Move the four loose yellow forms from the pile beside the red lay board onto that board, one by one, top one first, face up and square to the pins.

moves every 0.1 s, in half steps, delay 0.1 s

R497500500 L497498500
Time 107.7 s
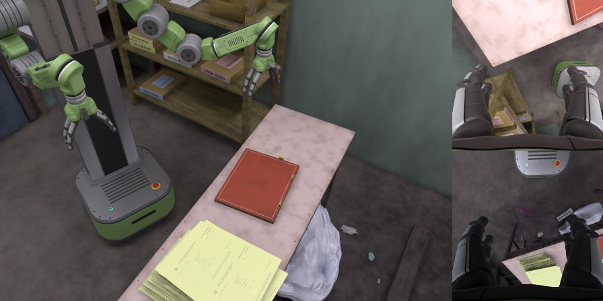C546 R384711475500600500581500558126t518426647i518574647m482574647r482426647e329676521 L535729567500600500419500442126t518574647i518426647m482426647r482574647e462690574

B501499503
B504497510
B508494519
B513490529
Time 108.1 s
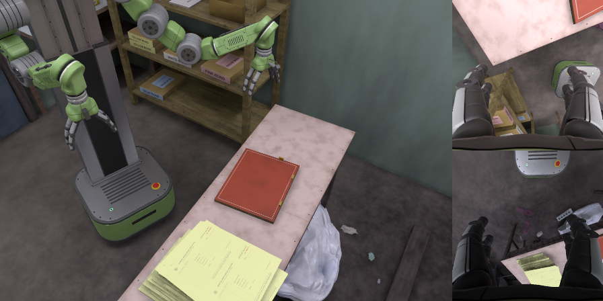C546 R386711474500600500580500560126t518426647i518574647m482574647r482426647e330676518 L535729570500600500420500440126t518574647i518426647m482426647r482574647e462689575

B517487539
R497500497 B520484548
B524482555
B527480562
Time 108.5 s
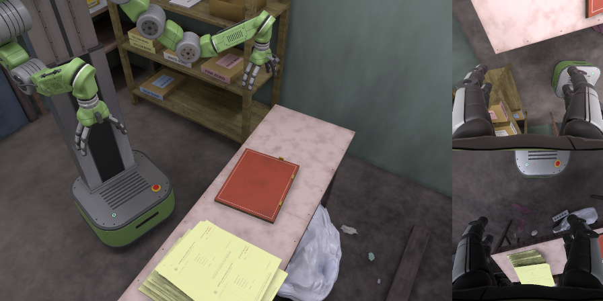C546 R398711468500600500571500571126t518426647i518574647m482574647r482426647e337676505 L533728584500600500429500429126t518574647i518426647m482426647r482574647e460689579

L498498501 B530479569
B532477574
B534476577
B535475580
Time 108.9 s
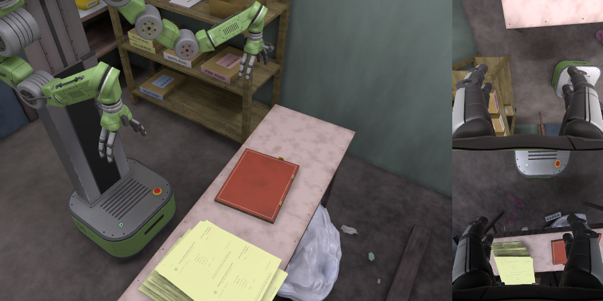C546 R420711463500600500554500584126t518426647i518574647m482574647r482426647e352676486 L526729605500600500446500416126t518574647i518426647m482426647r482574647e456689585

B535475582
B535475582
B535475581
B535476579
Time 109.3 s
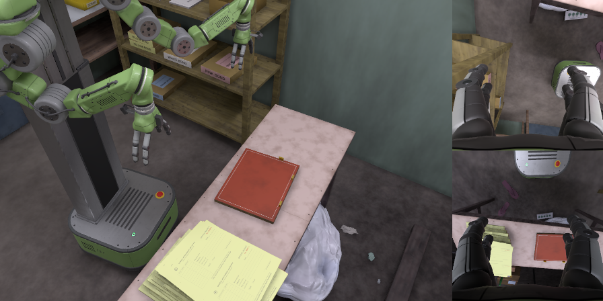C546 R444711462500600500532500595126t518426647i518574647m482574647r482426647e372676468 L513728626500600500468500405126t518574647i518426647m482426647r482574647e449689590

B533477576
B531478571
B528479565
B525481558
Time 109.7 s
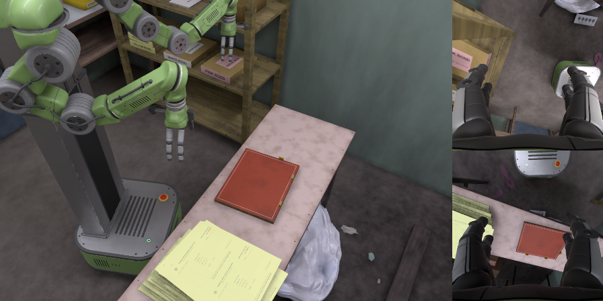C546 R465711467500600500511500599126t518426647i518574647m482574647r482426647e394676458 L498729642500600500489500401126t518574647i518426647m482426647r482574647e443689593

B522484551
B518486543
B514489534
B510492524
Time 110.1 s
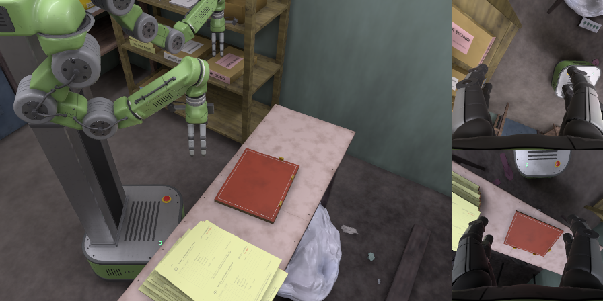C546 R477711472500600500498500600126t518426647i518574647m482574647r482426647e408676454 L486729650500600500502500400126t518574647i518426647m482426647r482574647e439689594

B506496514
hold
hold
hold
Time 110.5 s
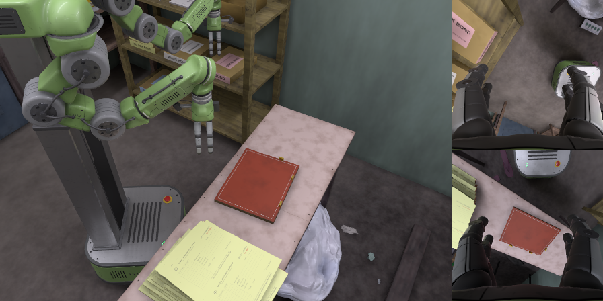C546 R479711474500600500496500600126t518426647i518574647m482574647r482426647e410676453 L484729651500600500505500400126t518574647i518426647m482426647r482574647e438689594

hold
hold
R505506488498502501500t500501500i500499500m500499500r500501500
R513512478494506502500t500507500i500494500m500494500r500506500
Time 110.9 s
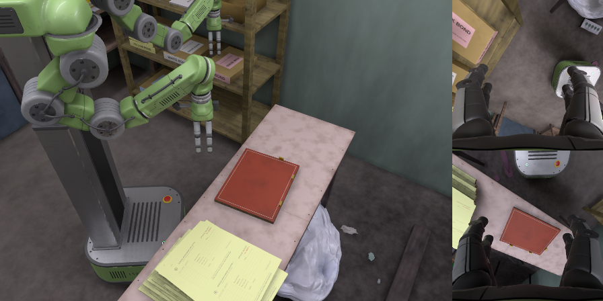C546 R480711473500600499496500600126t518426647i518573647m482573647r482427647e411676453 L484729651500600500505500400126t518574647i518426647m482426647r482574647e438689594

R523522462489512502500t500512500i500488500m500488500r500512500
R534532444484516503500t500511500i500489500m500489500r500511500
R541538428481518506500t500509499i500489499m500489499r500510499
R543538418478520506500t500506500i500489500m500489500r500511500
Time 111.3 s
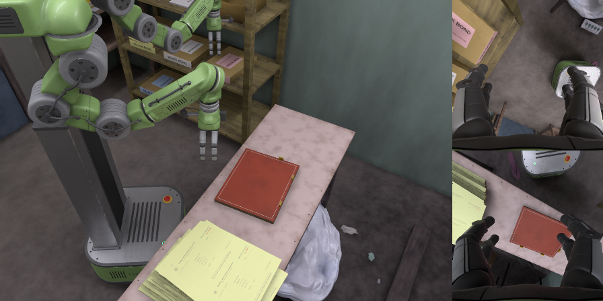C546 R487718462495599489507511599104t518440647i518560647m482560647r482440647e417678454 L484729651500600500505500400126t518574647i518426647m482426647r482574647e438689594

R540534412477520504500t500505500i500489500m500489500r500511500
R536530408476520505500t500505500i500488500m500488500r500512500
R530526403477520507500t500507500i500489500m500489500r500511500
R523522401478518506500t500508500i500489500m500489500r500511500e536502490
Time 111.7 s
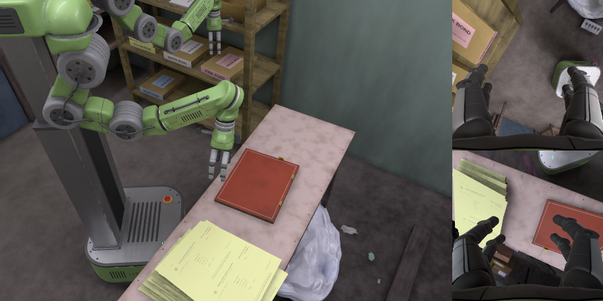C546 R495725442487596474520528594083t518447647i518546647m482546647r482453647e427680454 L484729651500600500505500400126t518574647i518426647m482426647r482574647e438689594

R513520399479516503500t500508500i500488500m500488500r500512500e526500488
R506520397480514501500t500509500i500488500m500488500r500512500
R497520396483514499500t500509500i500488500m500488500r500512500
R495520396485514497500t500509500i500488500m500488500r500512500
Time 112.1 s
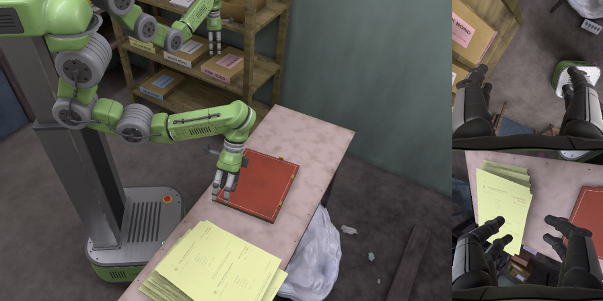C546 R496729421481591464530540587059t518458647i518533647m482533647r482467647e432681450 L484729651500600500505500400126t518574647i518426647m482426647r482574647e438689594

R496520398487514498500t500511500i500488500m500488500r500512500
R500518397489514496500t500512500i500494500m500493500r500507500
R502516395490514498500t500512500i500494500m500494500r500506500
R504516398492512499500t500512500i500496500m500496500r500504500
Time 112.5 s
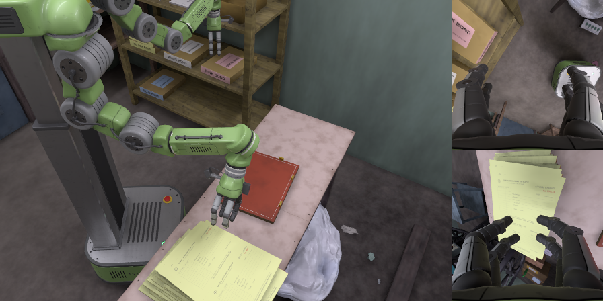C546 R496733399478589459539546580035t518472647i518523647m482522647r482478647e436685445 L484729651500600500505500400126t518574647i518426647m482426647r482574647e438689594

R503514412493510501500t500503499i500493498m500493498r500507498
R504514431494510500500t500512496i500480493m500480493r500520493
R502528459496506498500t500504500i500499500m500500501r500501500
R500542482t500509498i500492497m500492497r500508497
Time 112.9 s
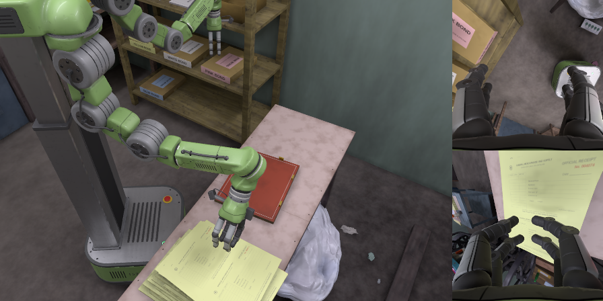C546 R497738384474587458544549575010t518483645i518509643m482509644r482491643e442686439 L484728651500600500505500400126t518574647i518426647m482426647r482574647e438689594

R498542494t500498502i500510503m500510503r500490503
R497532497
R497516500
hold
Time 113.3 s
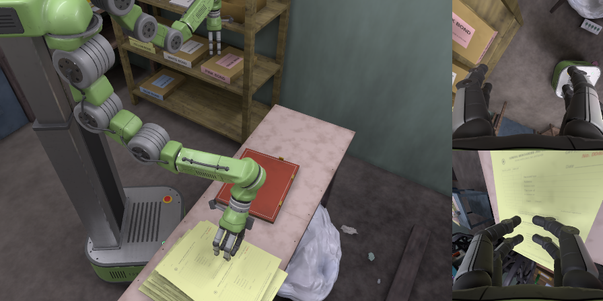C546 R497745384474587457544550575020t518481646i518518646m482518646r482482646e441688439 L484729651500600500505500400126t518574647i518426647m482426647r482574647e438689594

hold
R499500498
R499502498
R499510498e504502499 L499508498e501510502
R499522498e503516500 L499522498e501524502
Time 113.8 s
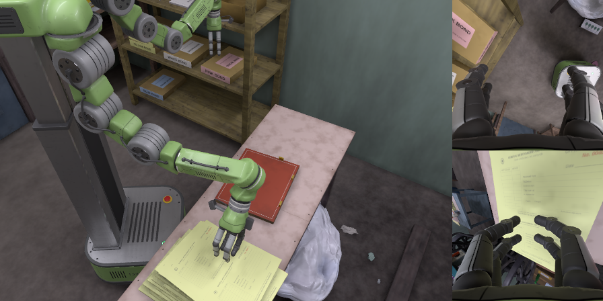C546 R497745384475587457544550575022t518481647i518519646m482519646r482481646e441689439 L484729651500600500505500400126t518574647i518426647m482426647r482574647e438690594

R497532500e503532500 L499532498e501534502
R497528500e503532500 L499528498e501530502
R497516500 L499514498e501518502
hold
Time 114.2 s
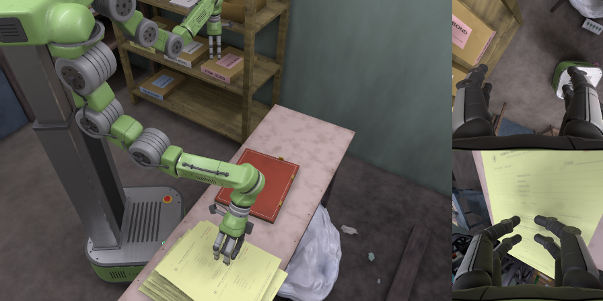C546 R497751384475587457544550575022t518481647i518519646m482519646r482481646e441694439 L484735651500600500505500400126t518574647i518426647m482426647r482574647e438696594

hold
hold
hold
R500506500
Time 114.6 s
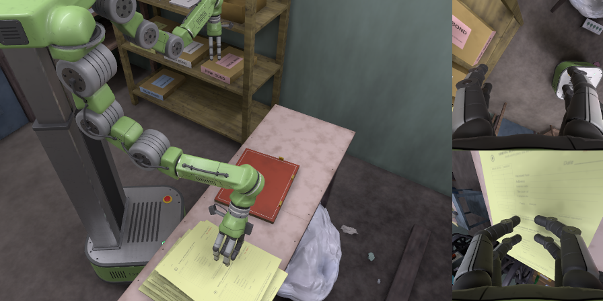C546 R497751384475587457544550575022t518481647i518519646m482519646r482481646e441695439 L484735651500600500505500400126t518574647i518426647m482426647r482574647e438696594

R498512501
R497516500
R497516500
R498512504
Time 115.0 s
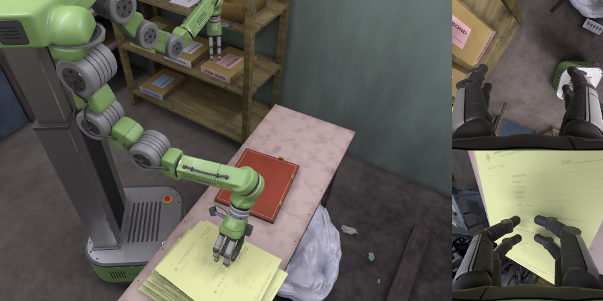C546 R497754384475587457544550575022t518481647i518519646m482519646r482481646e441696439 L484735651500600500505500400126t518574647i518426647m482426647r482574647e438696594

R504508510500500500500
R507504515
R510502521i500501501
R511502522
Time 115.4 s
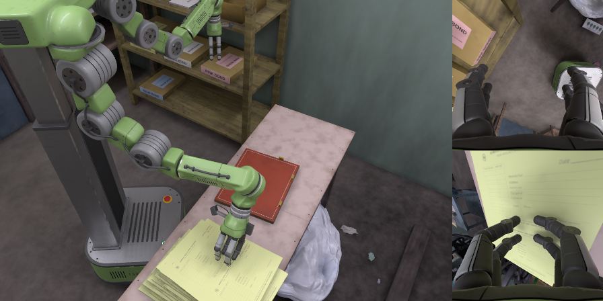C546 R498755387475587457544550575020t518481647i518518646m482518646r482481646e442696440 L484735651500600500505500400126t518574647i518426647m482426647r482574647e438696594

R513502521i500502501m500502501
R510500518i500503501
R506494513m500503501
R505480509
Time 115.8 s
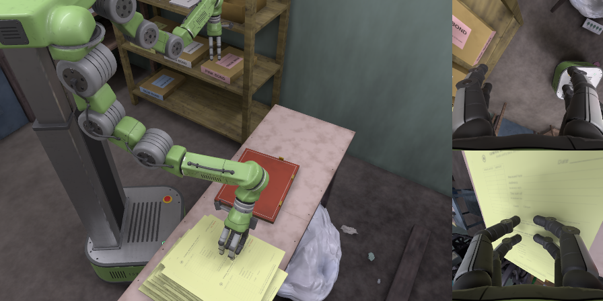C546 R501755391475587457544550575021t518481647i518518647m482518647r482481646e443695441 L484735651500600500505500400126t518574647i518426647m482426647r482574647e438696594

R507466508498500501500
R521470519494500502500i500500499m500499500
R539484533490500506500i500499500m500499500
R560492548487500509500
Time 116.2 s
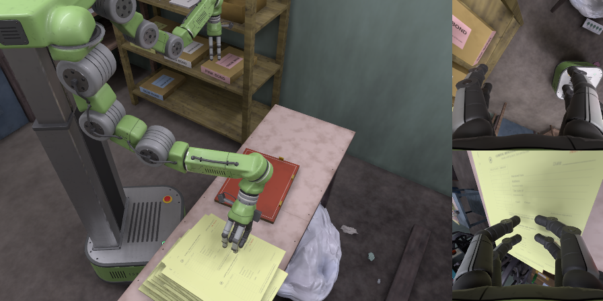C546 R506749395473584453543554572022t518481647i518519646m482519647r482481646e448692443 L484735651500600500505500400126t518574647i518426647m482426647r482574647e438696594

R572496559484500512500 L499498498
R571500558482500510500
R558508548485500507500
R535526531488500505500
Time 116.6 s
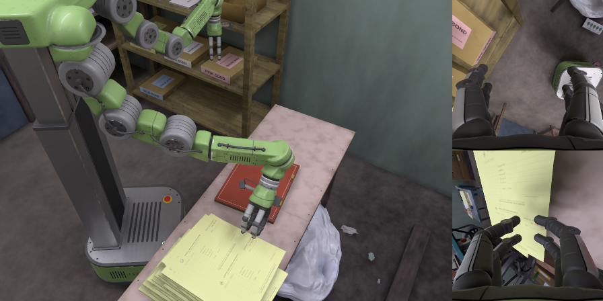C546 R520750407466575444538566565022t518481647i518519647m482519647r482481646e466685448 L484735651500600500505500400126t518574647i518426647m482426647r482574647e438696594

R519540516490500504500
R504542505494500502500
R500530500
R496518498500500500500
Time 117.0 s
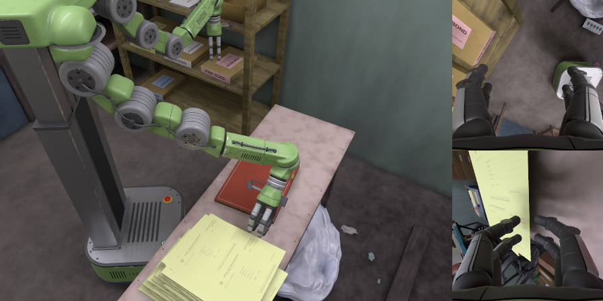C546 R522758409463571440536571561022t518481647i518519647m482519647r482481646e474683450 L484735651500600500505500400126t518574647i518426647m482426647r482574647e438696594

hold
hold
R499498498
hold
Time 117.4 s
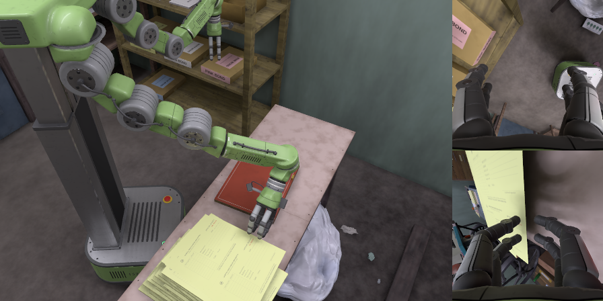C546 R522758409463571439536571561022t518481647i518519647m482519647r482481646e475683450 L484735651500600500505500400126t518574647i518426647m482426647r482574647e438696594

hold
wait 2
R495498497
R493496498
hold
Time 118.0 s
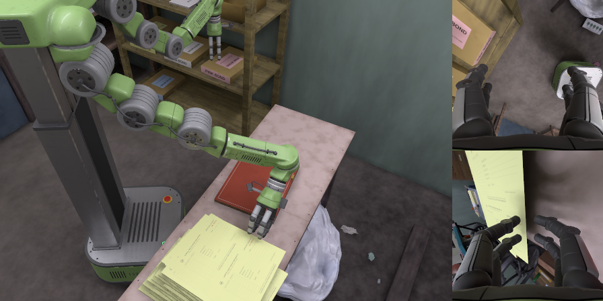C546 R522758409463571440536571561022t518481647i518519647m482519647r482481646e474683450 L484735651500600500505500400126t518574647i518426647m482426647r482574647e438696594

R496498498
hold
hold
R488506486500498500500
R482514476
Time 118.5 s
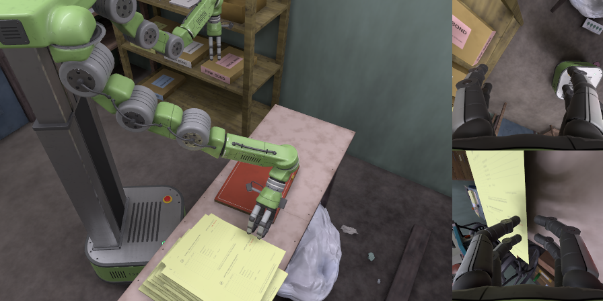C546 R522758409464571439536571561022t518481647i518519647m482519647r482481646e473684449 L484735651500600500505500400126t518574647i518426647m482426647r482574647e438696594

R483512478
R491500487
R495492494
R497484497
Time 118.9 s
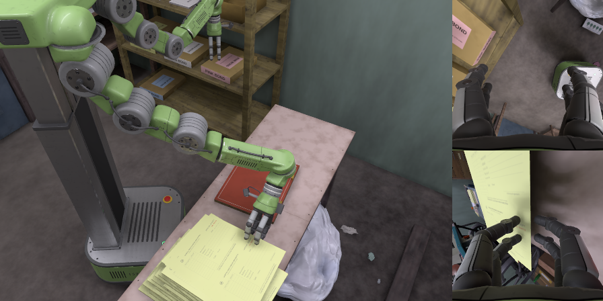C546 R519760405464571439536571561022t518481647i518519647m482519647r482481646e471686448 L484735651500600500505500400126t518574647i518426647m482426647r482574647e438696594

R497478500
R497474500
R496474498
R495476497t500503500i500497500m500497500r500502500
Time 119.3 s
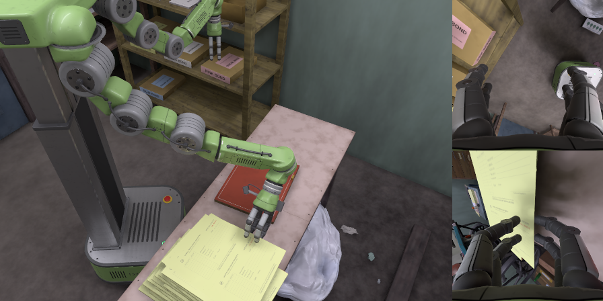C546 R520755405464571439536571561022t518481647i518519647m482519647r482481646e469686448 L484735651500600500505500400126t518574647i518426647m482426647r482574647e438696594

R486486499t500505500i500494500m500494500r500504500e490498501
R477494498t500505500e482502500 Le502498499
R473498499t500505500i500494500m500494500r500504500
R476496500t500505500i500494500m500494500r500504500
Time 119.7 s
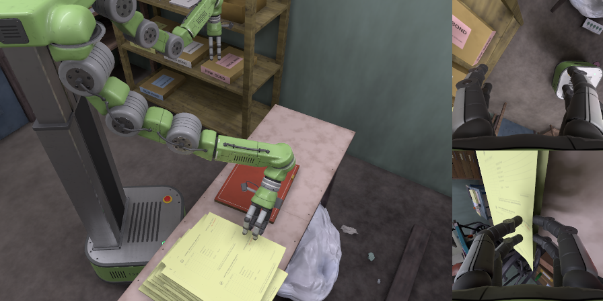C546 R517753405464571439536571561012t518486647i518514647m482514647r482484646e464687448 L484735651500600500505500400126t518574647i518426647m482426647r482574647e438696594

R486494499t500505500i500494500m500494500r500504501
R493494498t500505500i500494499m500494499r500504500
Rt500505500i500494500m500494500r500505500
Rt500505500i500494500m500494500r500506500
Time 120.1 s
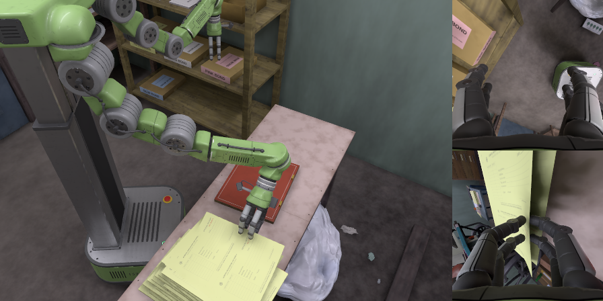C546 R514752405464571439536571561000t518492647i518508647m482507647r482489647e462688449 L484735651500600500505500400126t518574647i518426647m482426647r482574647e438696594

Rt500506500m500495500
Rt500507499i500493499m500494500r500506500
Rt500503498i500496498m500494499r500508499
Rr500509498
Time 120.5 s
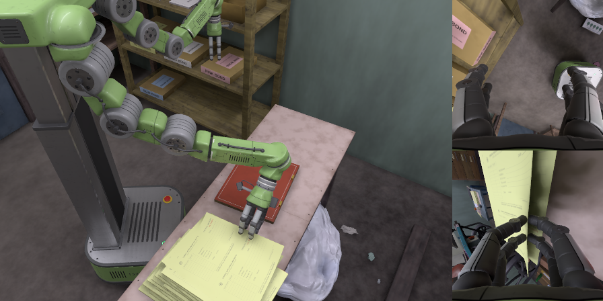C546 R514752405464571439536571561000t518493649i518508649m482505649r482490649e462688449 L484735651500600500505500400126t518574647i518426647m482426647r482574647e438696594

Rt500508497i500492497m500492497r500507497
Ri500492497m500492496r500507496
hold
hold
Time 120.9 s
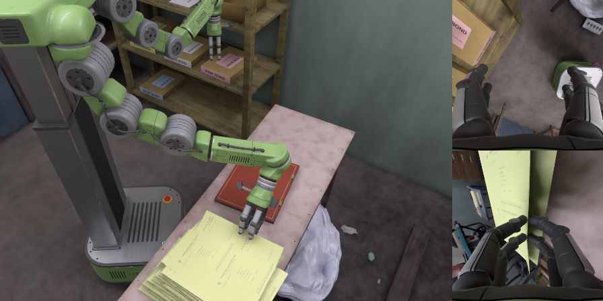C546 R514752405464571439536571561000t518493649i518508649m482505649r482490649e462688449 L484735651500600500505500400126t518574647i518426647m482426647r482574647e438696594

hold
hold
R495486494
R492470488503500497500
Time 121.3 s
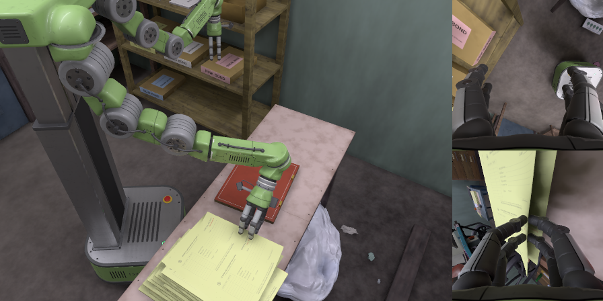C546 R514751405464571439536571561000t518493649i518508649m482505648r482490648e462688448 L484735651500600500505500400126t518574647i518426647m482426647r482574647e438696594

R489446481505500496500
R482424473507500496500
R480406467512500495500
R477398464513498494500
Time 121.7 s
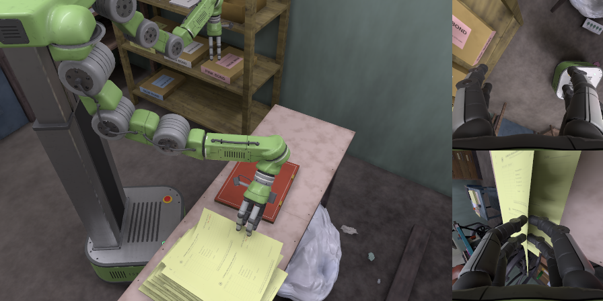C546 R511736400467576443538566565000t518493649i518508649m482505648r482490648e455685446 L484735651500600500505500400126t518574647i518426647m482426647r482574647e438696594

R476394463515492493500
R477396464518486493500
R481400472516478494500e468454488 Le503502500
R484408479513470494500
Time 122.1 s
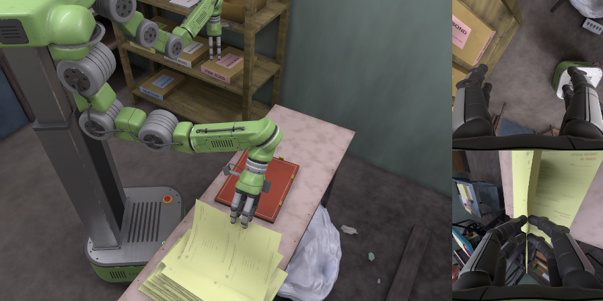C546 R507715393478584450534555576000t518493649i518508649m482505648r482490648e448677443 L484735651500600500505500400126t518574647i518426647m482426647r482574647e438696594

R490422488509466498500
R494438500506466500500e483488502
R507462520503464500500e489506509
R517482538501464502500e492518515 Le501500502
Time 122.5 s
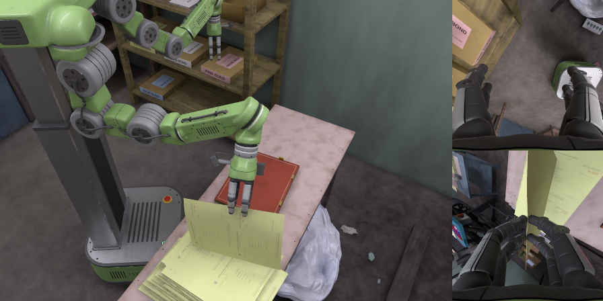C546 R507701394492586450513550585000t518493649i518508649m482505648r482490648e442674444 L484735651500600500505500400126t518574647i518426647m482426647r482574647e438697594

R525492550498464501500
R529498557500464500500
R528504560500462500500
R528502560500462500500
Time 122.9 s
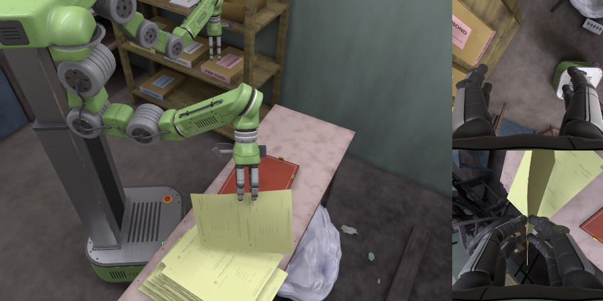C546 R514701406506586449489551585000t518493649i518508649m482505648r482490648e440677448 L484735651500600500505500400126t518574647i518426647m482426647r482574647e438696594

R528504560498462501500
R531502560500462500500
R531502560500462500500
R530502559500462500500
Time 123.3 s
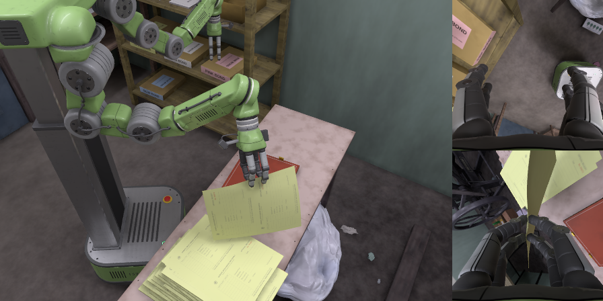C546 R521701419519586452465551579000t518493649i518508649m482505648r482490648e439679452 L484735651500600500505500400126t518574647i518426647m482426647r482574647e438696594

R529502557500462500500
R530502559500460500500
R530500559500460500500
R530500559500462500500
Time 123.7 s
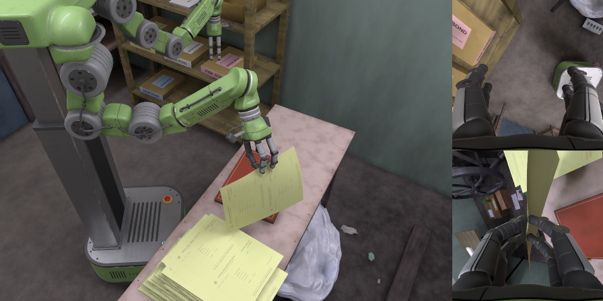C546 R528702433531586459444552565000t518493649i518508649m482505648r482490648e439681454 L484735651500600500505500400126t518574647i518426647m482426647r482574647e438696594

R530502559500462500500
R530502559500462500500
R531502558500462500500
R534506561502464499500
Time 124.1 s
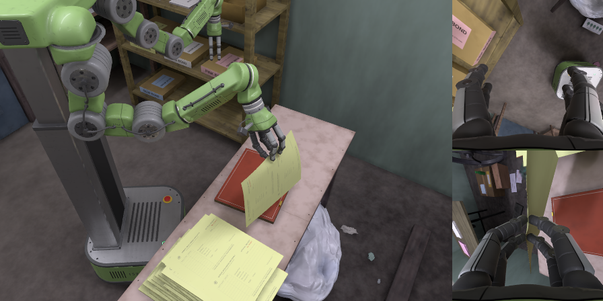C546 R536702446541586468428551547000t518493649i518508649m482505648r482490648e441681457 L484735651500600500505500400126t518574647i518426647m482426647r482574647e438696594

R541520565502470499500
R547532573500478497500
R550544570500488497500
R547554563
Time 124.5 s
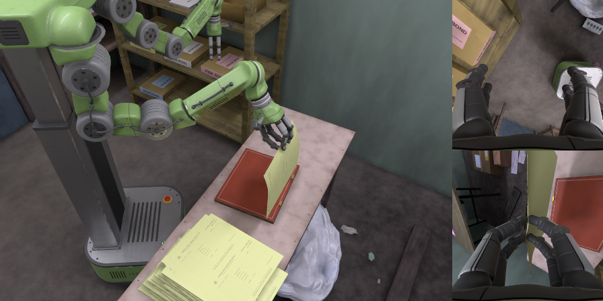C546 R546709461546585475422552534000t518493649i518508649m482505648r482490648e447683461 L484735651500600500505500400126t518574647i518426647m482426647r482574647e438696594

R525562547501500502500
R498566531503500503500e498514510
R464558523504500505500
R439544527505500506500
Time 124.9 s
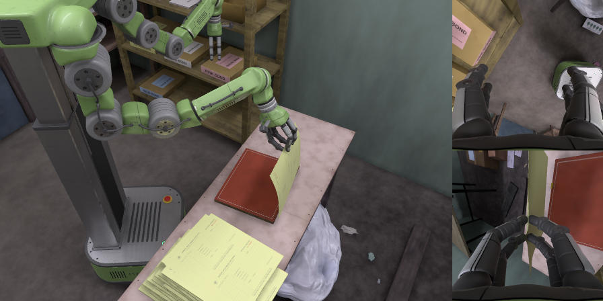C546 R547722470543587476420549534000t518493649i518508649m482505648r482490648e447686464 L484735651500600500505500400126t518574647i518426647m482426647r482574647e438696594

R421532534505500506500
R411530540504500505500
R409544542501500502500
R415556539497502497500
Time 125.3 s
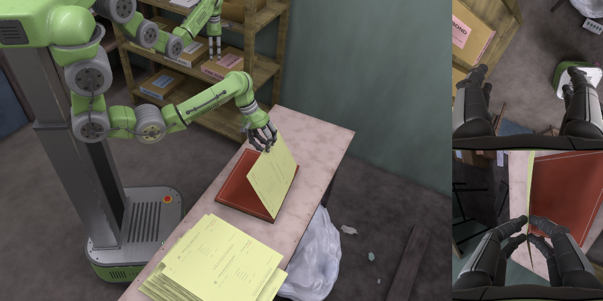C546 R529730479541588479419547535000t518493649i518508649m482505648r482490648e433692463 L484735651500600500505500400126t518574647i518426647m482426647r482574647e438696594

R421570534494502490500
R428580530493500485500
R437588528490500479500
R443592526488500474500
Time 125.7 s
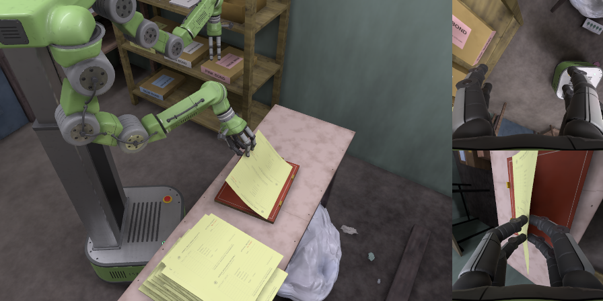C546 R514746486550582473425557533000t518493649i518508649m482505648r482490648e419700459 L484735651500600500505500400126t518574647i518426647m482426647r482574647e438696594

R450592522488500471500
R459586517489500472500
R474568512490500477500
R482550507494500481500
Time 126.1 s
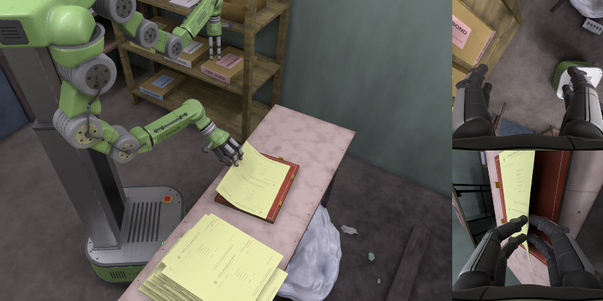C546 R506764489565568466438574527000t518494649i518508649m482505648r482490648e412706457 L484735651500600500505500400126t518574647i518426647m482426647r482574647e438696594

R490536504497500487500
R494528500498498491500
R497514500498498494500
hold
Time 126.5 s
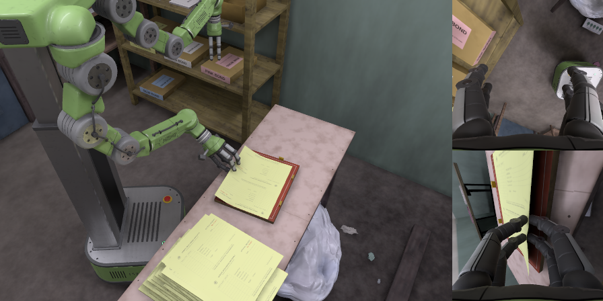C546 R505770490570561464443579524000t518494649i518508649m482505648r482490648e412708457 L484735651500600500505500400126t518574647i518426647m482426647r482574647e438696594

R499498498
hold
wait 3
R500500497
hold
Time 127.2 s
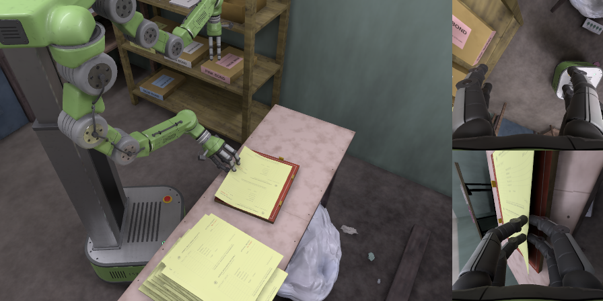C546 R505770490570561464443579524000t518494649i518508649m482505648r482490648e412708457 L484735651500600500505500400126t518574647i518426647m482426647r482574647e438696594

hold
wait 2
R503498500500502500500
R510498502
R514500504
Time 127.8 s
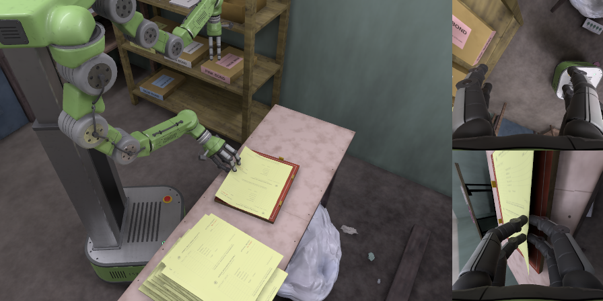C546 R506770490570561464444579525000t518494649i518508649m482505648r482490648e413708458 L484735651500600500505500400126t518574647i518426647m482426647r482574647e438696594

R514500504
R512498505
R510498502500502500500
R510498499
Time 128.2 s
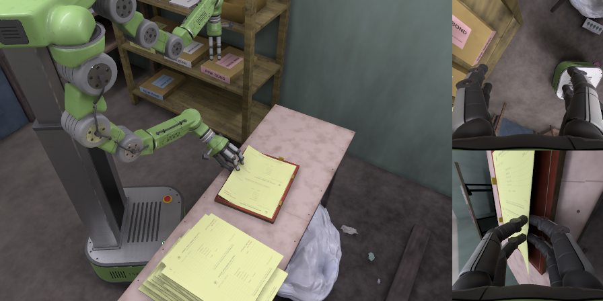C546 R509770491570561463444579525000t518494649i518508649m482505648r482490648e416708460 L484735651500600500505500400126t518574647i518426647m482426647r482574647e438696594

R509498498
hold
R500500497t500506497
Rt500503498i500495497m500497498r500505498
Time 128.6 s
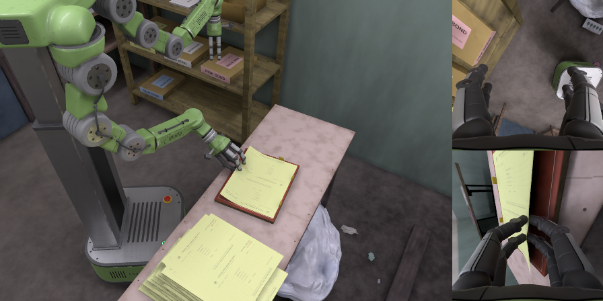C546 R510770491570561463444579525000t518493648i518508649m482505648r482490648e416708461 L484735651500600500505500400126t518574647i518426647m482426647r482574647e438696594

R500498497t500497498i500501498m500504498r500499498
R500498497t500493498i500506498m500508498r500496498
Rt500501499i500498499m500500499r500503499
R489500502t500497500i500503500m500504500r500498500
R478500508t500493500i500507500m500508500r500493500
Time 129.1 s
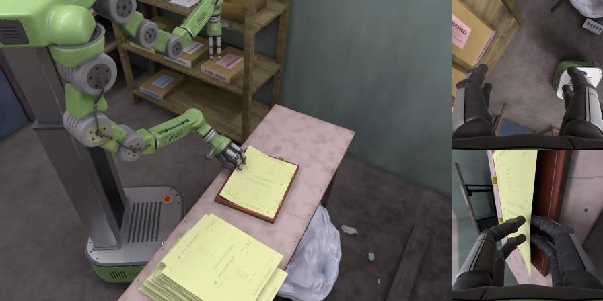C546 R510770491570561463444579525003t518491647i518510647m482509647r482490647e416708461 L484735651500600500505500400126t518574647i518426647m482426647r482574647e438696594

R469498513t500490500i500510500m500511500r500490500
R465496515
R464494513500502500500
R468490506503506500500
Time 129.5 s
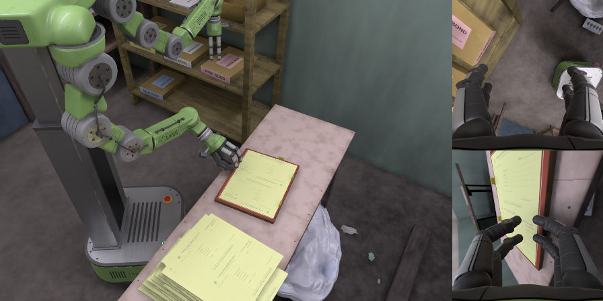C546 R504770494570561463444579525021t518481647i518518647m482519647r482482647e414708460 L484735651500600500505500400126t518574647i518426647m482426647r482574647e438696594

R484490488503514500500
R501492467503522500500
R509492452503530500500
R512492444503536500500
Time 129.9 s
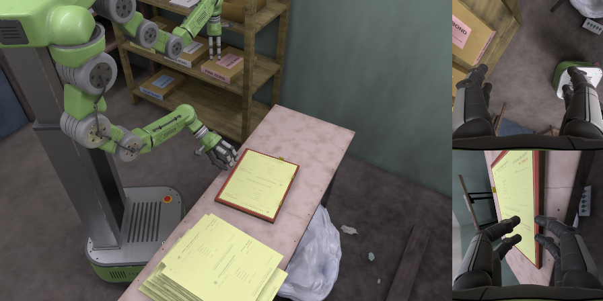C546 R502768490565562456447578533022t518481647i518519647m482520647r482481647e415708460 L484735651500600500505500400126t518574647i518426647m482426647r482574647e438696594

R513490441503538500500
R513490441503540500500
R511490440503540500500e530488516
R514490440502538499500e532488515
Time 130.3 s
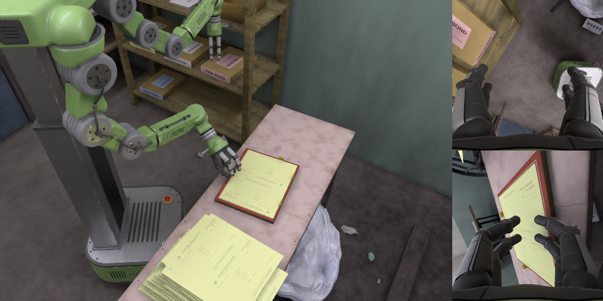C546 R504766477550564441459577549022t518481647i518519647m482520647r482481647e420706463 L484735651500600500505500400126t518574647i518426647m482426647r482574647e438696594

R514490440502538499500e533490514
R513490439503538500500e536492511
R513490439503538500500e539490508
R513490441503538500500
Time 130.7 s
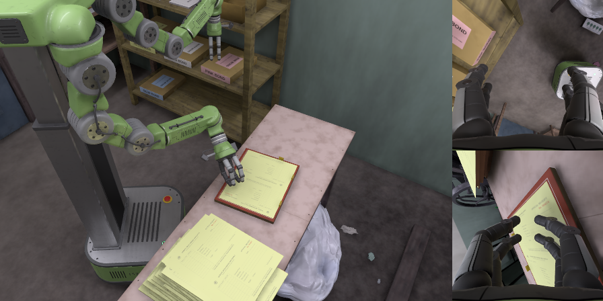C546 R507764464532565431474576560022t518481647i518519647m482520647r482481647e427704465 L484735651500600500505500400126t518574647i518426647m482426647r482574647e438696594

R513490441503538500500
R513490439503538500500
R513490439503538500500
R514488440503538500500
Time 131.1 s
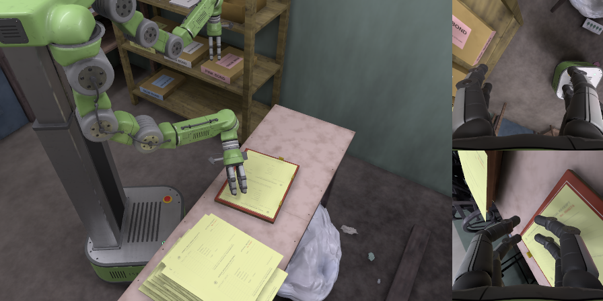C546 R509763451511567426492575566022t518481647i518519647m482520647r482481647e436702465 L484735651500600500505500400126t518574647i518426647m482426647r482574647e438696594

R513490439503538500500
R514490437503538500500
R514490437503538500500
R513490439503538500500
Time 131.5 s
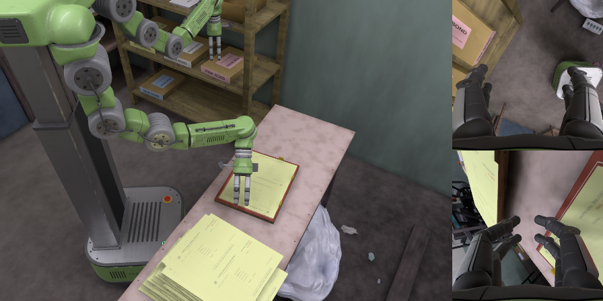C546 R512761439490568428511573567022t518481647i518519647m482520647r482481647e448698463 L484735651500600500505500400126t518574647i518426647m482426647r482574647e438696594

R513490439503538500500
R513490439504536499500
R513490439504536499500
R510490441503534500500
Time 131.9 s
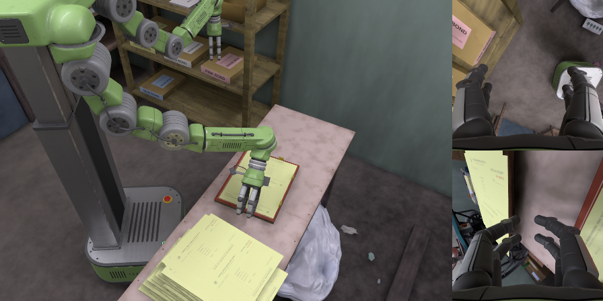C546 R514759426470570435529572563022t518481647i518519647m482520647r482481647e461692457 L484735651500600500505500400126t518574647i518426647m482426647r482574647e438696594

R504492446502528499500
R493496453502518499500
R486498462502508499500
R482500473
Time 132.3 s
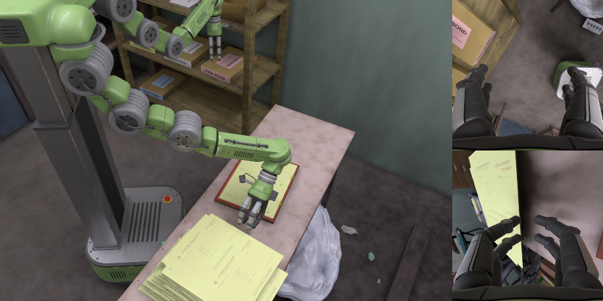C546 R514758415459571442540571558022t518481647i518519647m482520647r482481647e466688452 L484735651500600500505500400126t518574647i518426647m482426647r482574647e438696594

R487500485500500500500
hold
hold
R499500498
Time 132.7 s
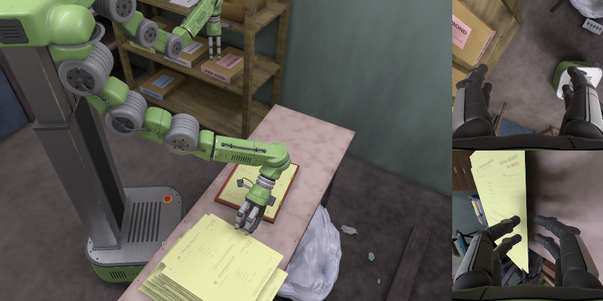C546 R513758413459571442541571558022t518481647i518519647m482520647r482481647e465689451 L484735651500600500505500400126t518574647i518426647m482426647r482574647e438696594

R496500495
R488506486
R482514476
R483510478
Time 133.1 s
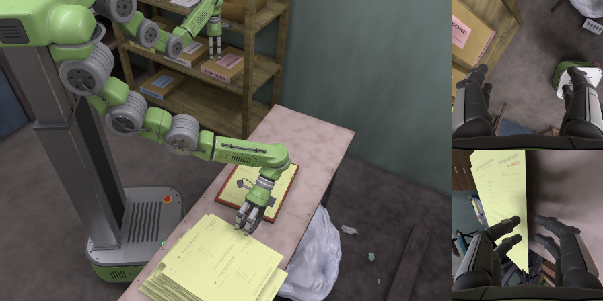C546 R511759411459571442541571558022t518481647i518519647m482520647r482481647e463691450 L484735651500600500505500400126t518574647i518426647m482426647r482574647e438696594

R491502487
R496492495
R497486500
R497478500
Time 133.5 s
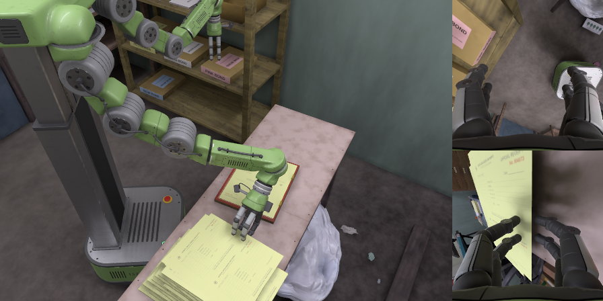C546 R510759409459571442541571558022t518481647i518519647m482520647r482481647e462691449 L484735651500600500505500400126t518574647i518426647m482426647r482574647e438696594

R499474498
R497474497
R499478496t500503500i500496500m500497500r500503500
R502486487t500505500i500494500m500495500r500505500
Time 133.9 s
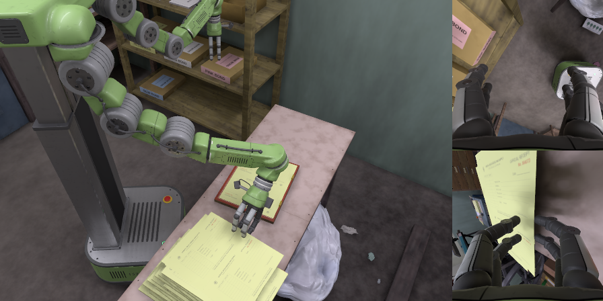C546 R510754409459571442541571558022t518481647i518519647m482520647r482481647e461690449 L484735651500600500505500400126t518574647i518426647m482426647r482574647e438696594

R507492481t500505500m500495500r500505500
R509496477t500505500i500494500m500494500r500505500
R509496479t500505500i500494500m500494500r500505500
R504494489t500505500i500494500m500494500r500505500
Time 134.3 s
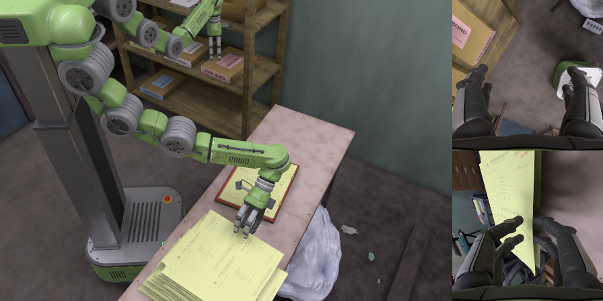C546 R512753405459571442541571558009t518487647i518512647m482514647r482486647e463689447 L484735651500600500505500400126t518574647i518426647m482426647r482574647e438696594

R499494496t500505500i500494500m500494500r500505500
Rt500505500i500494500m500494500r500505500
Rt500505500i500494500m500494500r500505500
Rt500506500i500493499m500494500r500505500
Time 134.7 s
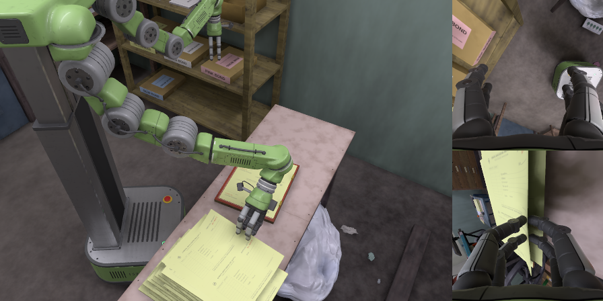C546 R512752404459571442541571558000t518492647i518507648m482507647r482492647e463689447 L484735651500600500505500400126t518574647i518426647m482426647r482574647e438696594

Rt500507499m500493499r500507499
Rt500503499i500495498r500508499
Rt500506497i500491496m500492497r500507497
Rt500507497i500490496
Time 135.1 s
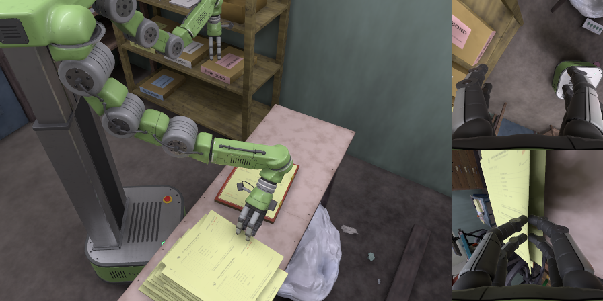C546 R512752404459571442541571558000t518493649i518507649m482508649r482492649e463689447 L484735651500600500505500400126t518574647i518426647m482426647r482574647e438696594

hold
hold
Rr500508497
hold
R496488495
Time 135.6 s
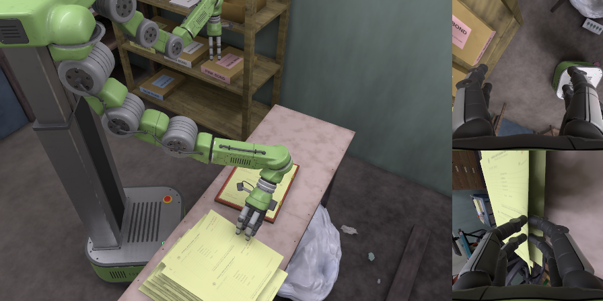C546 R512752404459571442541571558000t518493648i518508649m482507649r482491648e463689447 L484735651500600500505500400126t518574647i518426647m482426647r482574647e438696594

R492476491502500499500e493488495 Le503502500
R486452483505500496500
R481428475506500495500
R477410470509500495500
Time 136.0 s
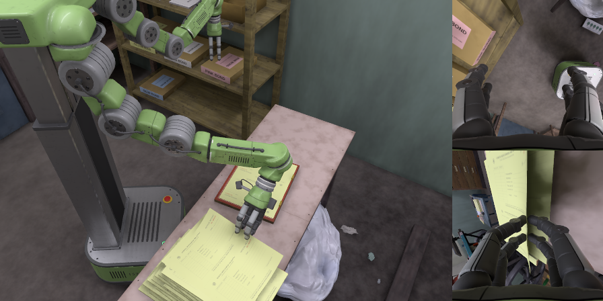C546 R511745402461573444542569559000t518493648i518508649m482507649r482491648e458686446 L484735651500600500505500400126t518574647i518426647m482426647r482574647e438696594

R476400466510498494500
R476396466515494493500
R474396467516490491500
R478400471516482491500
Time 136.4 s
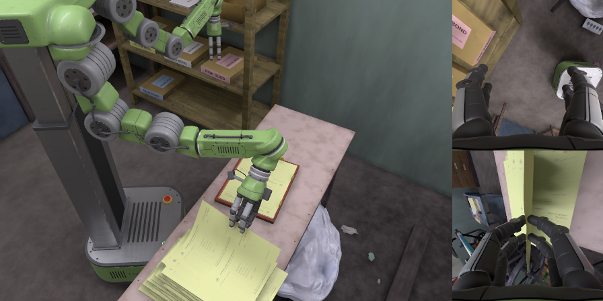C546 R506724395467580450544560567000t518493648i518508649m482507649r482491648e450679443 L484735651500600500505500400126t518574647i518426647m482426647r482574647e438696594

R482406479515472493500
R487418488510466496500
R493432495507464499500
R502454511503464500500e485496507
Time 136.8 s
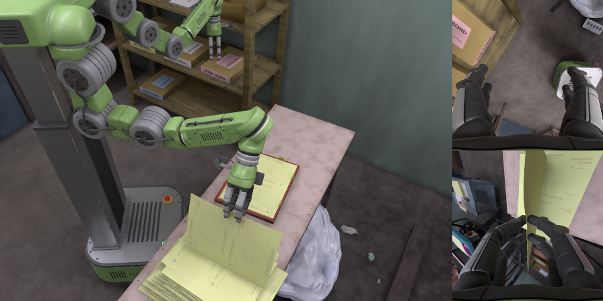C546 R503705392482586452531551580000t518493648i518508649m482507649r482491648e443673442 L484735651500600500505500400126t518574647i518426647m482426647r482574647e438696594

R514474528500464500500e491512514
R523492541500464500500e492520518 Le501502502
R526498549500464500500e493516519
R527502553500462500500e494522518 Le500494500
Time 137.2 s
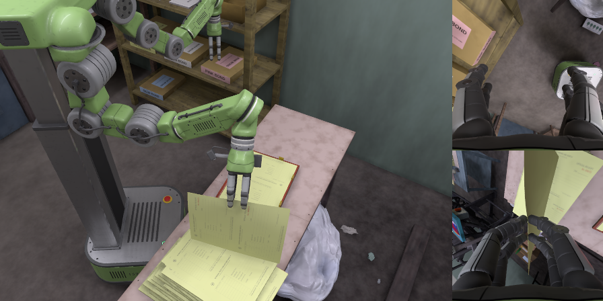C546 R507701399496586450508550586000t518493648i518508649m482507649r482491648e440676446 L484735651500600500504500400126t518574647i518426647m482426647r482574647e438697594

R527502553500462500500e497522518
R529502552500462500500e497518515
R529504552500462500500
R528502550500462500500 L499498498
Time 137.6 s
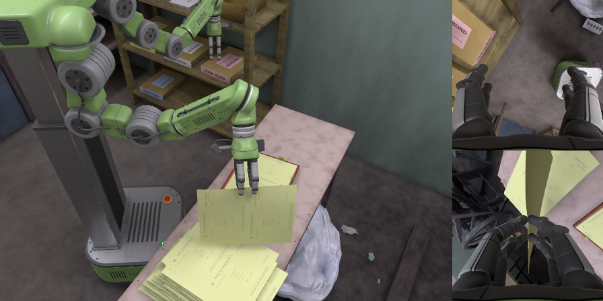C546 R514701410509586450484551585000t518494648i518508649m482507649r482491648e439680450 L484735651500600500505500400126t518574647i518426647m482426647r482574647e438697594

R528502550500462500500
R528502550500462500500
R528500550500462500500
R528500550500462500500
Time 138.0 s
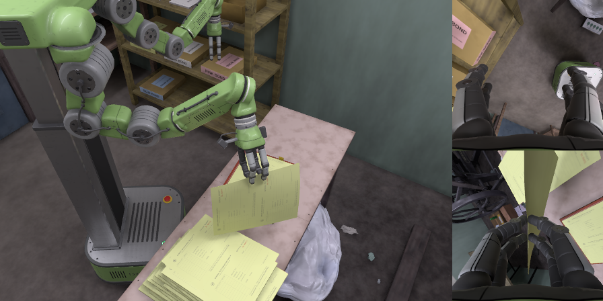C546 R521702422522586454460551576000t518494648i518508649m482507649r482492648e438682452 L484735651500600500505500400126t518574647i518426647m482426647r482574647e438697594

R529502552500462500500
R530502550502462499500
R529500549502462499500
R528502550500462500500
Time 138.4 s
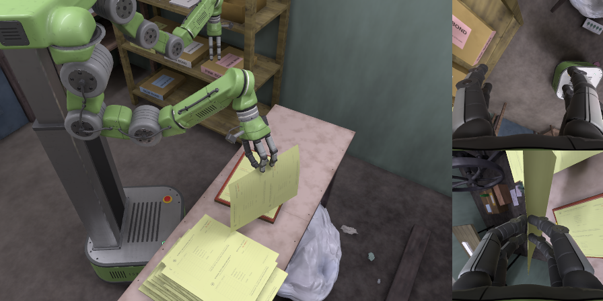C546 R528702434534586462441551562000t518494648i518508649m482507649r482492648e439684454 L484735651500600500505500400126t518574647i518426647m482426647r482574647e438697594

R528500550499462498500
R530502550500462497500
R532506552502464499500
R537518558500472500500
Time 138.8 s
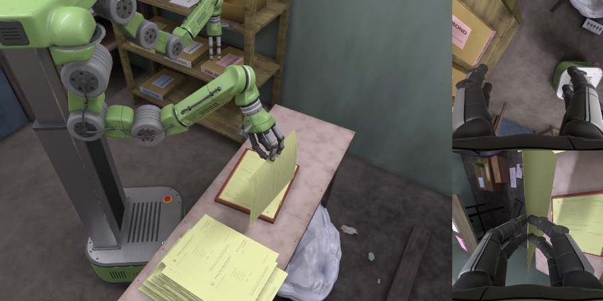C546 R535703445544586473426551543000t518494648i518508649m482507649r482492648e440685456 L484735651500600500505500400126t518574647i518426647m482426647r482574647e438697594

R546532566499480498500
R550544567500488497500
R547552563
R525560547
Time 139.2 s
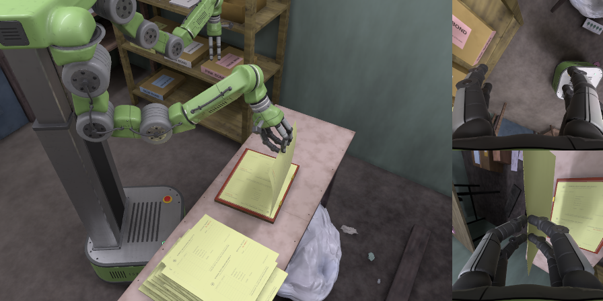C546 R546710459547585478421552533000t518494648i518508649m482507649r482492648e447686460 L484735651500600500505500400126t518574647i518426647m482426647r482574647e438697594

R499566530503500503500
R467558523505500506500
R441544527505500506500
R421532534505500506500
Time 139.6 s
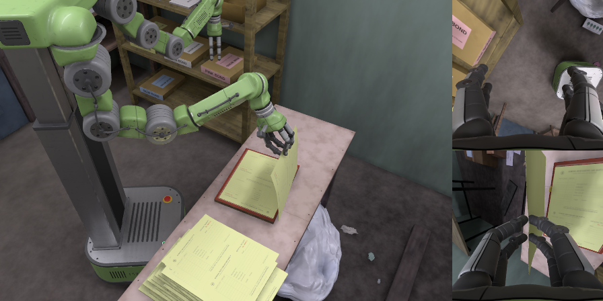C546 R544723467544587480419549534000t518494648i518508649m482507649r482492648e442691462 L484735651500600500505500400126t518574647i518426647m482426647r482574647e438697594

R411532540502500506500
R409542542
R414554538497500497500
R421568534495500491500e420528484
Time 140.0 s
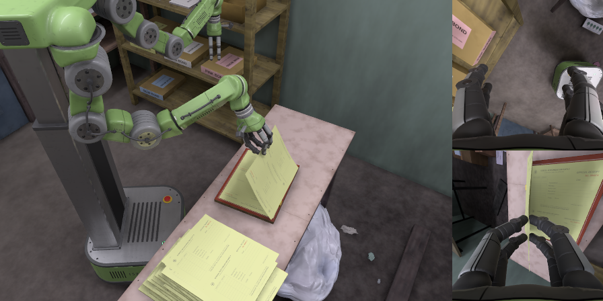C546 R525731476542588481418547534000t519494648i518508649m482507649r482492648e427697460 L484735651500600500505500400126t518574647i518426647m482426647r482574647e438697594

R430578532493500485500
R437586528490500479500
R443592526489498475500
R450590522489498472500
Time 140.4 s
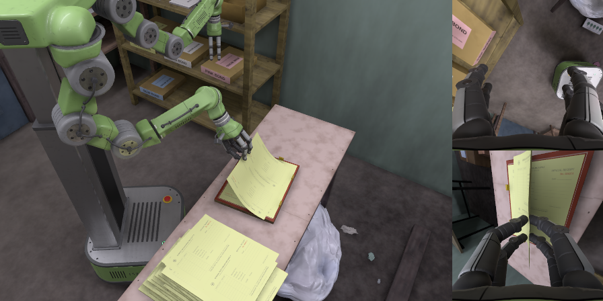C546 R511748483553581475425559530000t519494648i518508649m482507649r482492648e412704455 L484735651500600500505500400126t518574647i518426647m482426647r482574647e438696594

R458586518488500471500
R469572513489500475500
R482554507493500482500
R489538502495500488500
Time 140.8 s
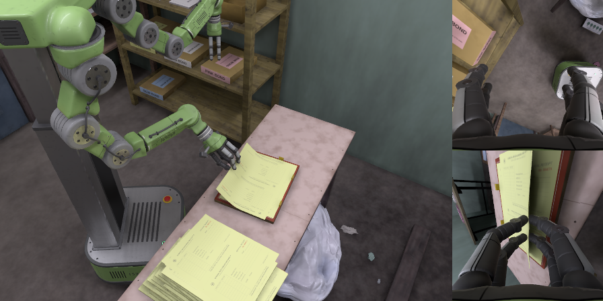C546 R504765486567567468438574524000t518494648i518507649m482507649r482491648e408709452 L484735651500600500505500400126t518574647i518426647m482426647r482574647e438696594

R493528501496498490500
R496516498498498494500
R499506498
hold
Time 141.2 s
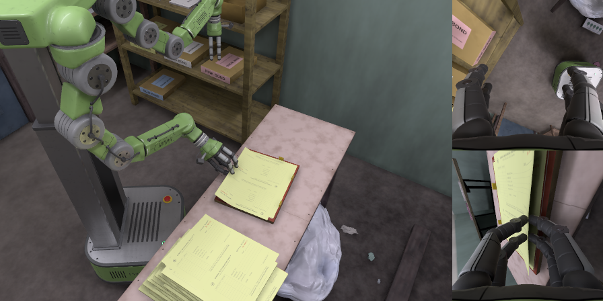C546 R503770486571562467442579521000t518494648i518507649m482507649r482491648e408710452 L484735651500600500505500400126t518574647i518426647m482426647r482574647e438696594

hold
R506498500
R514498504
R518500506500498500500
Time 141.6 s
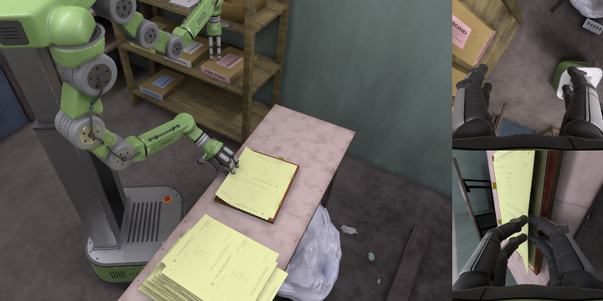C546 R505770487571562467442578521000t518494648i518507649m482507649r482491648e409710453 L484735651500600500505500400126t518574647i518426647m482426647r482574647e438696594

R515500505
R511498501
R507498496
R505500496
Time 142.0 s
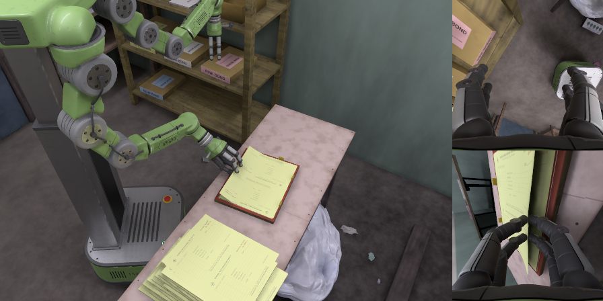C546 R508770488571562468442578521000t518494648i518507649m482507649r482491648e411710455 L484735651500600500505500400126t518574647i518426647m482426647r482574647e438696594

hold
R500498497t500503498i500494497m500496497r500504497
R500498497t500497499i500501498m500502498r500499498
Rt500493498i500506497m500506498r500495498
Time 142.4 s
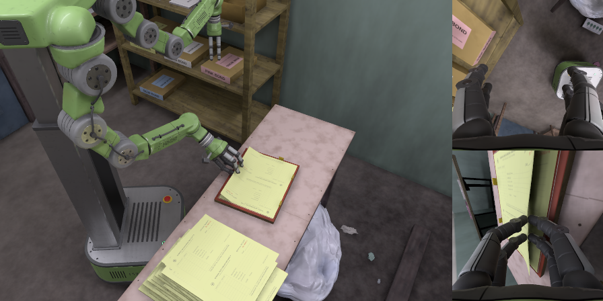C546 R508770487571562468442578521000t518493648i518507648m482507648r482491647e411710455 L484735651500600500505500400126t518574647i518426647m482426647r482574647e438696594

Rt500500499i500499498m500499499r500502499
R490500504t500497499i500504499m500504499r500497500
R478498508t500493500i500508500m500508500r500493500
R468498512t500490500i500510500m500510500r500490500
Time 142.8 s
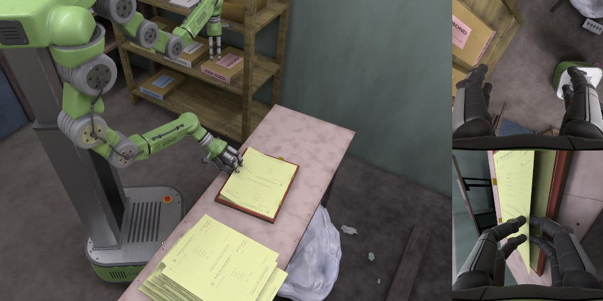C546 R506770488571562468442578521007t518488646i518512646m482511646r482488646e411710455 L484735651500600500505500400126t518574647i518426647m482426647r482574647e438696594

R464496513
R464494513500502500500m500504500
R471490506500506500500
R487490488502514499500
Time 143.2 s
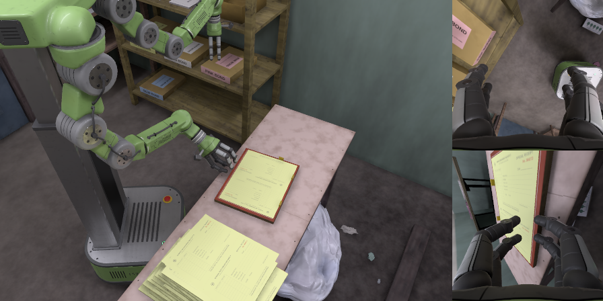C546 R499769491571562466442579522022t518481647i518519647m482519647r482481647e409709453 L484735651500600500505500400126t518574647i518426647m482426647r482574647e438696594

R502492466502522499500
R513494451503530500500
R517492443503536500500
R517490440503540500500
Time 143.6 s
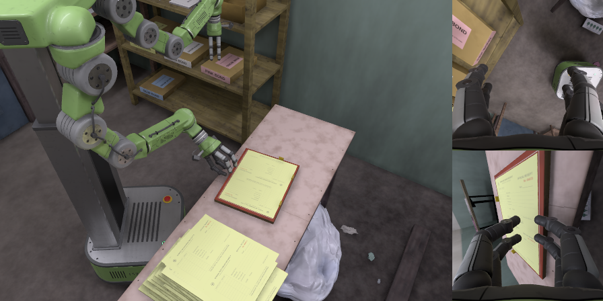C546 R501767482563562454448578535022t518481647i518519647m482519647r482481647e411709455 L484735651500600500505500400126t518574647i518426647m482426647r482574647e438696594

R519490439503540500500
R519490439503538500500
R517490440503538500500
R517490440503540500500
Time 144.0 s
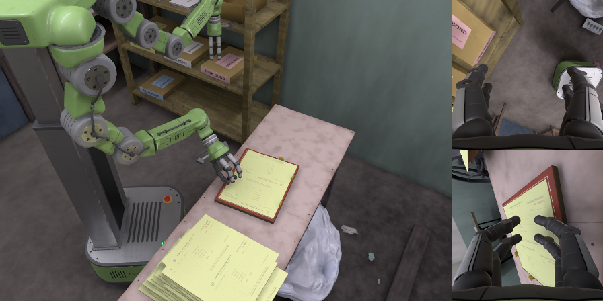C546 R505765468547564439460577550022t518481647i518519647m482519647r482481647e416708459 L484735651500600500505500400126t518574647i518426647m482426647r482574647e438696594

R519490439503540500500
R517490437503538500500
R519490439502538499500
R519490439502538499500
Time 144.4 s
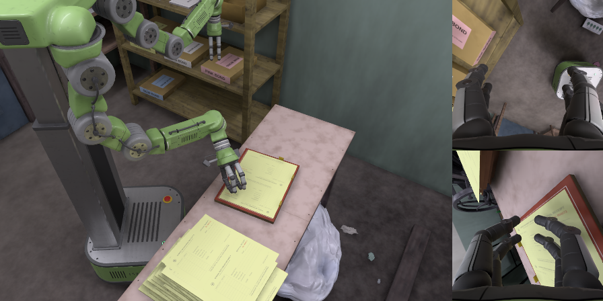C546 R508764455528565430476576561022t518481647i518519647m482519647r482481647e425707462 L484735651500600500505500400126t518574647i518426647m482426647r482574647e438697594

R517490437503538500500
R517490437503538500500
R519490439503538500500
R519490439503540500500
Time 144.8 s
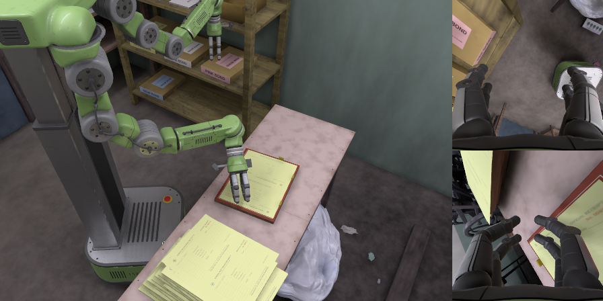C546 R512762442507567426495574567022t518481647i518519647m482519647r482481647e436704463 L484735651500600500505500400126t518574647i518426647m482426647r482574647e438697594

R517490437503538500500
R519490436504538499500
R517490437504538499500
R517490437503538500500
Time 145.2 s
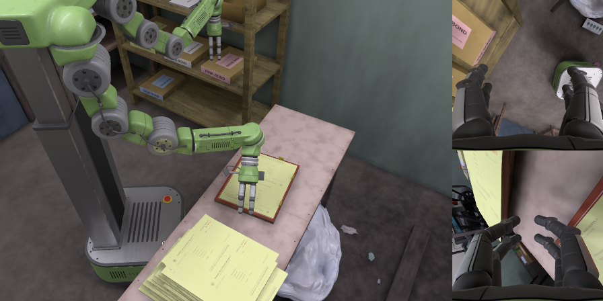C546 R515760429486569429514573567022t518481647i518519647m482519647r482481647e450699460 L484735651500600500505500400126t518574647i518426647m482426647r482574647e438697594

R519490436503538500500
R517490437503536500500e579450472
R516490442504534499500
R507492447503528497500
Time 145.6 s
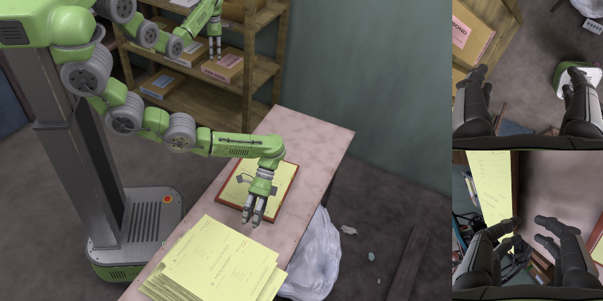C546 R519758416467570436532571562022t518481647i518519647m482519647r482481647e466690454 L484735651500600500505500400126t518574647i518426647m482426647r482574647e438696594

R498496452502520499500
R489500459
R485500471
R488500484
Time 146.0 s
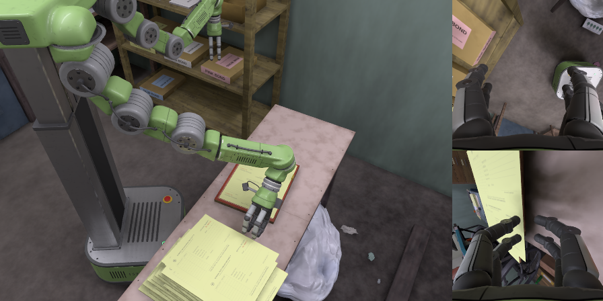C546 R517758408462571440538571560022t518481647i518519647m482519647r482481647e468688449 L484735651500600500505500400126t518574647i518426647m482426647r482574647e438696594

R495498494500500500500
hold
hold
R488506486
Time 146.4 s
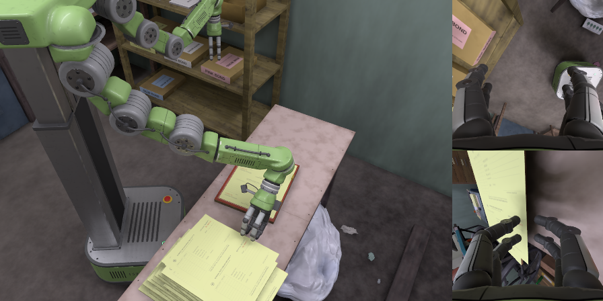C546 R517758407462570440538571560022t518481647i518519647m482519647r482481647e468688449 L484735651500600500505500400126t518574647i518426647m482426647r482574647e438696594

R481512475
R483510478
R491502487
R496492495
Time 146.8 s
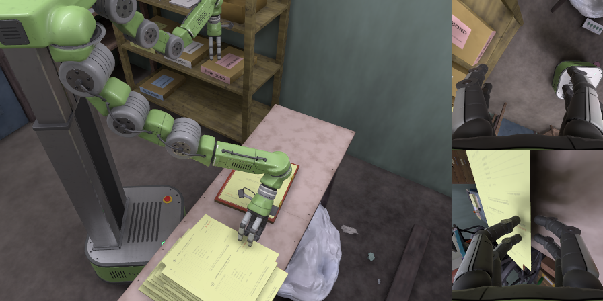C546 R514760403462571440538571560022t518481647i518519647m482519647r482481647e465690447 L484735651500600500505500400126t518574647i518426647m482426647r482574647e438696594

R497484500
R497478500
R497474497
R497474497
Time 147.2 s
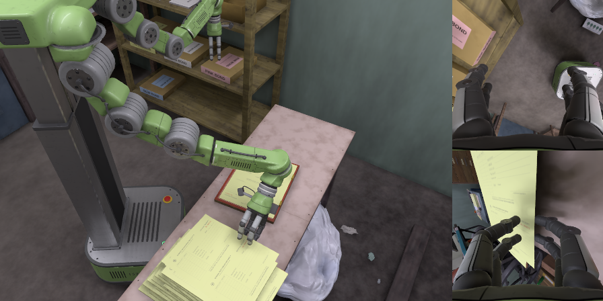C546 R514756403462571440538571560022t518481647i518519647m482519647r482481647e464690447 L484735651500600500505500400126t518574647i518426647m482426647r482574647e438696594

R496478498t500503500i500497500m500497500r500503500
R487486498t500505500i500495500m500495500r500505500
R476494500t500505500
R474496501t500505500i500495500m500495500r500505500
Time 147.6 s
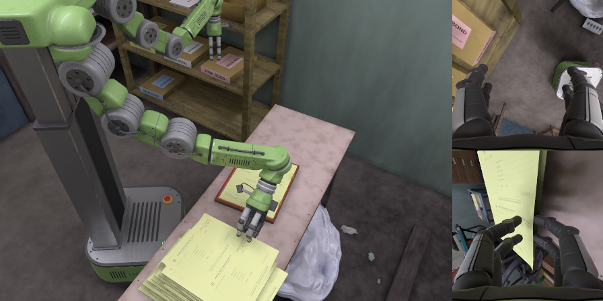C546 R512753403462571440538571560014t518485647i518515647m482515647r482484647e461691448 L484735651500600500505500400126t518574647i518426647m482426647r482574647e438696594

R479496503t500505500i500495500m500495500r500505500
R486494499t500505500i500495500m500495500r500505500
R493494498t500505500i500495500m500495500r500505500
Rt500505500i500495500m500495500r500505500
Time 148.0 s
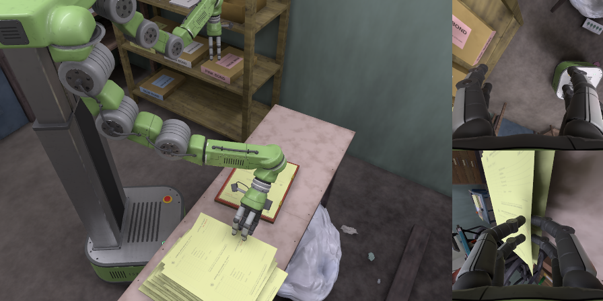C546 R509752404462571440538571560003t518491647i518510647m482510647r482490647e457692448 L484735651500600500505500400126t518574647i518426647m482426647r482574647e438696594

Rt500505500i500495500m500495500r500505500
Rt500505500i500495500m500495500r500505500
Rt500506500i500494500m500494500r500506500
Rt500507499i500492499m500493499r500507499
R497496497t500505498i500494498m500495498r500505498
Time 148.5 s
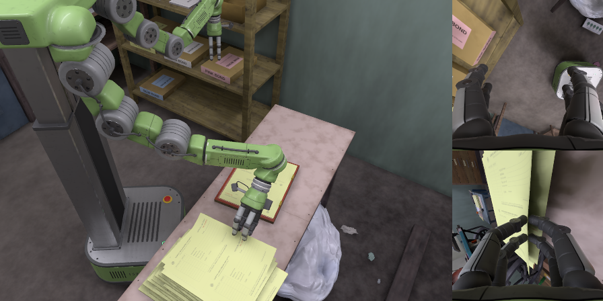C546 R509752404462570440538571560000t518494649i518509649m482507649r482493648e458692448 L484735651500600500505500400126t518574647i518426647m482426647r482574647e438696594

R495486494502500499500t500507497i500491497m500493497r500507497
R492472488503500497500t500508497
R486446481506500498500t500508497
R482422473507500496500
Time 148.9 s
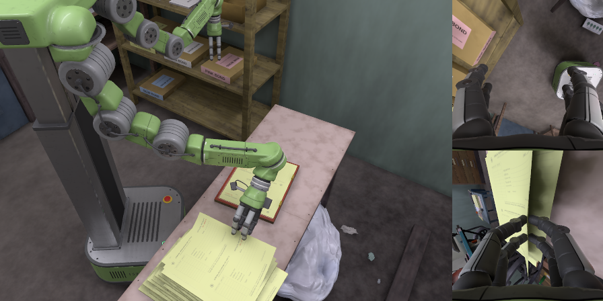C546 R508746401463572442538569561000t518494649i518509649m482507648r482493648e455691447 L484735651500600500505500400126t518574647i518426647m482426647r482574647e438696594

R478406469510500494500
R474398464512498492500
R476394463516492491500i500491496
R477396464518486493500
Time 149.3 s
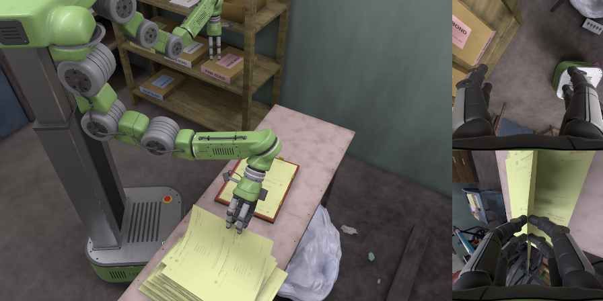C546 R504725395470580448541560569000t519494649i518509649m482507648r482493648e448685444 L484735651500600500505500400126t518574647i518426647m482426647r482574647e438696594

R479400473516478494500
R484408482512470495500
R491422492509464498500
R496440501506464500500
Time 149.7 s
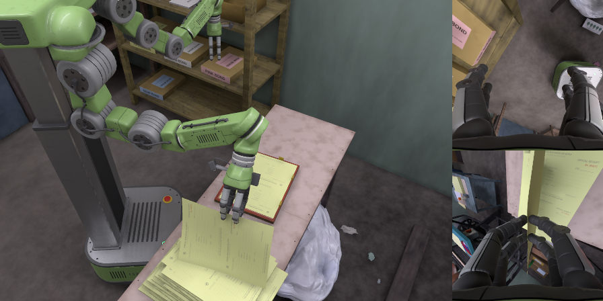C546 R501705391484586451527551581000t519494649i518509649m482507648r482493648e442678443 L484735651500600500505500400126t518574647i518426647m482426647r482574647e438696594

R509464519503464500500
R523482538501464502500
R530494553500464503500
R534500561498464501500
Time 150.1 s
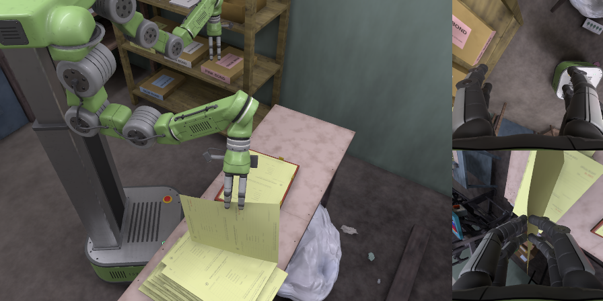C546 R506700399497586450503550586000t519494649i518509649m482507648r482493648e439677446 L484735651500600500505500400126t518574647i518426647m482426647r482574647e438696594

R534504561498462501500m500493497
R534502561498460501500
R534502561498462501500
R534502561498462501500
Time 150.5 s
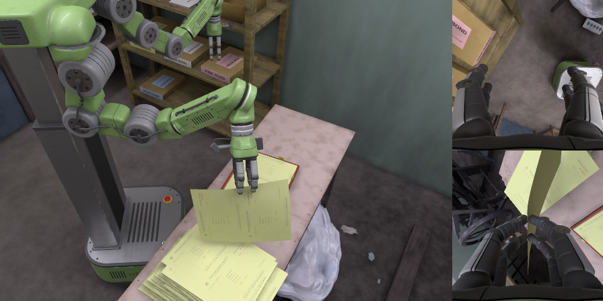C546 R514701412510585449478552583000t519494649i518509649m482506648r482493648e438679450 L484735651500600500505500400126t518574647i518426647m482426647r482574647e438696594

R535502559501462502500
R535502559501462502500
R535502559498462501500
R535502559498460501500
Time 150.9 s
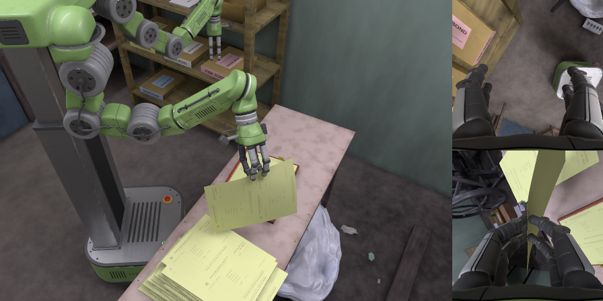C546 R522701425522585453455552573000t519494649i518509649m482506648r482493648e439681453 L484735651500600500505500400126t518574647i518426647m482426647r482574647e438696594

R535502559500460500500
R535500559500462500500
R534502561500462500500
R535500559500460500500
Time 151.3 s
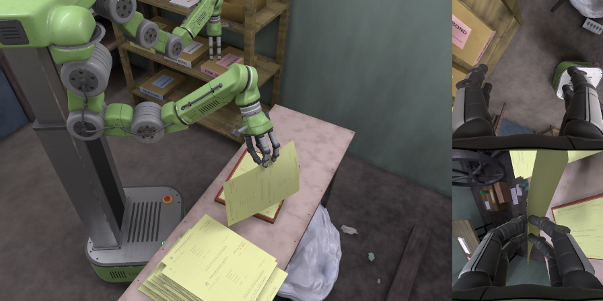C546 R531702439534585460436552557000t519495649i518509649m482506648r482493648e440682456 L484735651500600500505500400126t518574647i518426647m482426647r482574647e438696594

R535502559498460501500
R538504562498464501500
R545518567500470500500
R550532570500476500500
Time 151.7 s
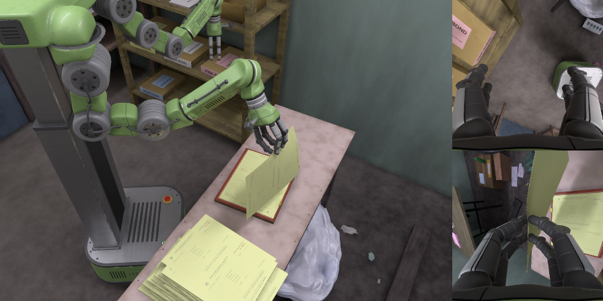C546 R540704453542585469423551537000t519495649i518509649m482506648r482493648e444682459 L484735651500600500505500400126t518574647i518426647m482426647r482574647e438696594

R552544572502486499500
R548554567500494497500
R529564549502498499500
R503568531504500502500
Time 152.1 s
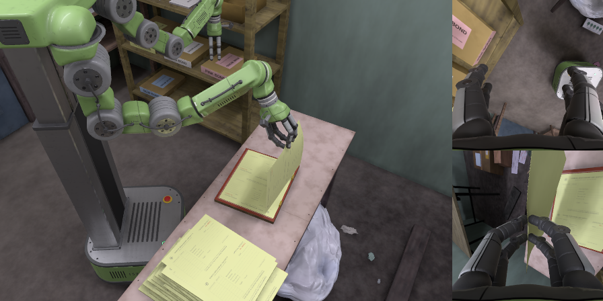C546 R550715467544585472420551532000t519495649i518509649m482506648r482493648e451684465 L484735651500600500505500400126t518574647i518426647m482426647r482574647e438696594

R470558523504502505500
R443544526505502506500
R421532534505500506500
R408532540505500506500
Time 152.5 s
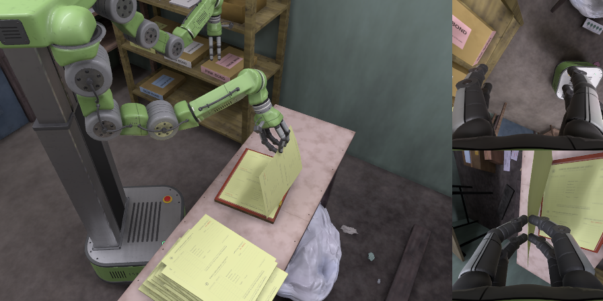C546 R539726474540588474419547534000t519495649i518509649m482506648r482493648e444689465 L484735651500600500505500400126t518574647i518426647m482426647r482574647e438696594

R409542542501500502500
R413556541497502497500
R419570535495502491500
R427580532494500484500
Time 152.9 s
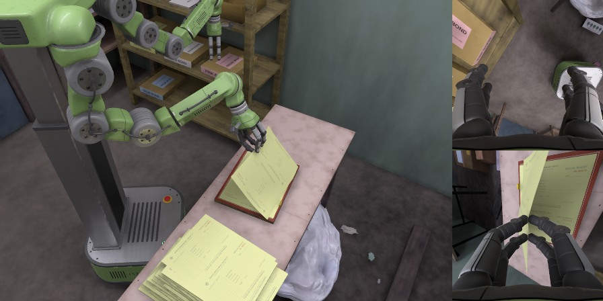C546 R521737483542587473420550534000t519495649i518509649m482506648r482493648e428696463 L484735651500600500505500400126t518574647i518426647m482426647r482574647e438696594

R434588528492500478500
R443592526489502475500
R450592522488502471500
R459586517488500471500
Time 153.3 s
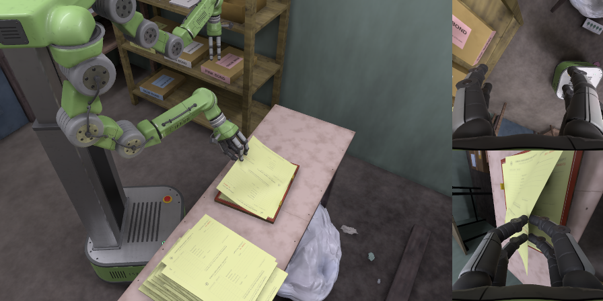C546 R509756488557575466431566530000t519495649i518509649m482506648r482493648e416705459 L484735651500600500505500400126t518574647i518426647m482426647r482574647e438696594

R472570511492500475500r500507497
R484552506494500481500
R491536502497500487500
R493526501498500491500
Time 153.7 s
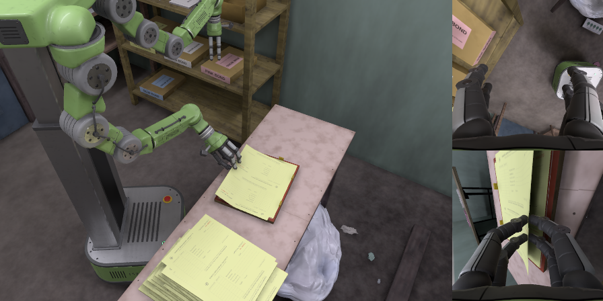C546 R506768490567563461442577526000t518495649i518509649m482506648r482493648e414709458 L484735651500600500505500400126t518574647i518426647m482426647r482574647e438696594

R496514498
R499504498500500497500
hold
hold
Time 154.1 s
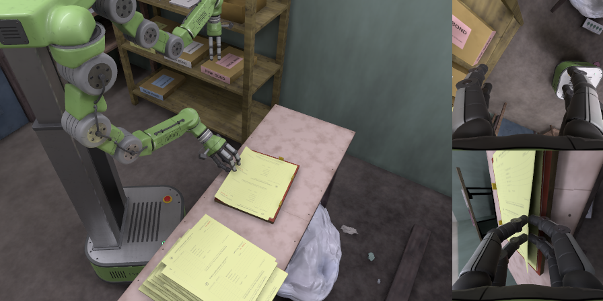C546 R505770490569561461444579525000t518495649i518509649m482506648r482493648e414709459 L484735651500600500505500400126t518574647i518426647m482426647r482574647e438696594

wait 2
R503498500
R507500502
R510500505
R511498506
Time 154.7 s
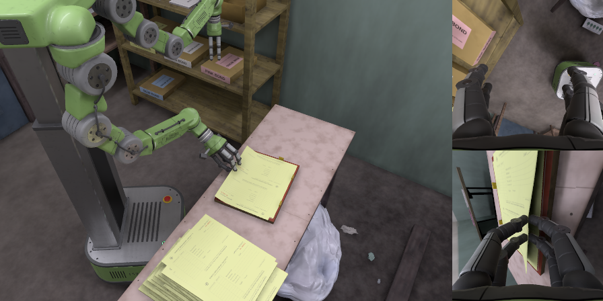C546 R507770491569562461444579525000t518495649i518509649m482506648r482493648e415709460 L484735651500600500505500400126t518574647i518426647m482426647r482574647e438696594

R512498505
R511498504500498500500
R508500501
R507498496
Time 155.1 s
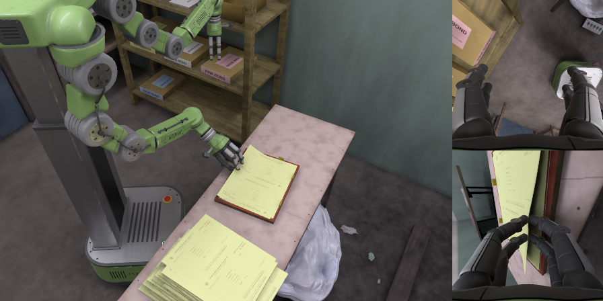C546 R509770492569562461443579525000t518495649i518509649m482506648r482493648e417709461 L484735651500600500505500400126t518574647i518426647m482426647r482574647e438696594

hold
hold
Rt500503498i500494497m500496498r500504498
R502500499t500496498i500500497m500503498r500497498
Rt500492498i500504498m500507499r500493499
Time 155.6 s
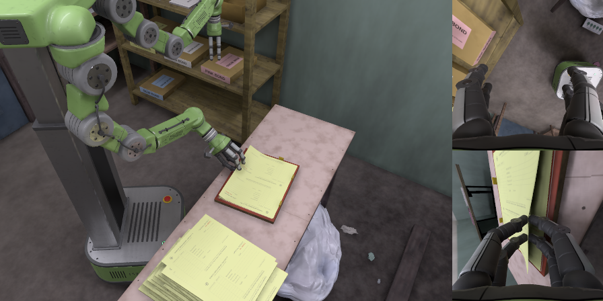C546 R510770492569562462443579525000t518494648i518509649m482507648r482493648e417709462 L484735651500600500505500400126t518574647i518426647m482426647r482574647e438696594

Rt500500499i500497498m500499499r500501499
R489498502t500497500i500502500m500503500r500497500
R477498507t500493500i500507500m500507500r500493500
R468498512t500489500i500511500m500510500r500490500
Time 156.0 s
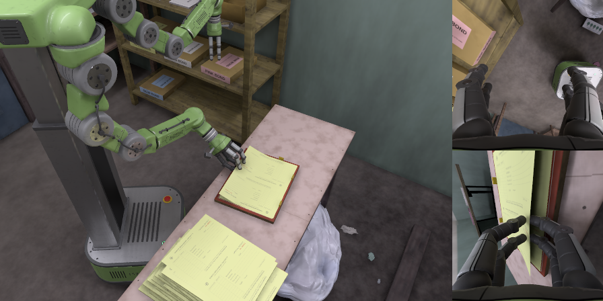C546 R509770492569562462443579525003t518490647i518509646m482510647r482490647e416709461 L484735651500600500505500400126t518574647i518426647m482426647r482574647e438696594

R465498515t500492500
R464494513500504500500
R470490505500506500500m500502500
R484490485501514502500e503492503
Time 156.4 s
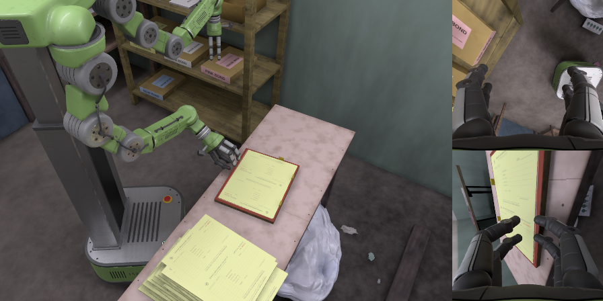C546 R502769495568561460444579526023t518481647i518519646m482519647r482481647e414709461 L484735651500600500505500400126t518574647i518426647m482426647r482574647e438696594

R498492464503524500500e509492508
R506492449503532500500e515494511
R510492441503536500500e518496511
R513490439504538499500e520496511
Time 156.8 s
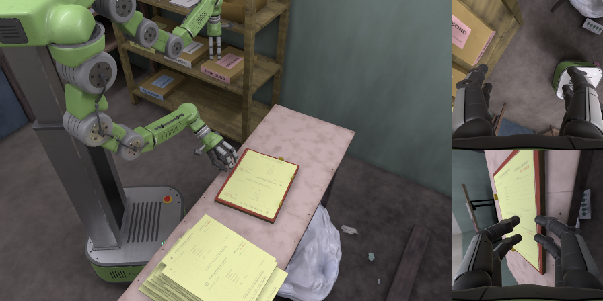C546 R502767487560563450449578537023t518480647i518520647m482519647r482481647e417708462 L484735651500600500505500400126t518574647i518426647m482426647r482574647e438696594

R512490437503538497500e523494512
R510490438502538499500
R510490438503538500500
R512492437503540500500
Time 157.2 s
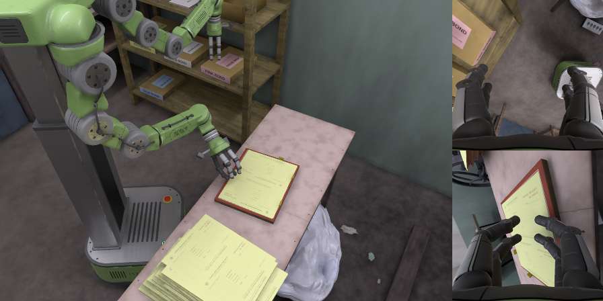C546 R504765474544563437462577551023t518480647i518520647m482519647r482481647e421706463 L484735651500600500505500400126t518574647i518426647m482426647r482574647e438696594

R512492437503540500500
R512490437503538500500
R510490436503538500500
R510490436502538499500
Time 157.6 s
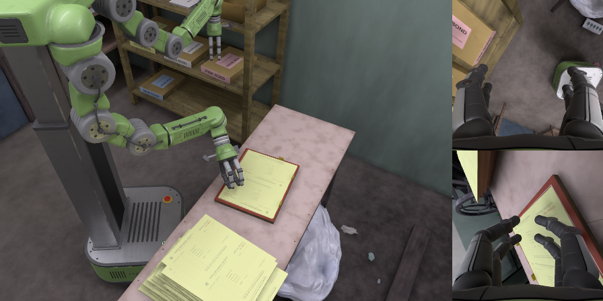C546 R506764460524565428479576562023t518480647i518520647m482519647r482481647e428705465 L484735651500600500505500400126t518574647i518426647m482426647r482574647e438696594

R510490436502538499500
R512490437503538500500
R512490437504538499500
R512490437504538499500
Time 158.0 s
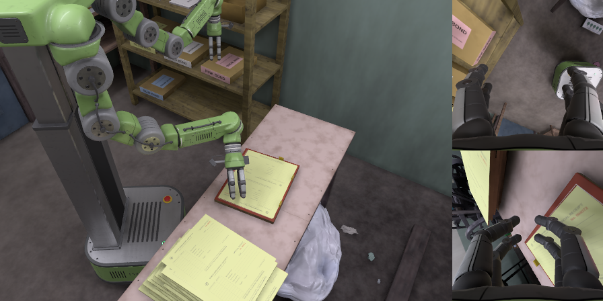C546 R508762447504567426497574567023t518480647i518520647m482519647r482481647e438702464 L484735651500600500505500400126t518574647i518426647m482426647r482574647e438696594

R510490436503538500500
R510490436502538499500
R512490434502538499500
R512490434503538500500
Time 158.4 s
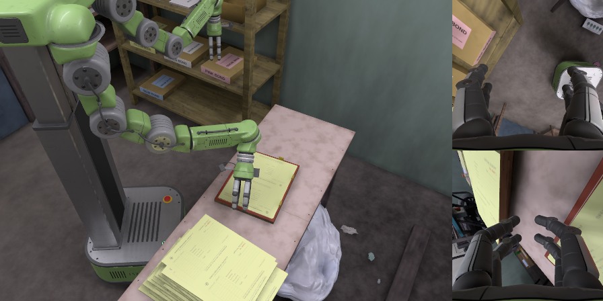C546 R510760433483568429517573566023t518480647i518520647m482519647r482481647e449698461 L484735651500600500505500400126t518574647i518426647m482426647r482574647e438696594

R512490434504538499500
R510490438504538499500
R509490440503534500500
R503492445502526499500
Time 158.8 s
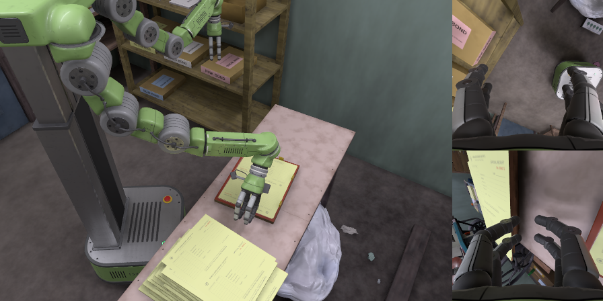C546 R512759420464570438535571561023t518480647i518520647m482519647r482481647e462692454 L484735651500600500505500400126t518574647i518426647m482426647r482574647e438696594

R493496453502518499500
R486498462502510499500
R481500472
R486500483
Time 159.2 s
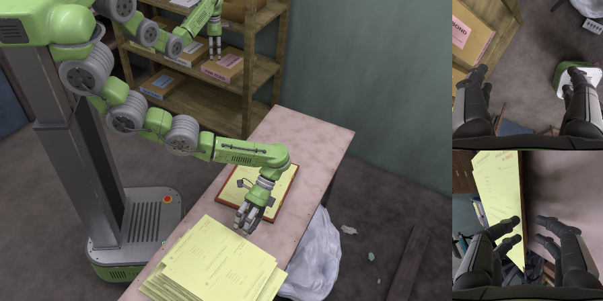C546 R511758411457571444542571557023t518480647i518520647m482519647r482481647e463691449 L484735651500600500505500400126t518574647i518426647m482426647r482574647e438696594

R495500494
hold
hold
hold
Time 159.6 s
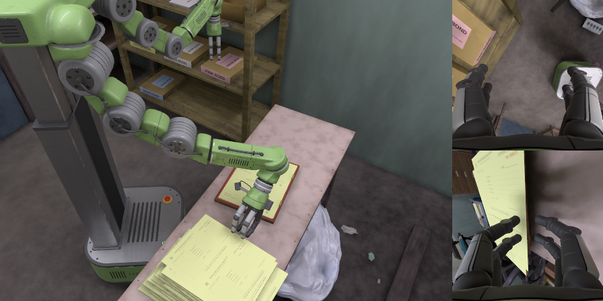C546 R510758409458571443542571557023t518480647i518520647m482519647r482481647e463691449 L484735651500600500505500400126t518574647i518426647m482426647r482574647e438696594

hold
R496498498
hold
hold
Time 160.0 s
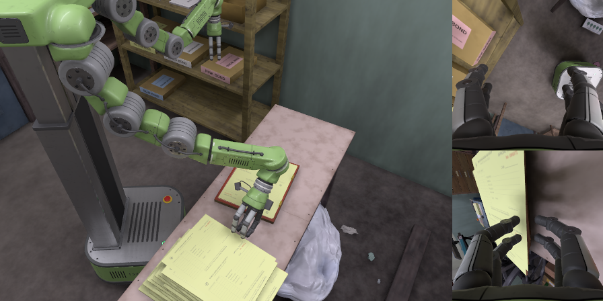C546 R510758409458571443542571557023t518480647i518520647m482519647r482481647e462692449 L484735651500600500505500400126t518574647i518426647m482426647r482574647e438696594

R497500500
hold
hold
R486506481
R476512466
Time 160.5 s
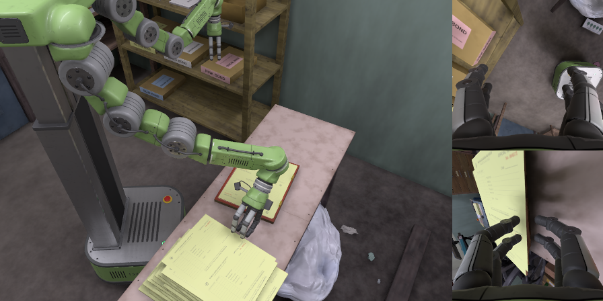C546 R509759408458571443542571557023t518480647i518520647m482519647r482481647e461692449 L484735651500600500505500400126t518574647i518426647m482426647r482574647e438696594

R478510471
R488502486
R495492494
R497484497
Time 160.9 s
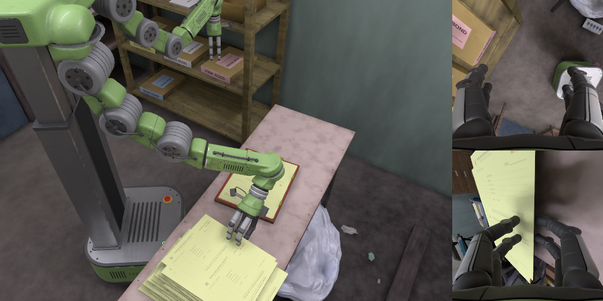C546 R506760405458571443542571557023t518480647i518520647m482519647r482481647e458694447 L484735651500600500505500400126t518574647i518426647m482426647r482574647e438696594

R499478498
R499474498
R496476498
R497478497t500503500i500497500m500497500r500503500
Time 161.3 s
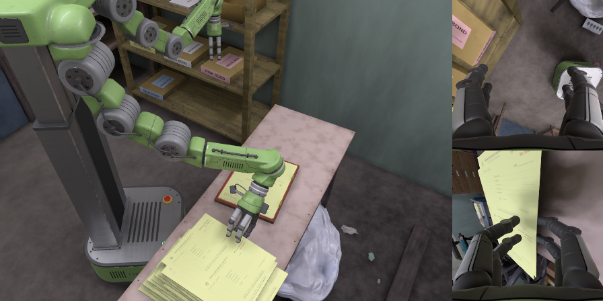C546 R506755405458571443542571557023t518480647i518520647m482519647r482481647e457693448 L484735651500600500505500400126t518574647i518426647m482426647r482574647e438696594

R499486498t500506500i500495500m500494500r500505500
R500492500r500505500
R497496497t500506500i500495500m500494500r500505500
R495496494t500506500i500495500m500494500r500505500
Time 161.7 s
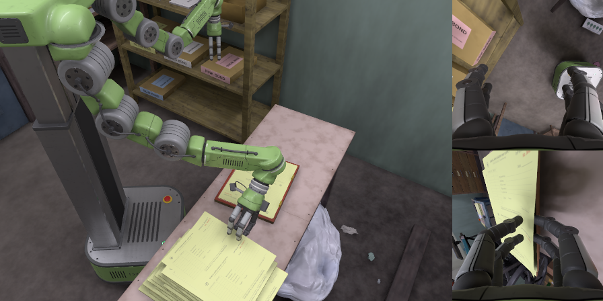C546 R506753404458571443542571557012t518487647i518515647m482514647r482486647e457693448 L484735651500600500505500400126t518574647i518426647m482426647r482574647e438696594

R495494494t500506500i500495500m500494500r500505500
R496494495t500506500i500495500m500494500r500506500
Rt500506500i500495500m500494500r500506500
Rt500506500i500495500m500494500r500506500
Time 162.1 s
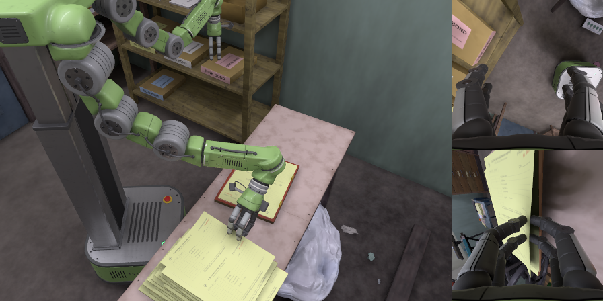C546 R505752404458571443542571557000t518494647i518509647m482507647r482492647e456693447 L484735651500600500505500400126t518574647i518426647m482426647r482574647e438696594

Rt500506500i500495500m500493500r500506500
Rt500505499i500493499m500493499r500508499
Ri500492499
Rt500506497i500493497m500491496r500509496
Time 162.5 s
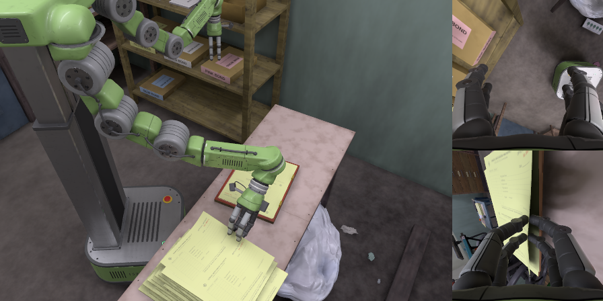C546 R505752404458571443542571557000t519496648i518509648m482506649r482492649e457693447 L484735651500600500505500400126t518574647i518426647m482426647r482574647e438696594

hold
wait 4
R493486495502500499500e499488498 Le501502502
R491470489503500497500e490488495
R484444482505500496500e482484492 Le501502502
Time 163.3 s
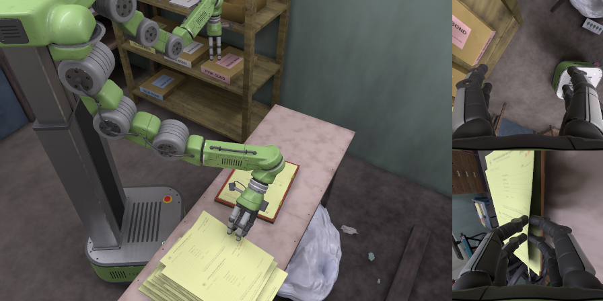C546 R505749403458572444543570557000t519496648i518509648m482506649r482492649e455691447 L484735651500600500505500400126t518574647i518426647m482426647r482574647e438696594

R481422475506500495500
R475408468510500494500
R474400467512498492500
R473394465513494491500
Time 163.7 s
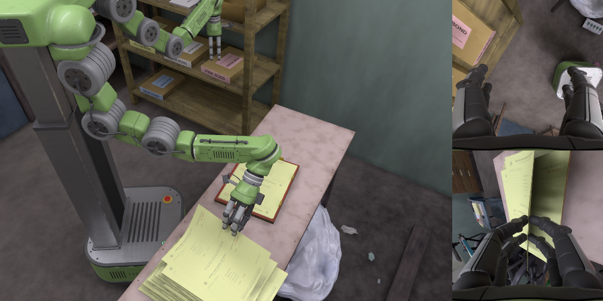C546 R500731397463578449546563563000t519496648i518509648m482506649r482492649e448686445 L484735651500600500505500400126t518574647i518426647m482426647r482574647e438696594

R474394467516488491500
R478400474516478491500
R481410482513470494500
R489422491509466498500
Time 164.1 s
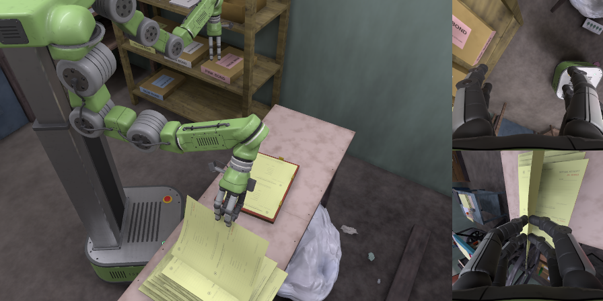C546 R496710392477585453539552576000t518496648i518509648m482506649r482492649e440677443 L484735651500600500505500400126t518574647i518426647m482426647r482574647e438696594

R496438498506464500500e483488504
R509460516503464500500e489506509
R520482533500464500500e495518512
R530494543498462501500e499522517 Le500494500
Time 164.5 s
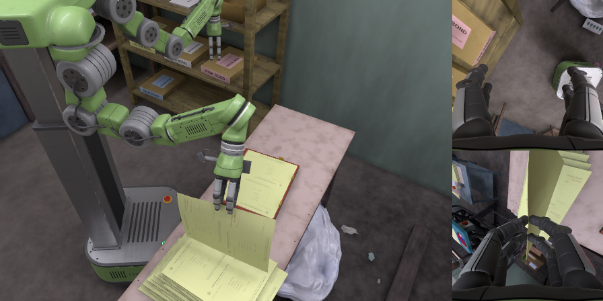C546 R499701396490586451517550585000t518496648i518509648m482506649r482492649e437677445 L484735651500600500505500400126t518574647i518426647m482426647r482574647e438697594

R532500549498462501500e499520517
R535502552500462500500
R533504553501462502500
R533502551500462500500
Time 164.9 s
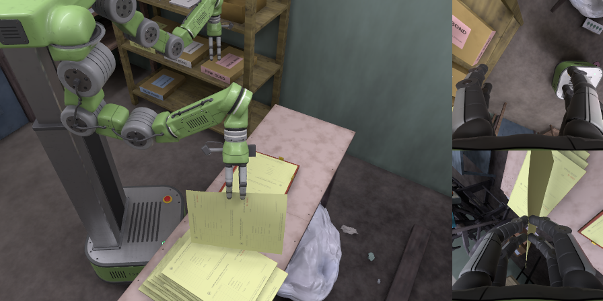C546 R507701407503586449492551586000t518496648i518509648m482506649r482492649e436681448 L484735651500600500505500400126t518574647i518426647m482426647r482574647e438696594

R533502551500462500500
R533502551498462501500
R535502549498462501500
R535502549500462500500
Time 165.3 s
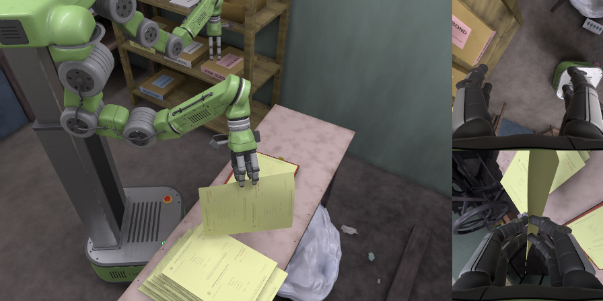C546 R515701418516586451468552579000t518496648i518509648m482506649r482492649e436683451 L484735651500600500505500400126t518574647i518426647m482426647r482574647e438696594

R535500549500462500500
R535500549500462500500
R533502551500462500500e502502509
R533502551500460500500e502500509
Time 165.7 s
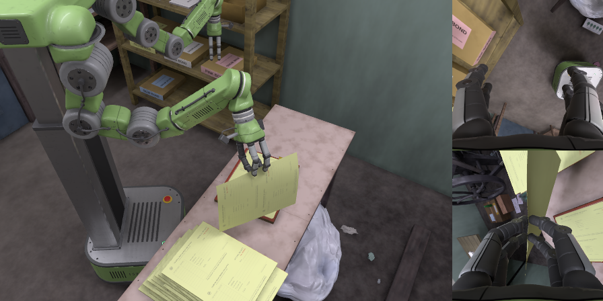C546 R523702429529586457447552567000t518496648i518509648m482506649r482492649e437684454 L484735651500600500505500400126t518574647i518426647m482426647r482574647e438696594

R533502548500460500500
R533500548500462500500
R535500549500462500500
R536502551500462500500
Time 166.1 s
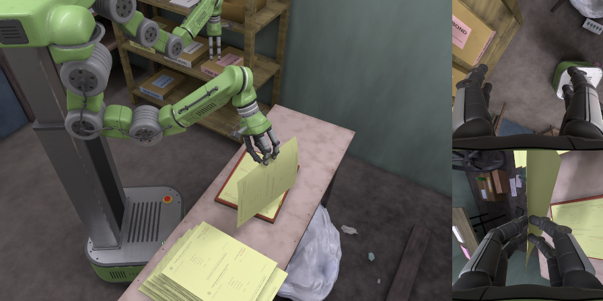C546 R531702441539586466429551549000t518496648i518509648m482506649r482492649e439685455 L484735651500600500505500400126t518574647i518426647m482426647r482574647e438696594

R537506552500464500500
R544518560502470499500
R549532566500478497500
R550542567500488497500
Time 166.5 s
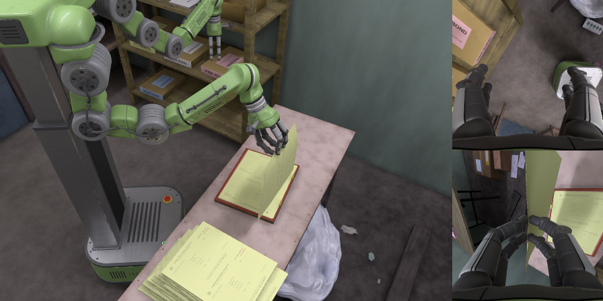C546 R541706454545586475421551532000t518496648i518509648m482506649r482492649e444685458 L484735651500600500505500400126t518574647i518426647m482426647r482574647e438696594

R547552563
R525562547501498502500
R499568530503500503500
R466556524504500505500
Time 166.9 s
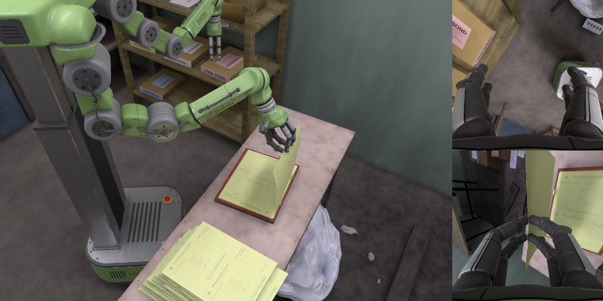C546 R547719465545586476419550531000t518496648i518509648m482506649r482492649e447688462 L484735651500600500505500400126t518574647i518426647m482426647r482574647e438696594

R439542527505500506500
R418532534505500506500
R409532542504500505500
R409544542501500502500
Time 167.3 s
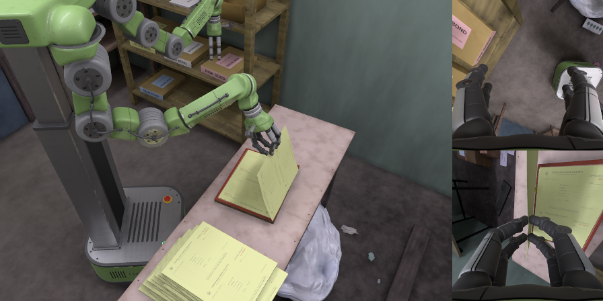C546 R531727473542589479417546532000t518496648i518509648m482506649r482492649e435694462 L484735651500600500505500400126t518574647i518426647m482426647r482574647e438696594

R415558539497500497500
R422570536494500490500
R428578530491502484500
R436588527490500479500
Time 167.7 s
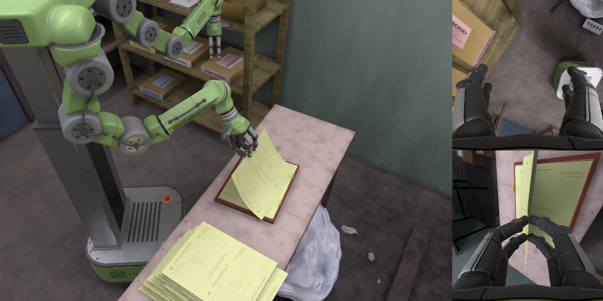C546 R515741481547584475421553530000t518496648i518509648m482506649r482492649e419701458 L484735651500600500505500400126t518574647i518426647m482426647r482574647e438696594

R443592526489500475500
R450590522489500472500
R459586517489500472500
R472570511490500477500
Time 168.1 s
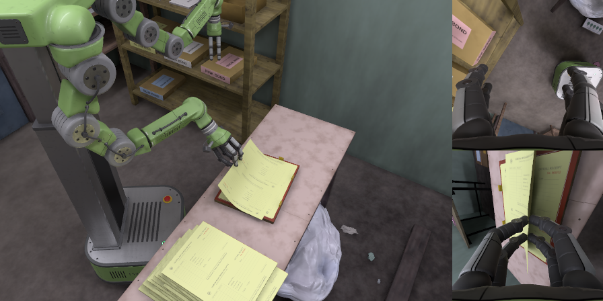C546 R505760485563571468433570525000t518496648i518509648m482506649r482492649e409708453 L484735651500600500505500400126t518574647i518426647m482426647r482574647e438696594

R482552507493500482500
R490536504495500485500
R494526500496498490500
R497514500
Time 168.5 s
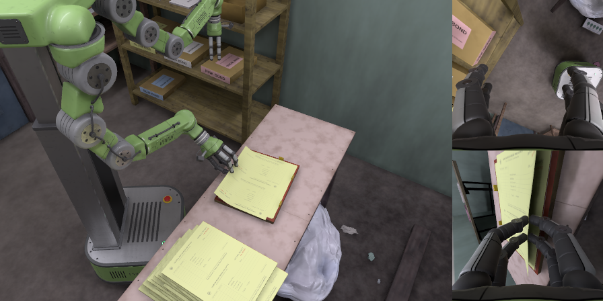C546 R503769486570562465441578521000t518496648i518510648m482506649r482492649e409710453 L484735651500600500505500400126t518574647i518426647m482426647r482574647e438696594

hold
hold
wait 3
R500500497
hold
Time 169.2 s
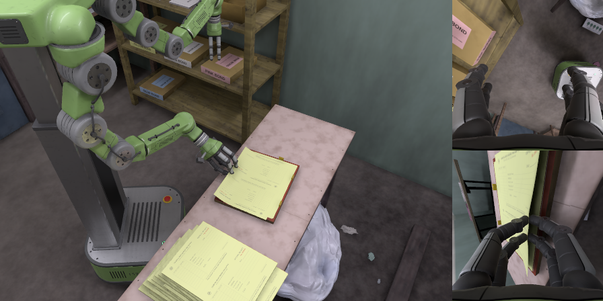C546 R503770486570562465441578520000t518496648i518510648m482506649r482492649e409710453 L484735651500600500505500400126t518574647i518426647m482426647r482574647e438696594

hold
hold
R503498500
R508498501
R513500502
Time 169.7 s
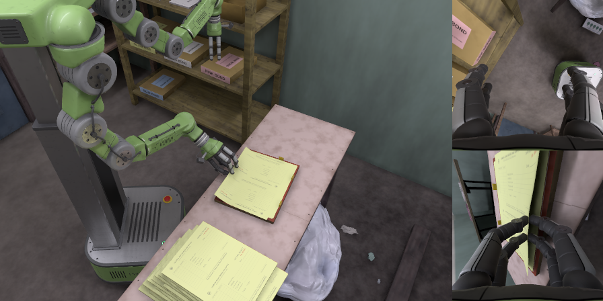C546 R504770487570562465441578520000t518496648i518510648m482506649r482492649e410710454 L484735651500600500505500400126t518574647i518426647m482426647r482574647e438696594

R514500504499498498500
R514498504
R510498502500498500500
R509498498
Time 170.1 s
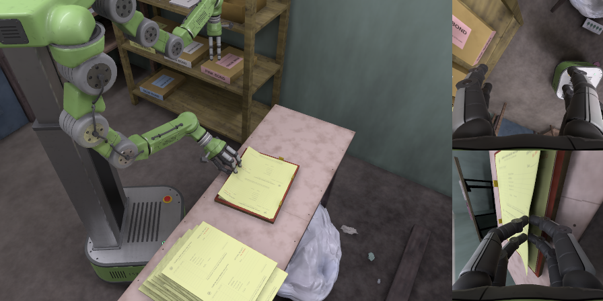C546 R507770488571562466441579519000t518496648i518510648m482506649r482492649e411710455 L484735651500600500505500400126t518574647i518426647m482426647r482574647e438696594

R507498496
R505500496
R500500497
Rt501502498i500496498m500496497r500505497
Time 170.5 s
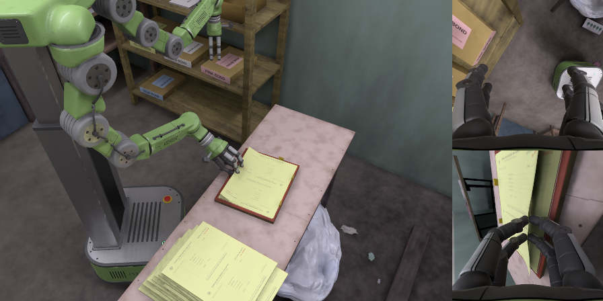C546 R508770487571562466441578519000t518496648i518510648m482506649r482492649e412710456 L484735651500600500505500400126t518574647i518426647m482426647r482574647e438696594

R500498497t501495499i500501498m500503498r500499498
Rt500490499i500504499m500507498r500494498
Rt500499499i500497499m500499499r500502499
R490500504t500496500i500502500m500504500r500497500
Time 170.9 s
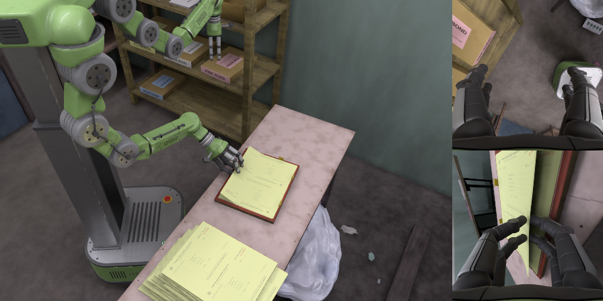C546 R508770487571562466441578519006t518489647i518511647m482510647r482490647e412710456 L484735651500600500505500400126t518574647i518426647m482426647r482574647e438696594

R478500508t500493500i500507500m500508500r500493500
R468498512t500490500i500510500m500510500r500490500
R465494515t500499500i500501500m500502500r500498500
R461484516t500497500i500503500m500503500r500496500
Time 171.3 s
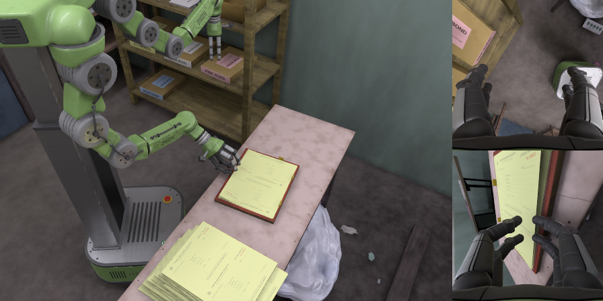C546 R503769490571562466441579519018t518483647i518517647m482517647r482483647e410710454 L484735651500600500505500400126t518574647i518426647m482426647r482574647e438696594

R459470514503502500500t500493500i500507500m500507500r500492500
R464444510506504500500t500486500i500514500m500514500r500486500
R469422503506506500500t500488500i500513500m500513500r500488500
R470412499506506500500i500508500r500492500
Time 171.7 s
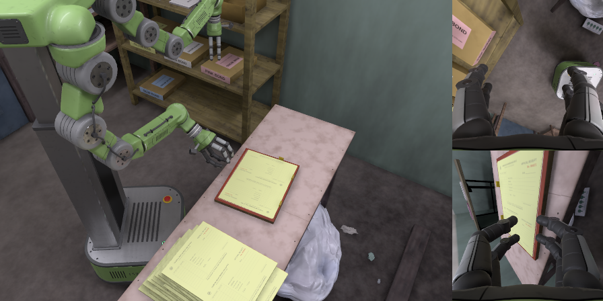C546 R495758492570563466442578523039t518472647i518527647m482527647r482473647e407708451 L484735651500600500505500400126t518574647i518426647m482426647r482574647e438696594

R473414499506506500500
R480434499506506500500
R486458499
R494480500
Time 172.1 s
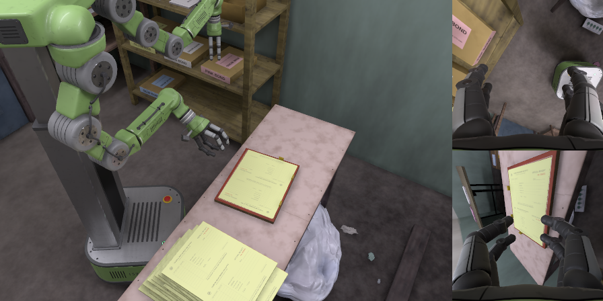C546 R490745492569564467442577528045t518469647i518530647m482531647r482470647e406706448 L484735651500600500505500400126t518574647i518426647m482426647r482574647e438696594

R499494498
hold
hold
hold
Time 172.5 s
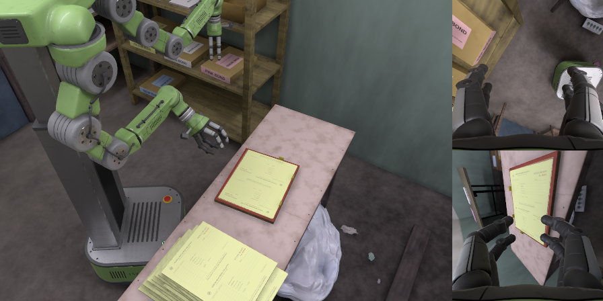C546 R491744492569564466442577528045t518469647i518530647m482531647r482470647e406705448 L484735651500600500505500400126t518574647i518426647m482426647r482574647e438696594

hold
hold
hold
hold
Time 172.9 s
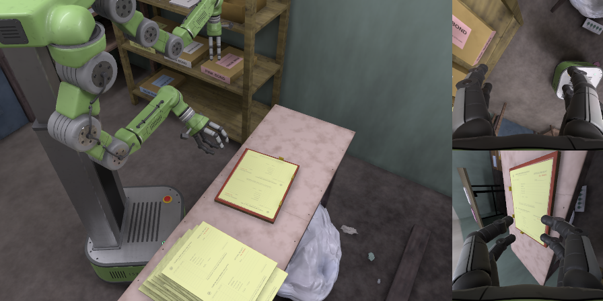C546 R491744492569564466442577528045t518469647i518530647m482531647r482470647e406705449 L484735651500600500505500400126t518574647i518426647m482426647r482574647e438696594

hold
hold
hold
hold
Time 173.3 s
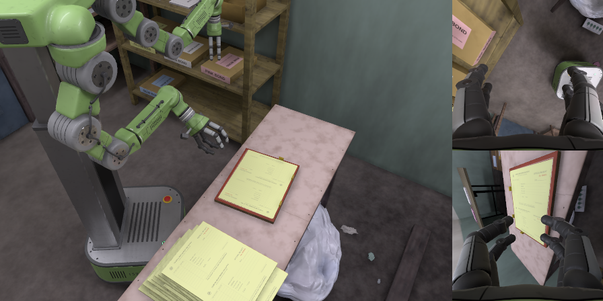C546 R491744492569564466442577528045t518469647i518530647m482531647r482470647e406705449 L484735651500600500505500400126t518574647i518426647m482426647r482574647e438696594

done
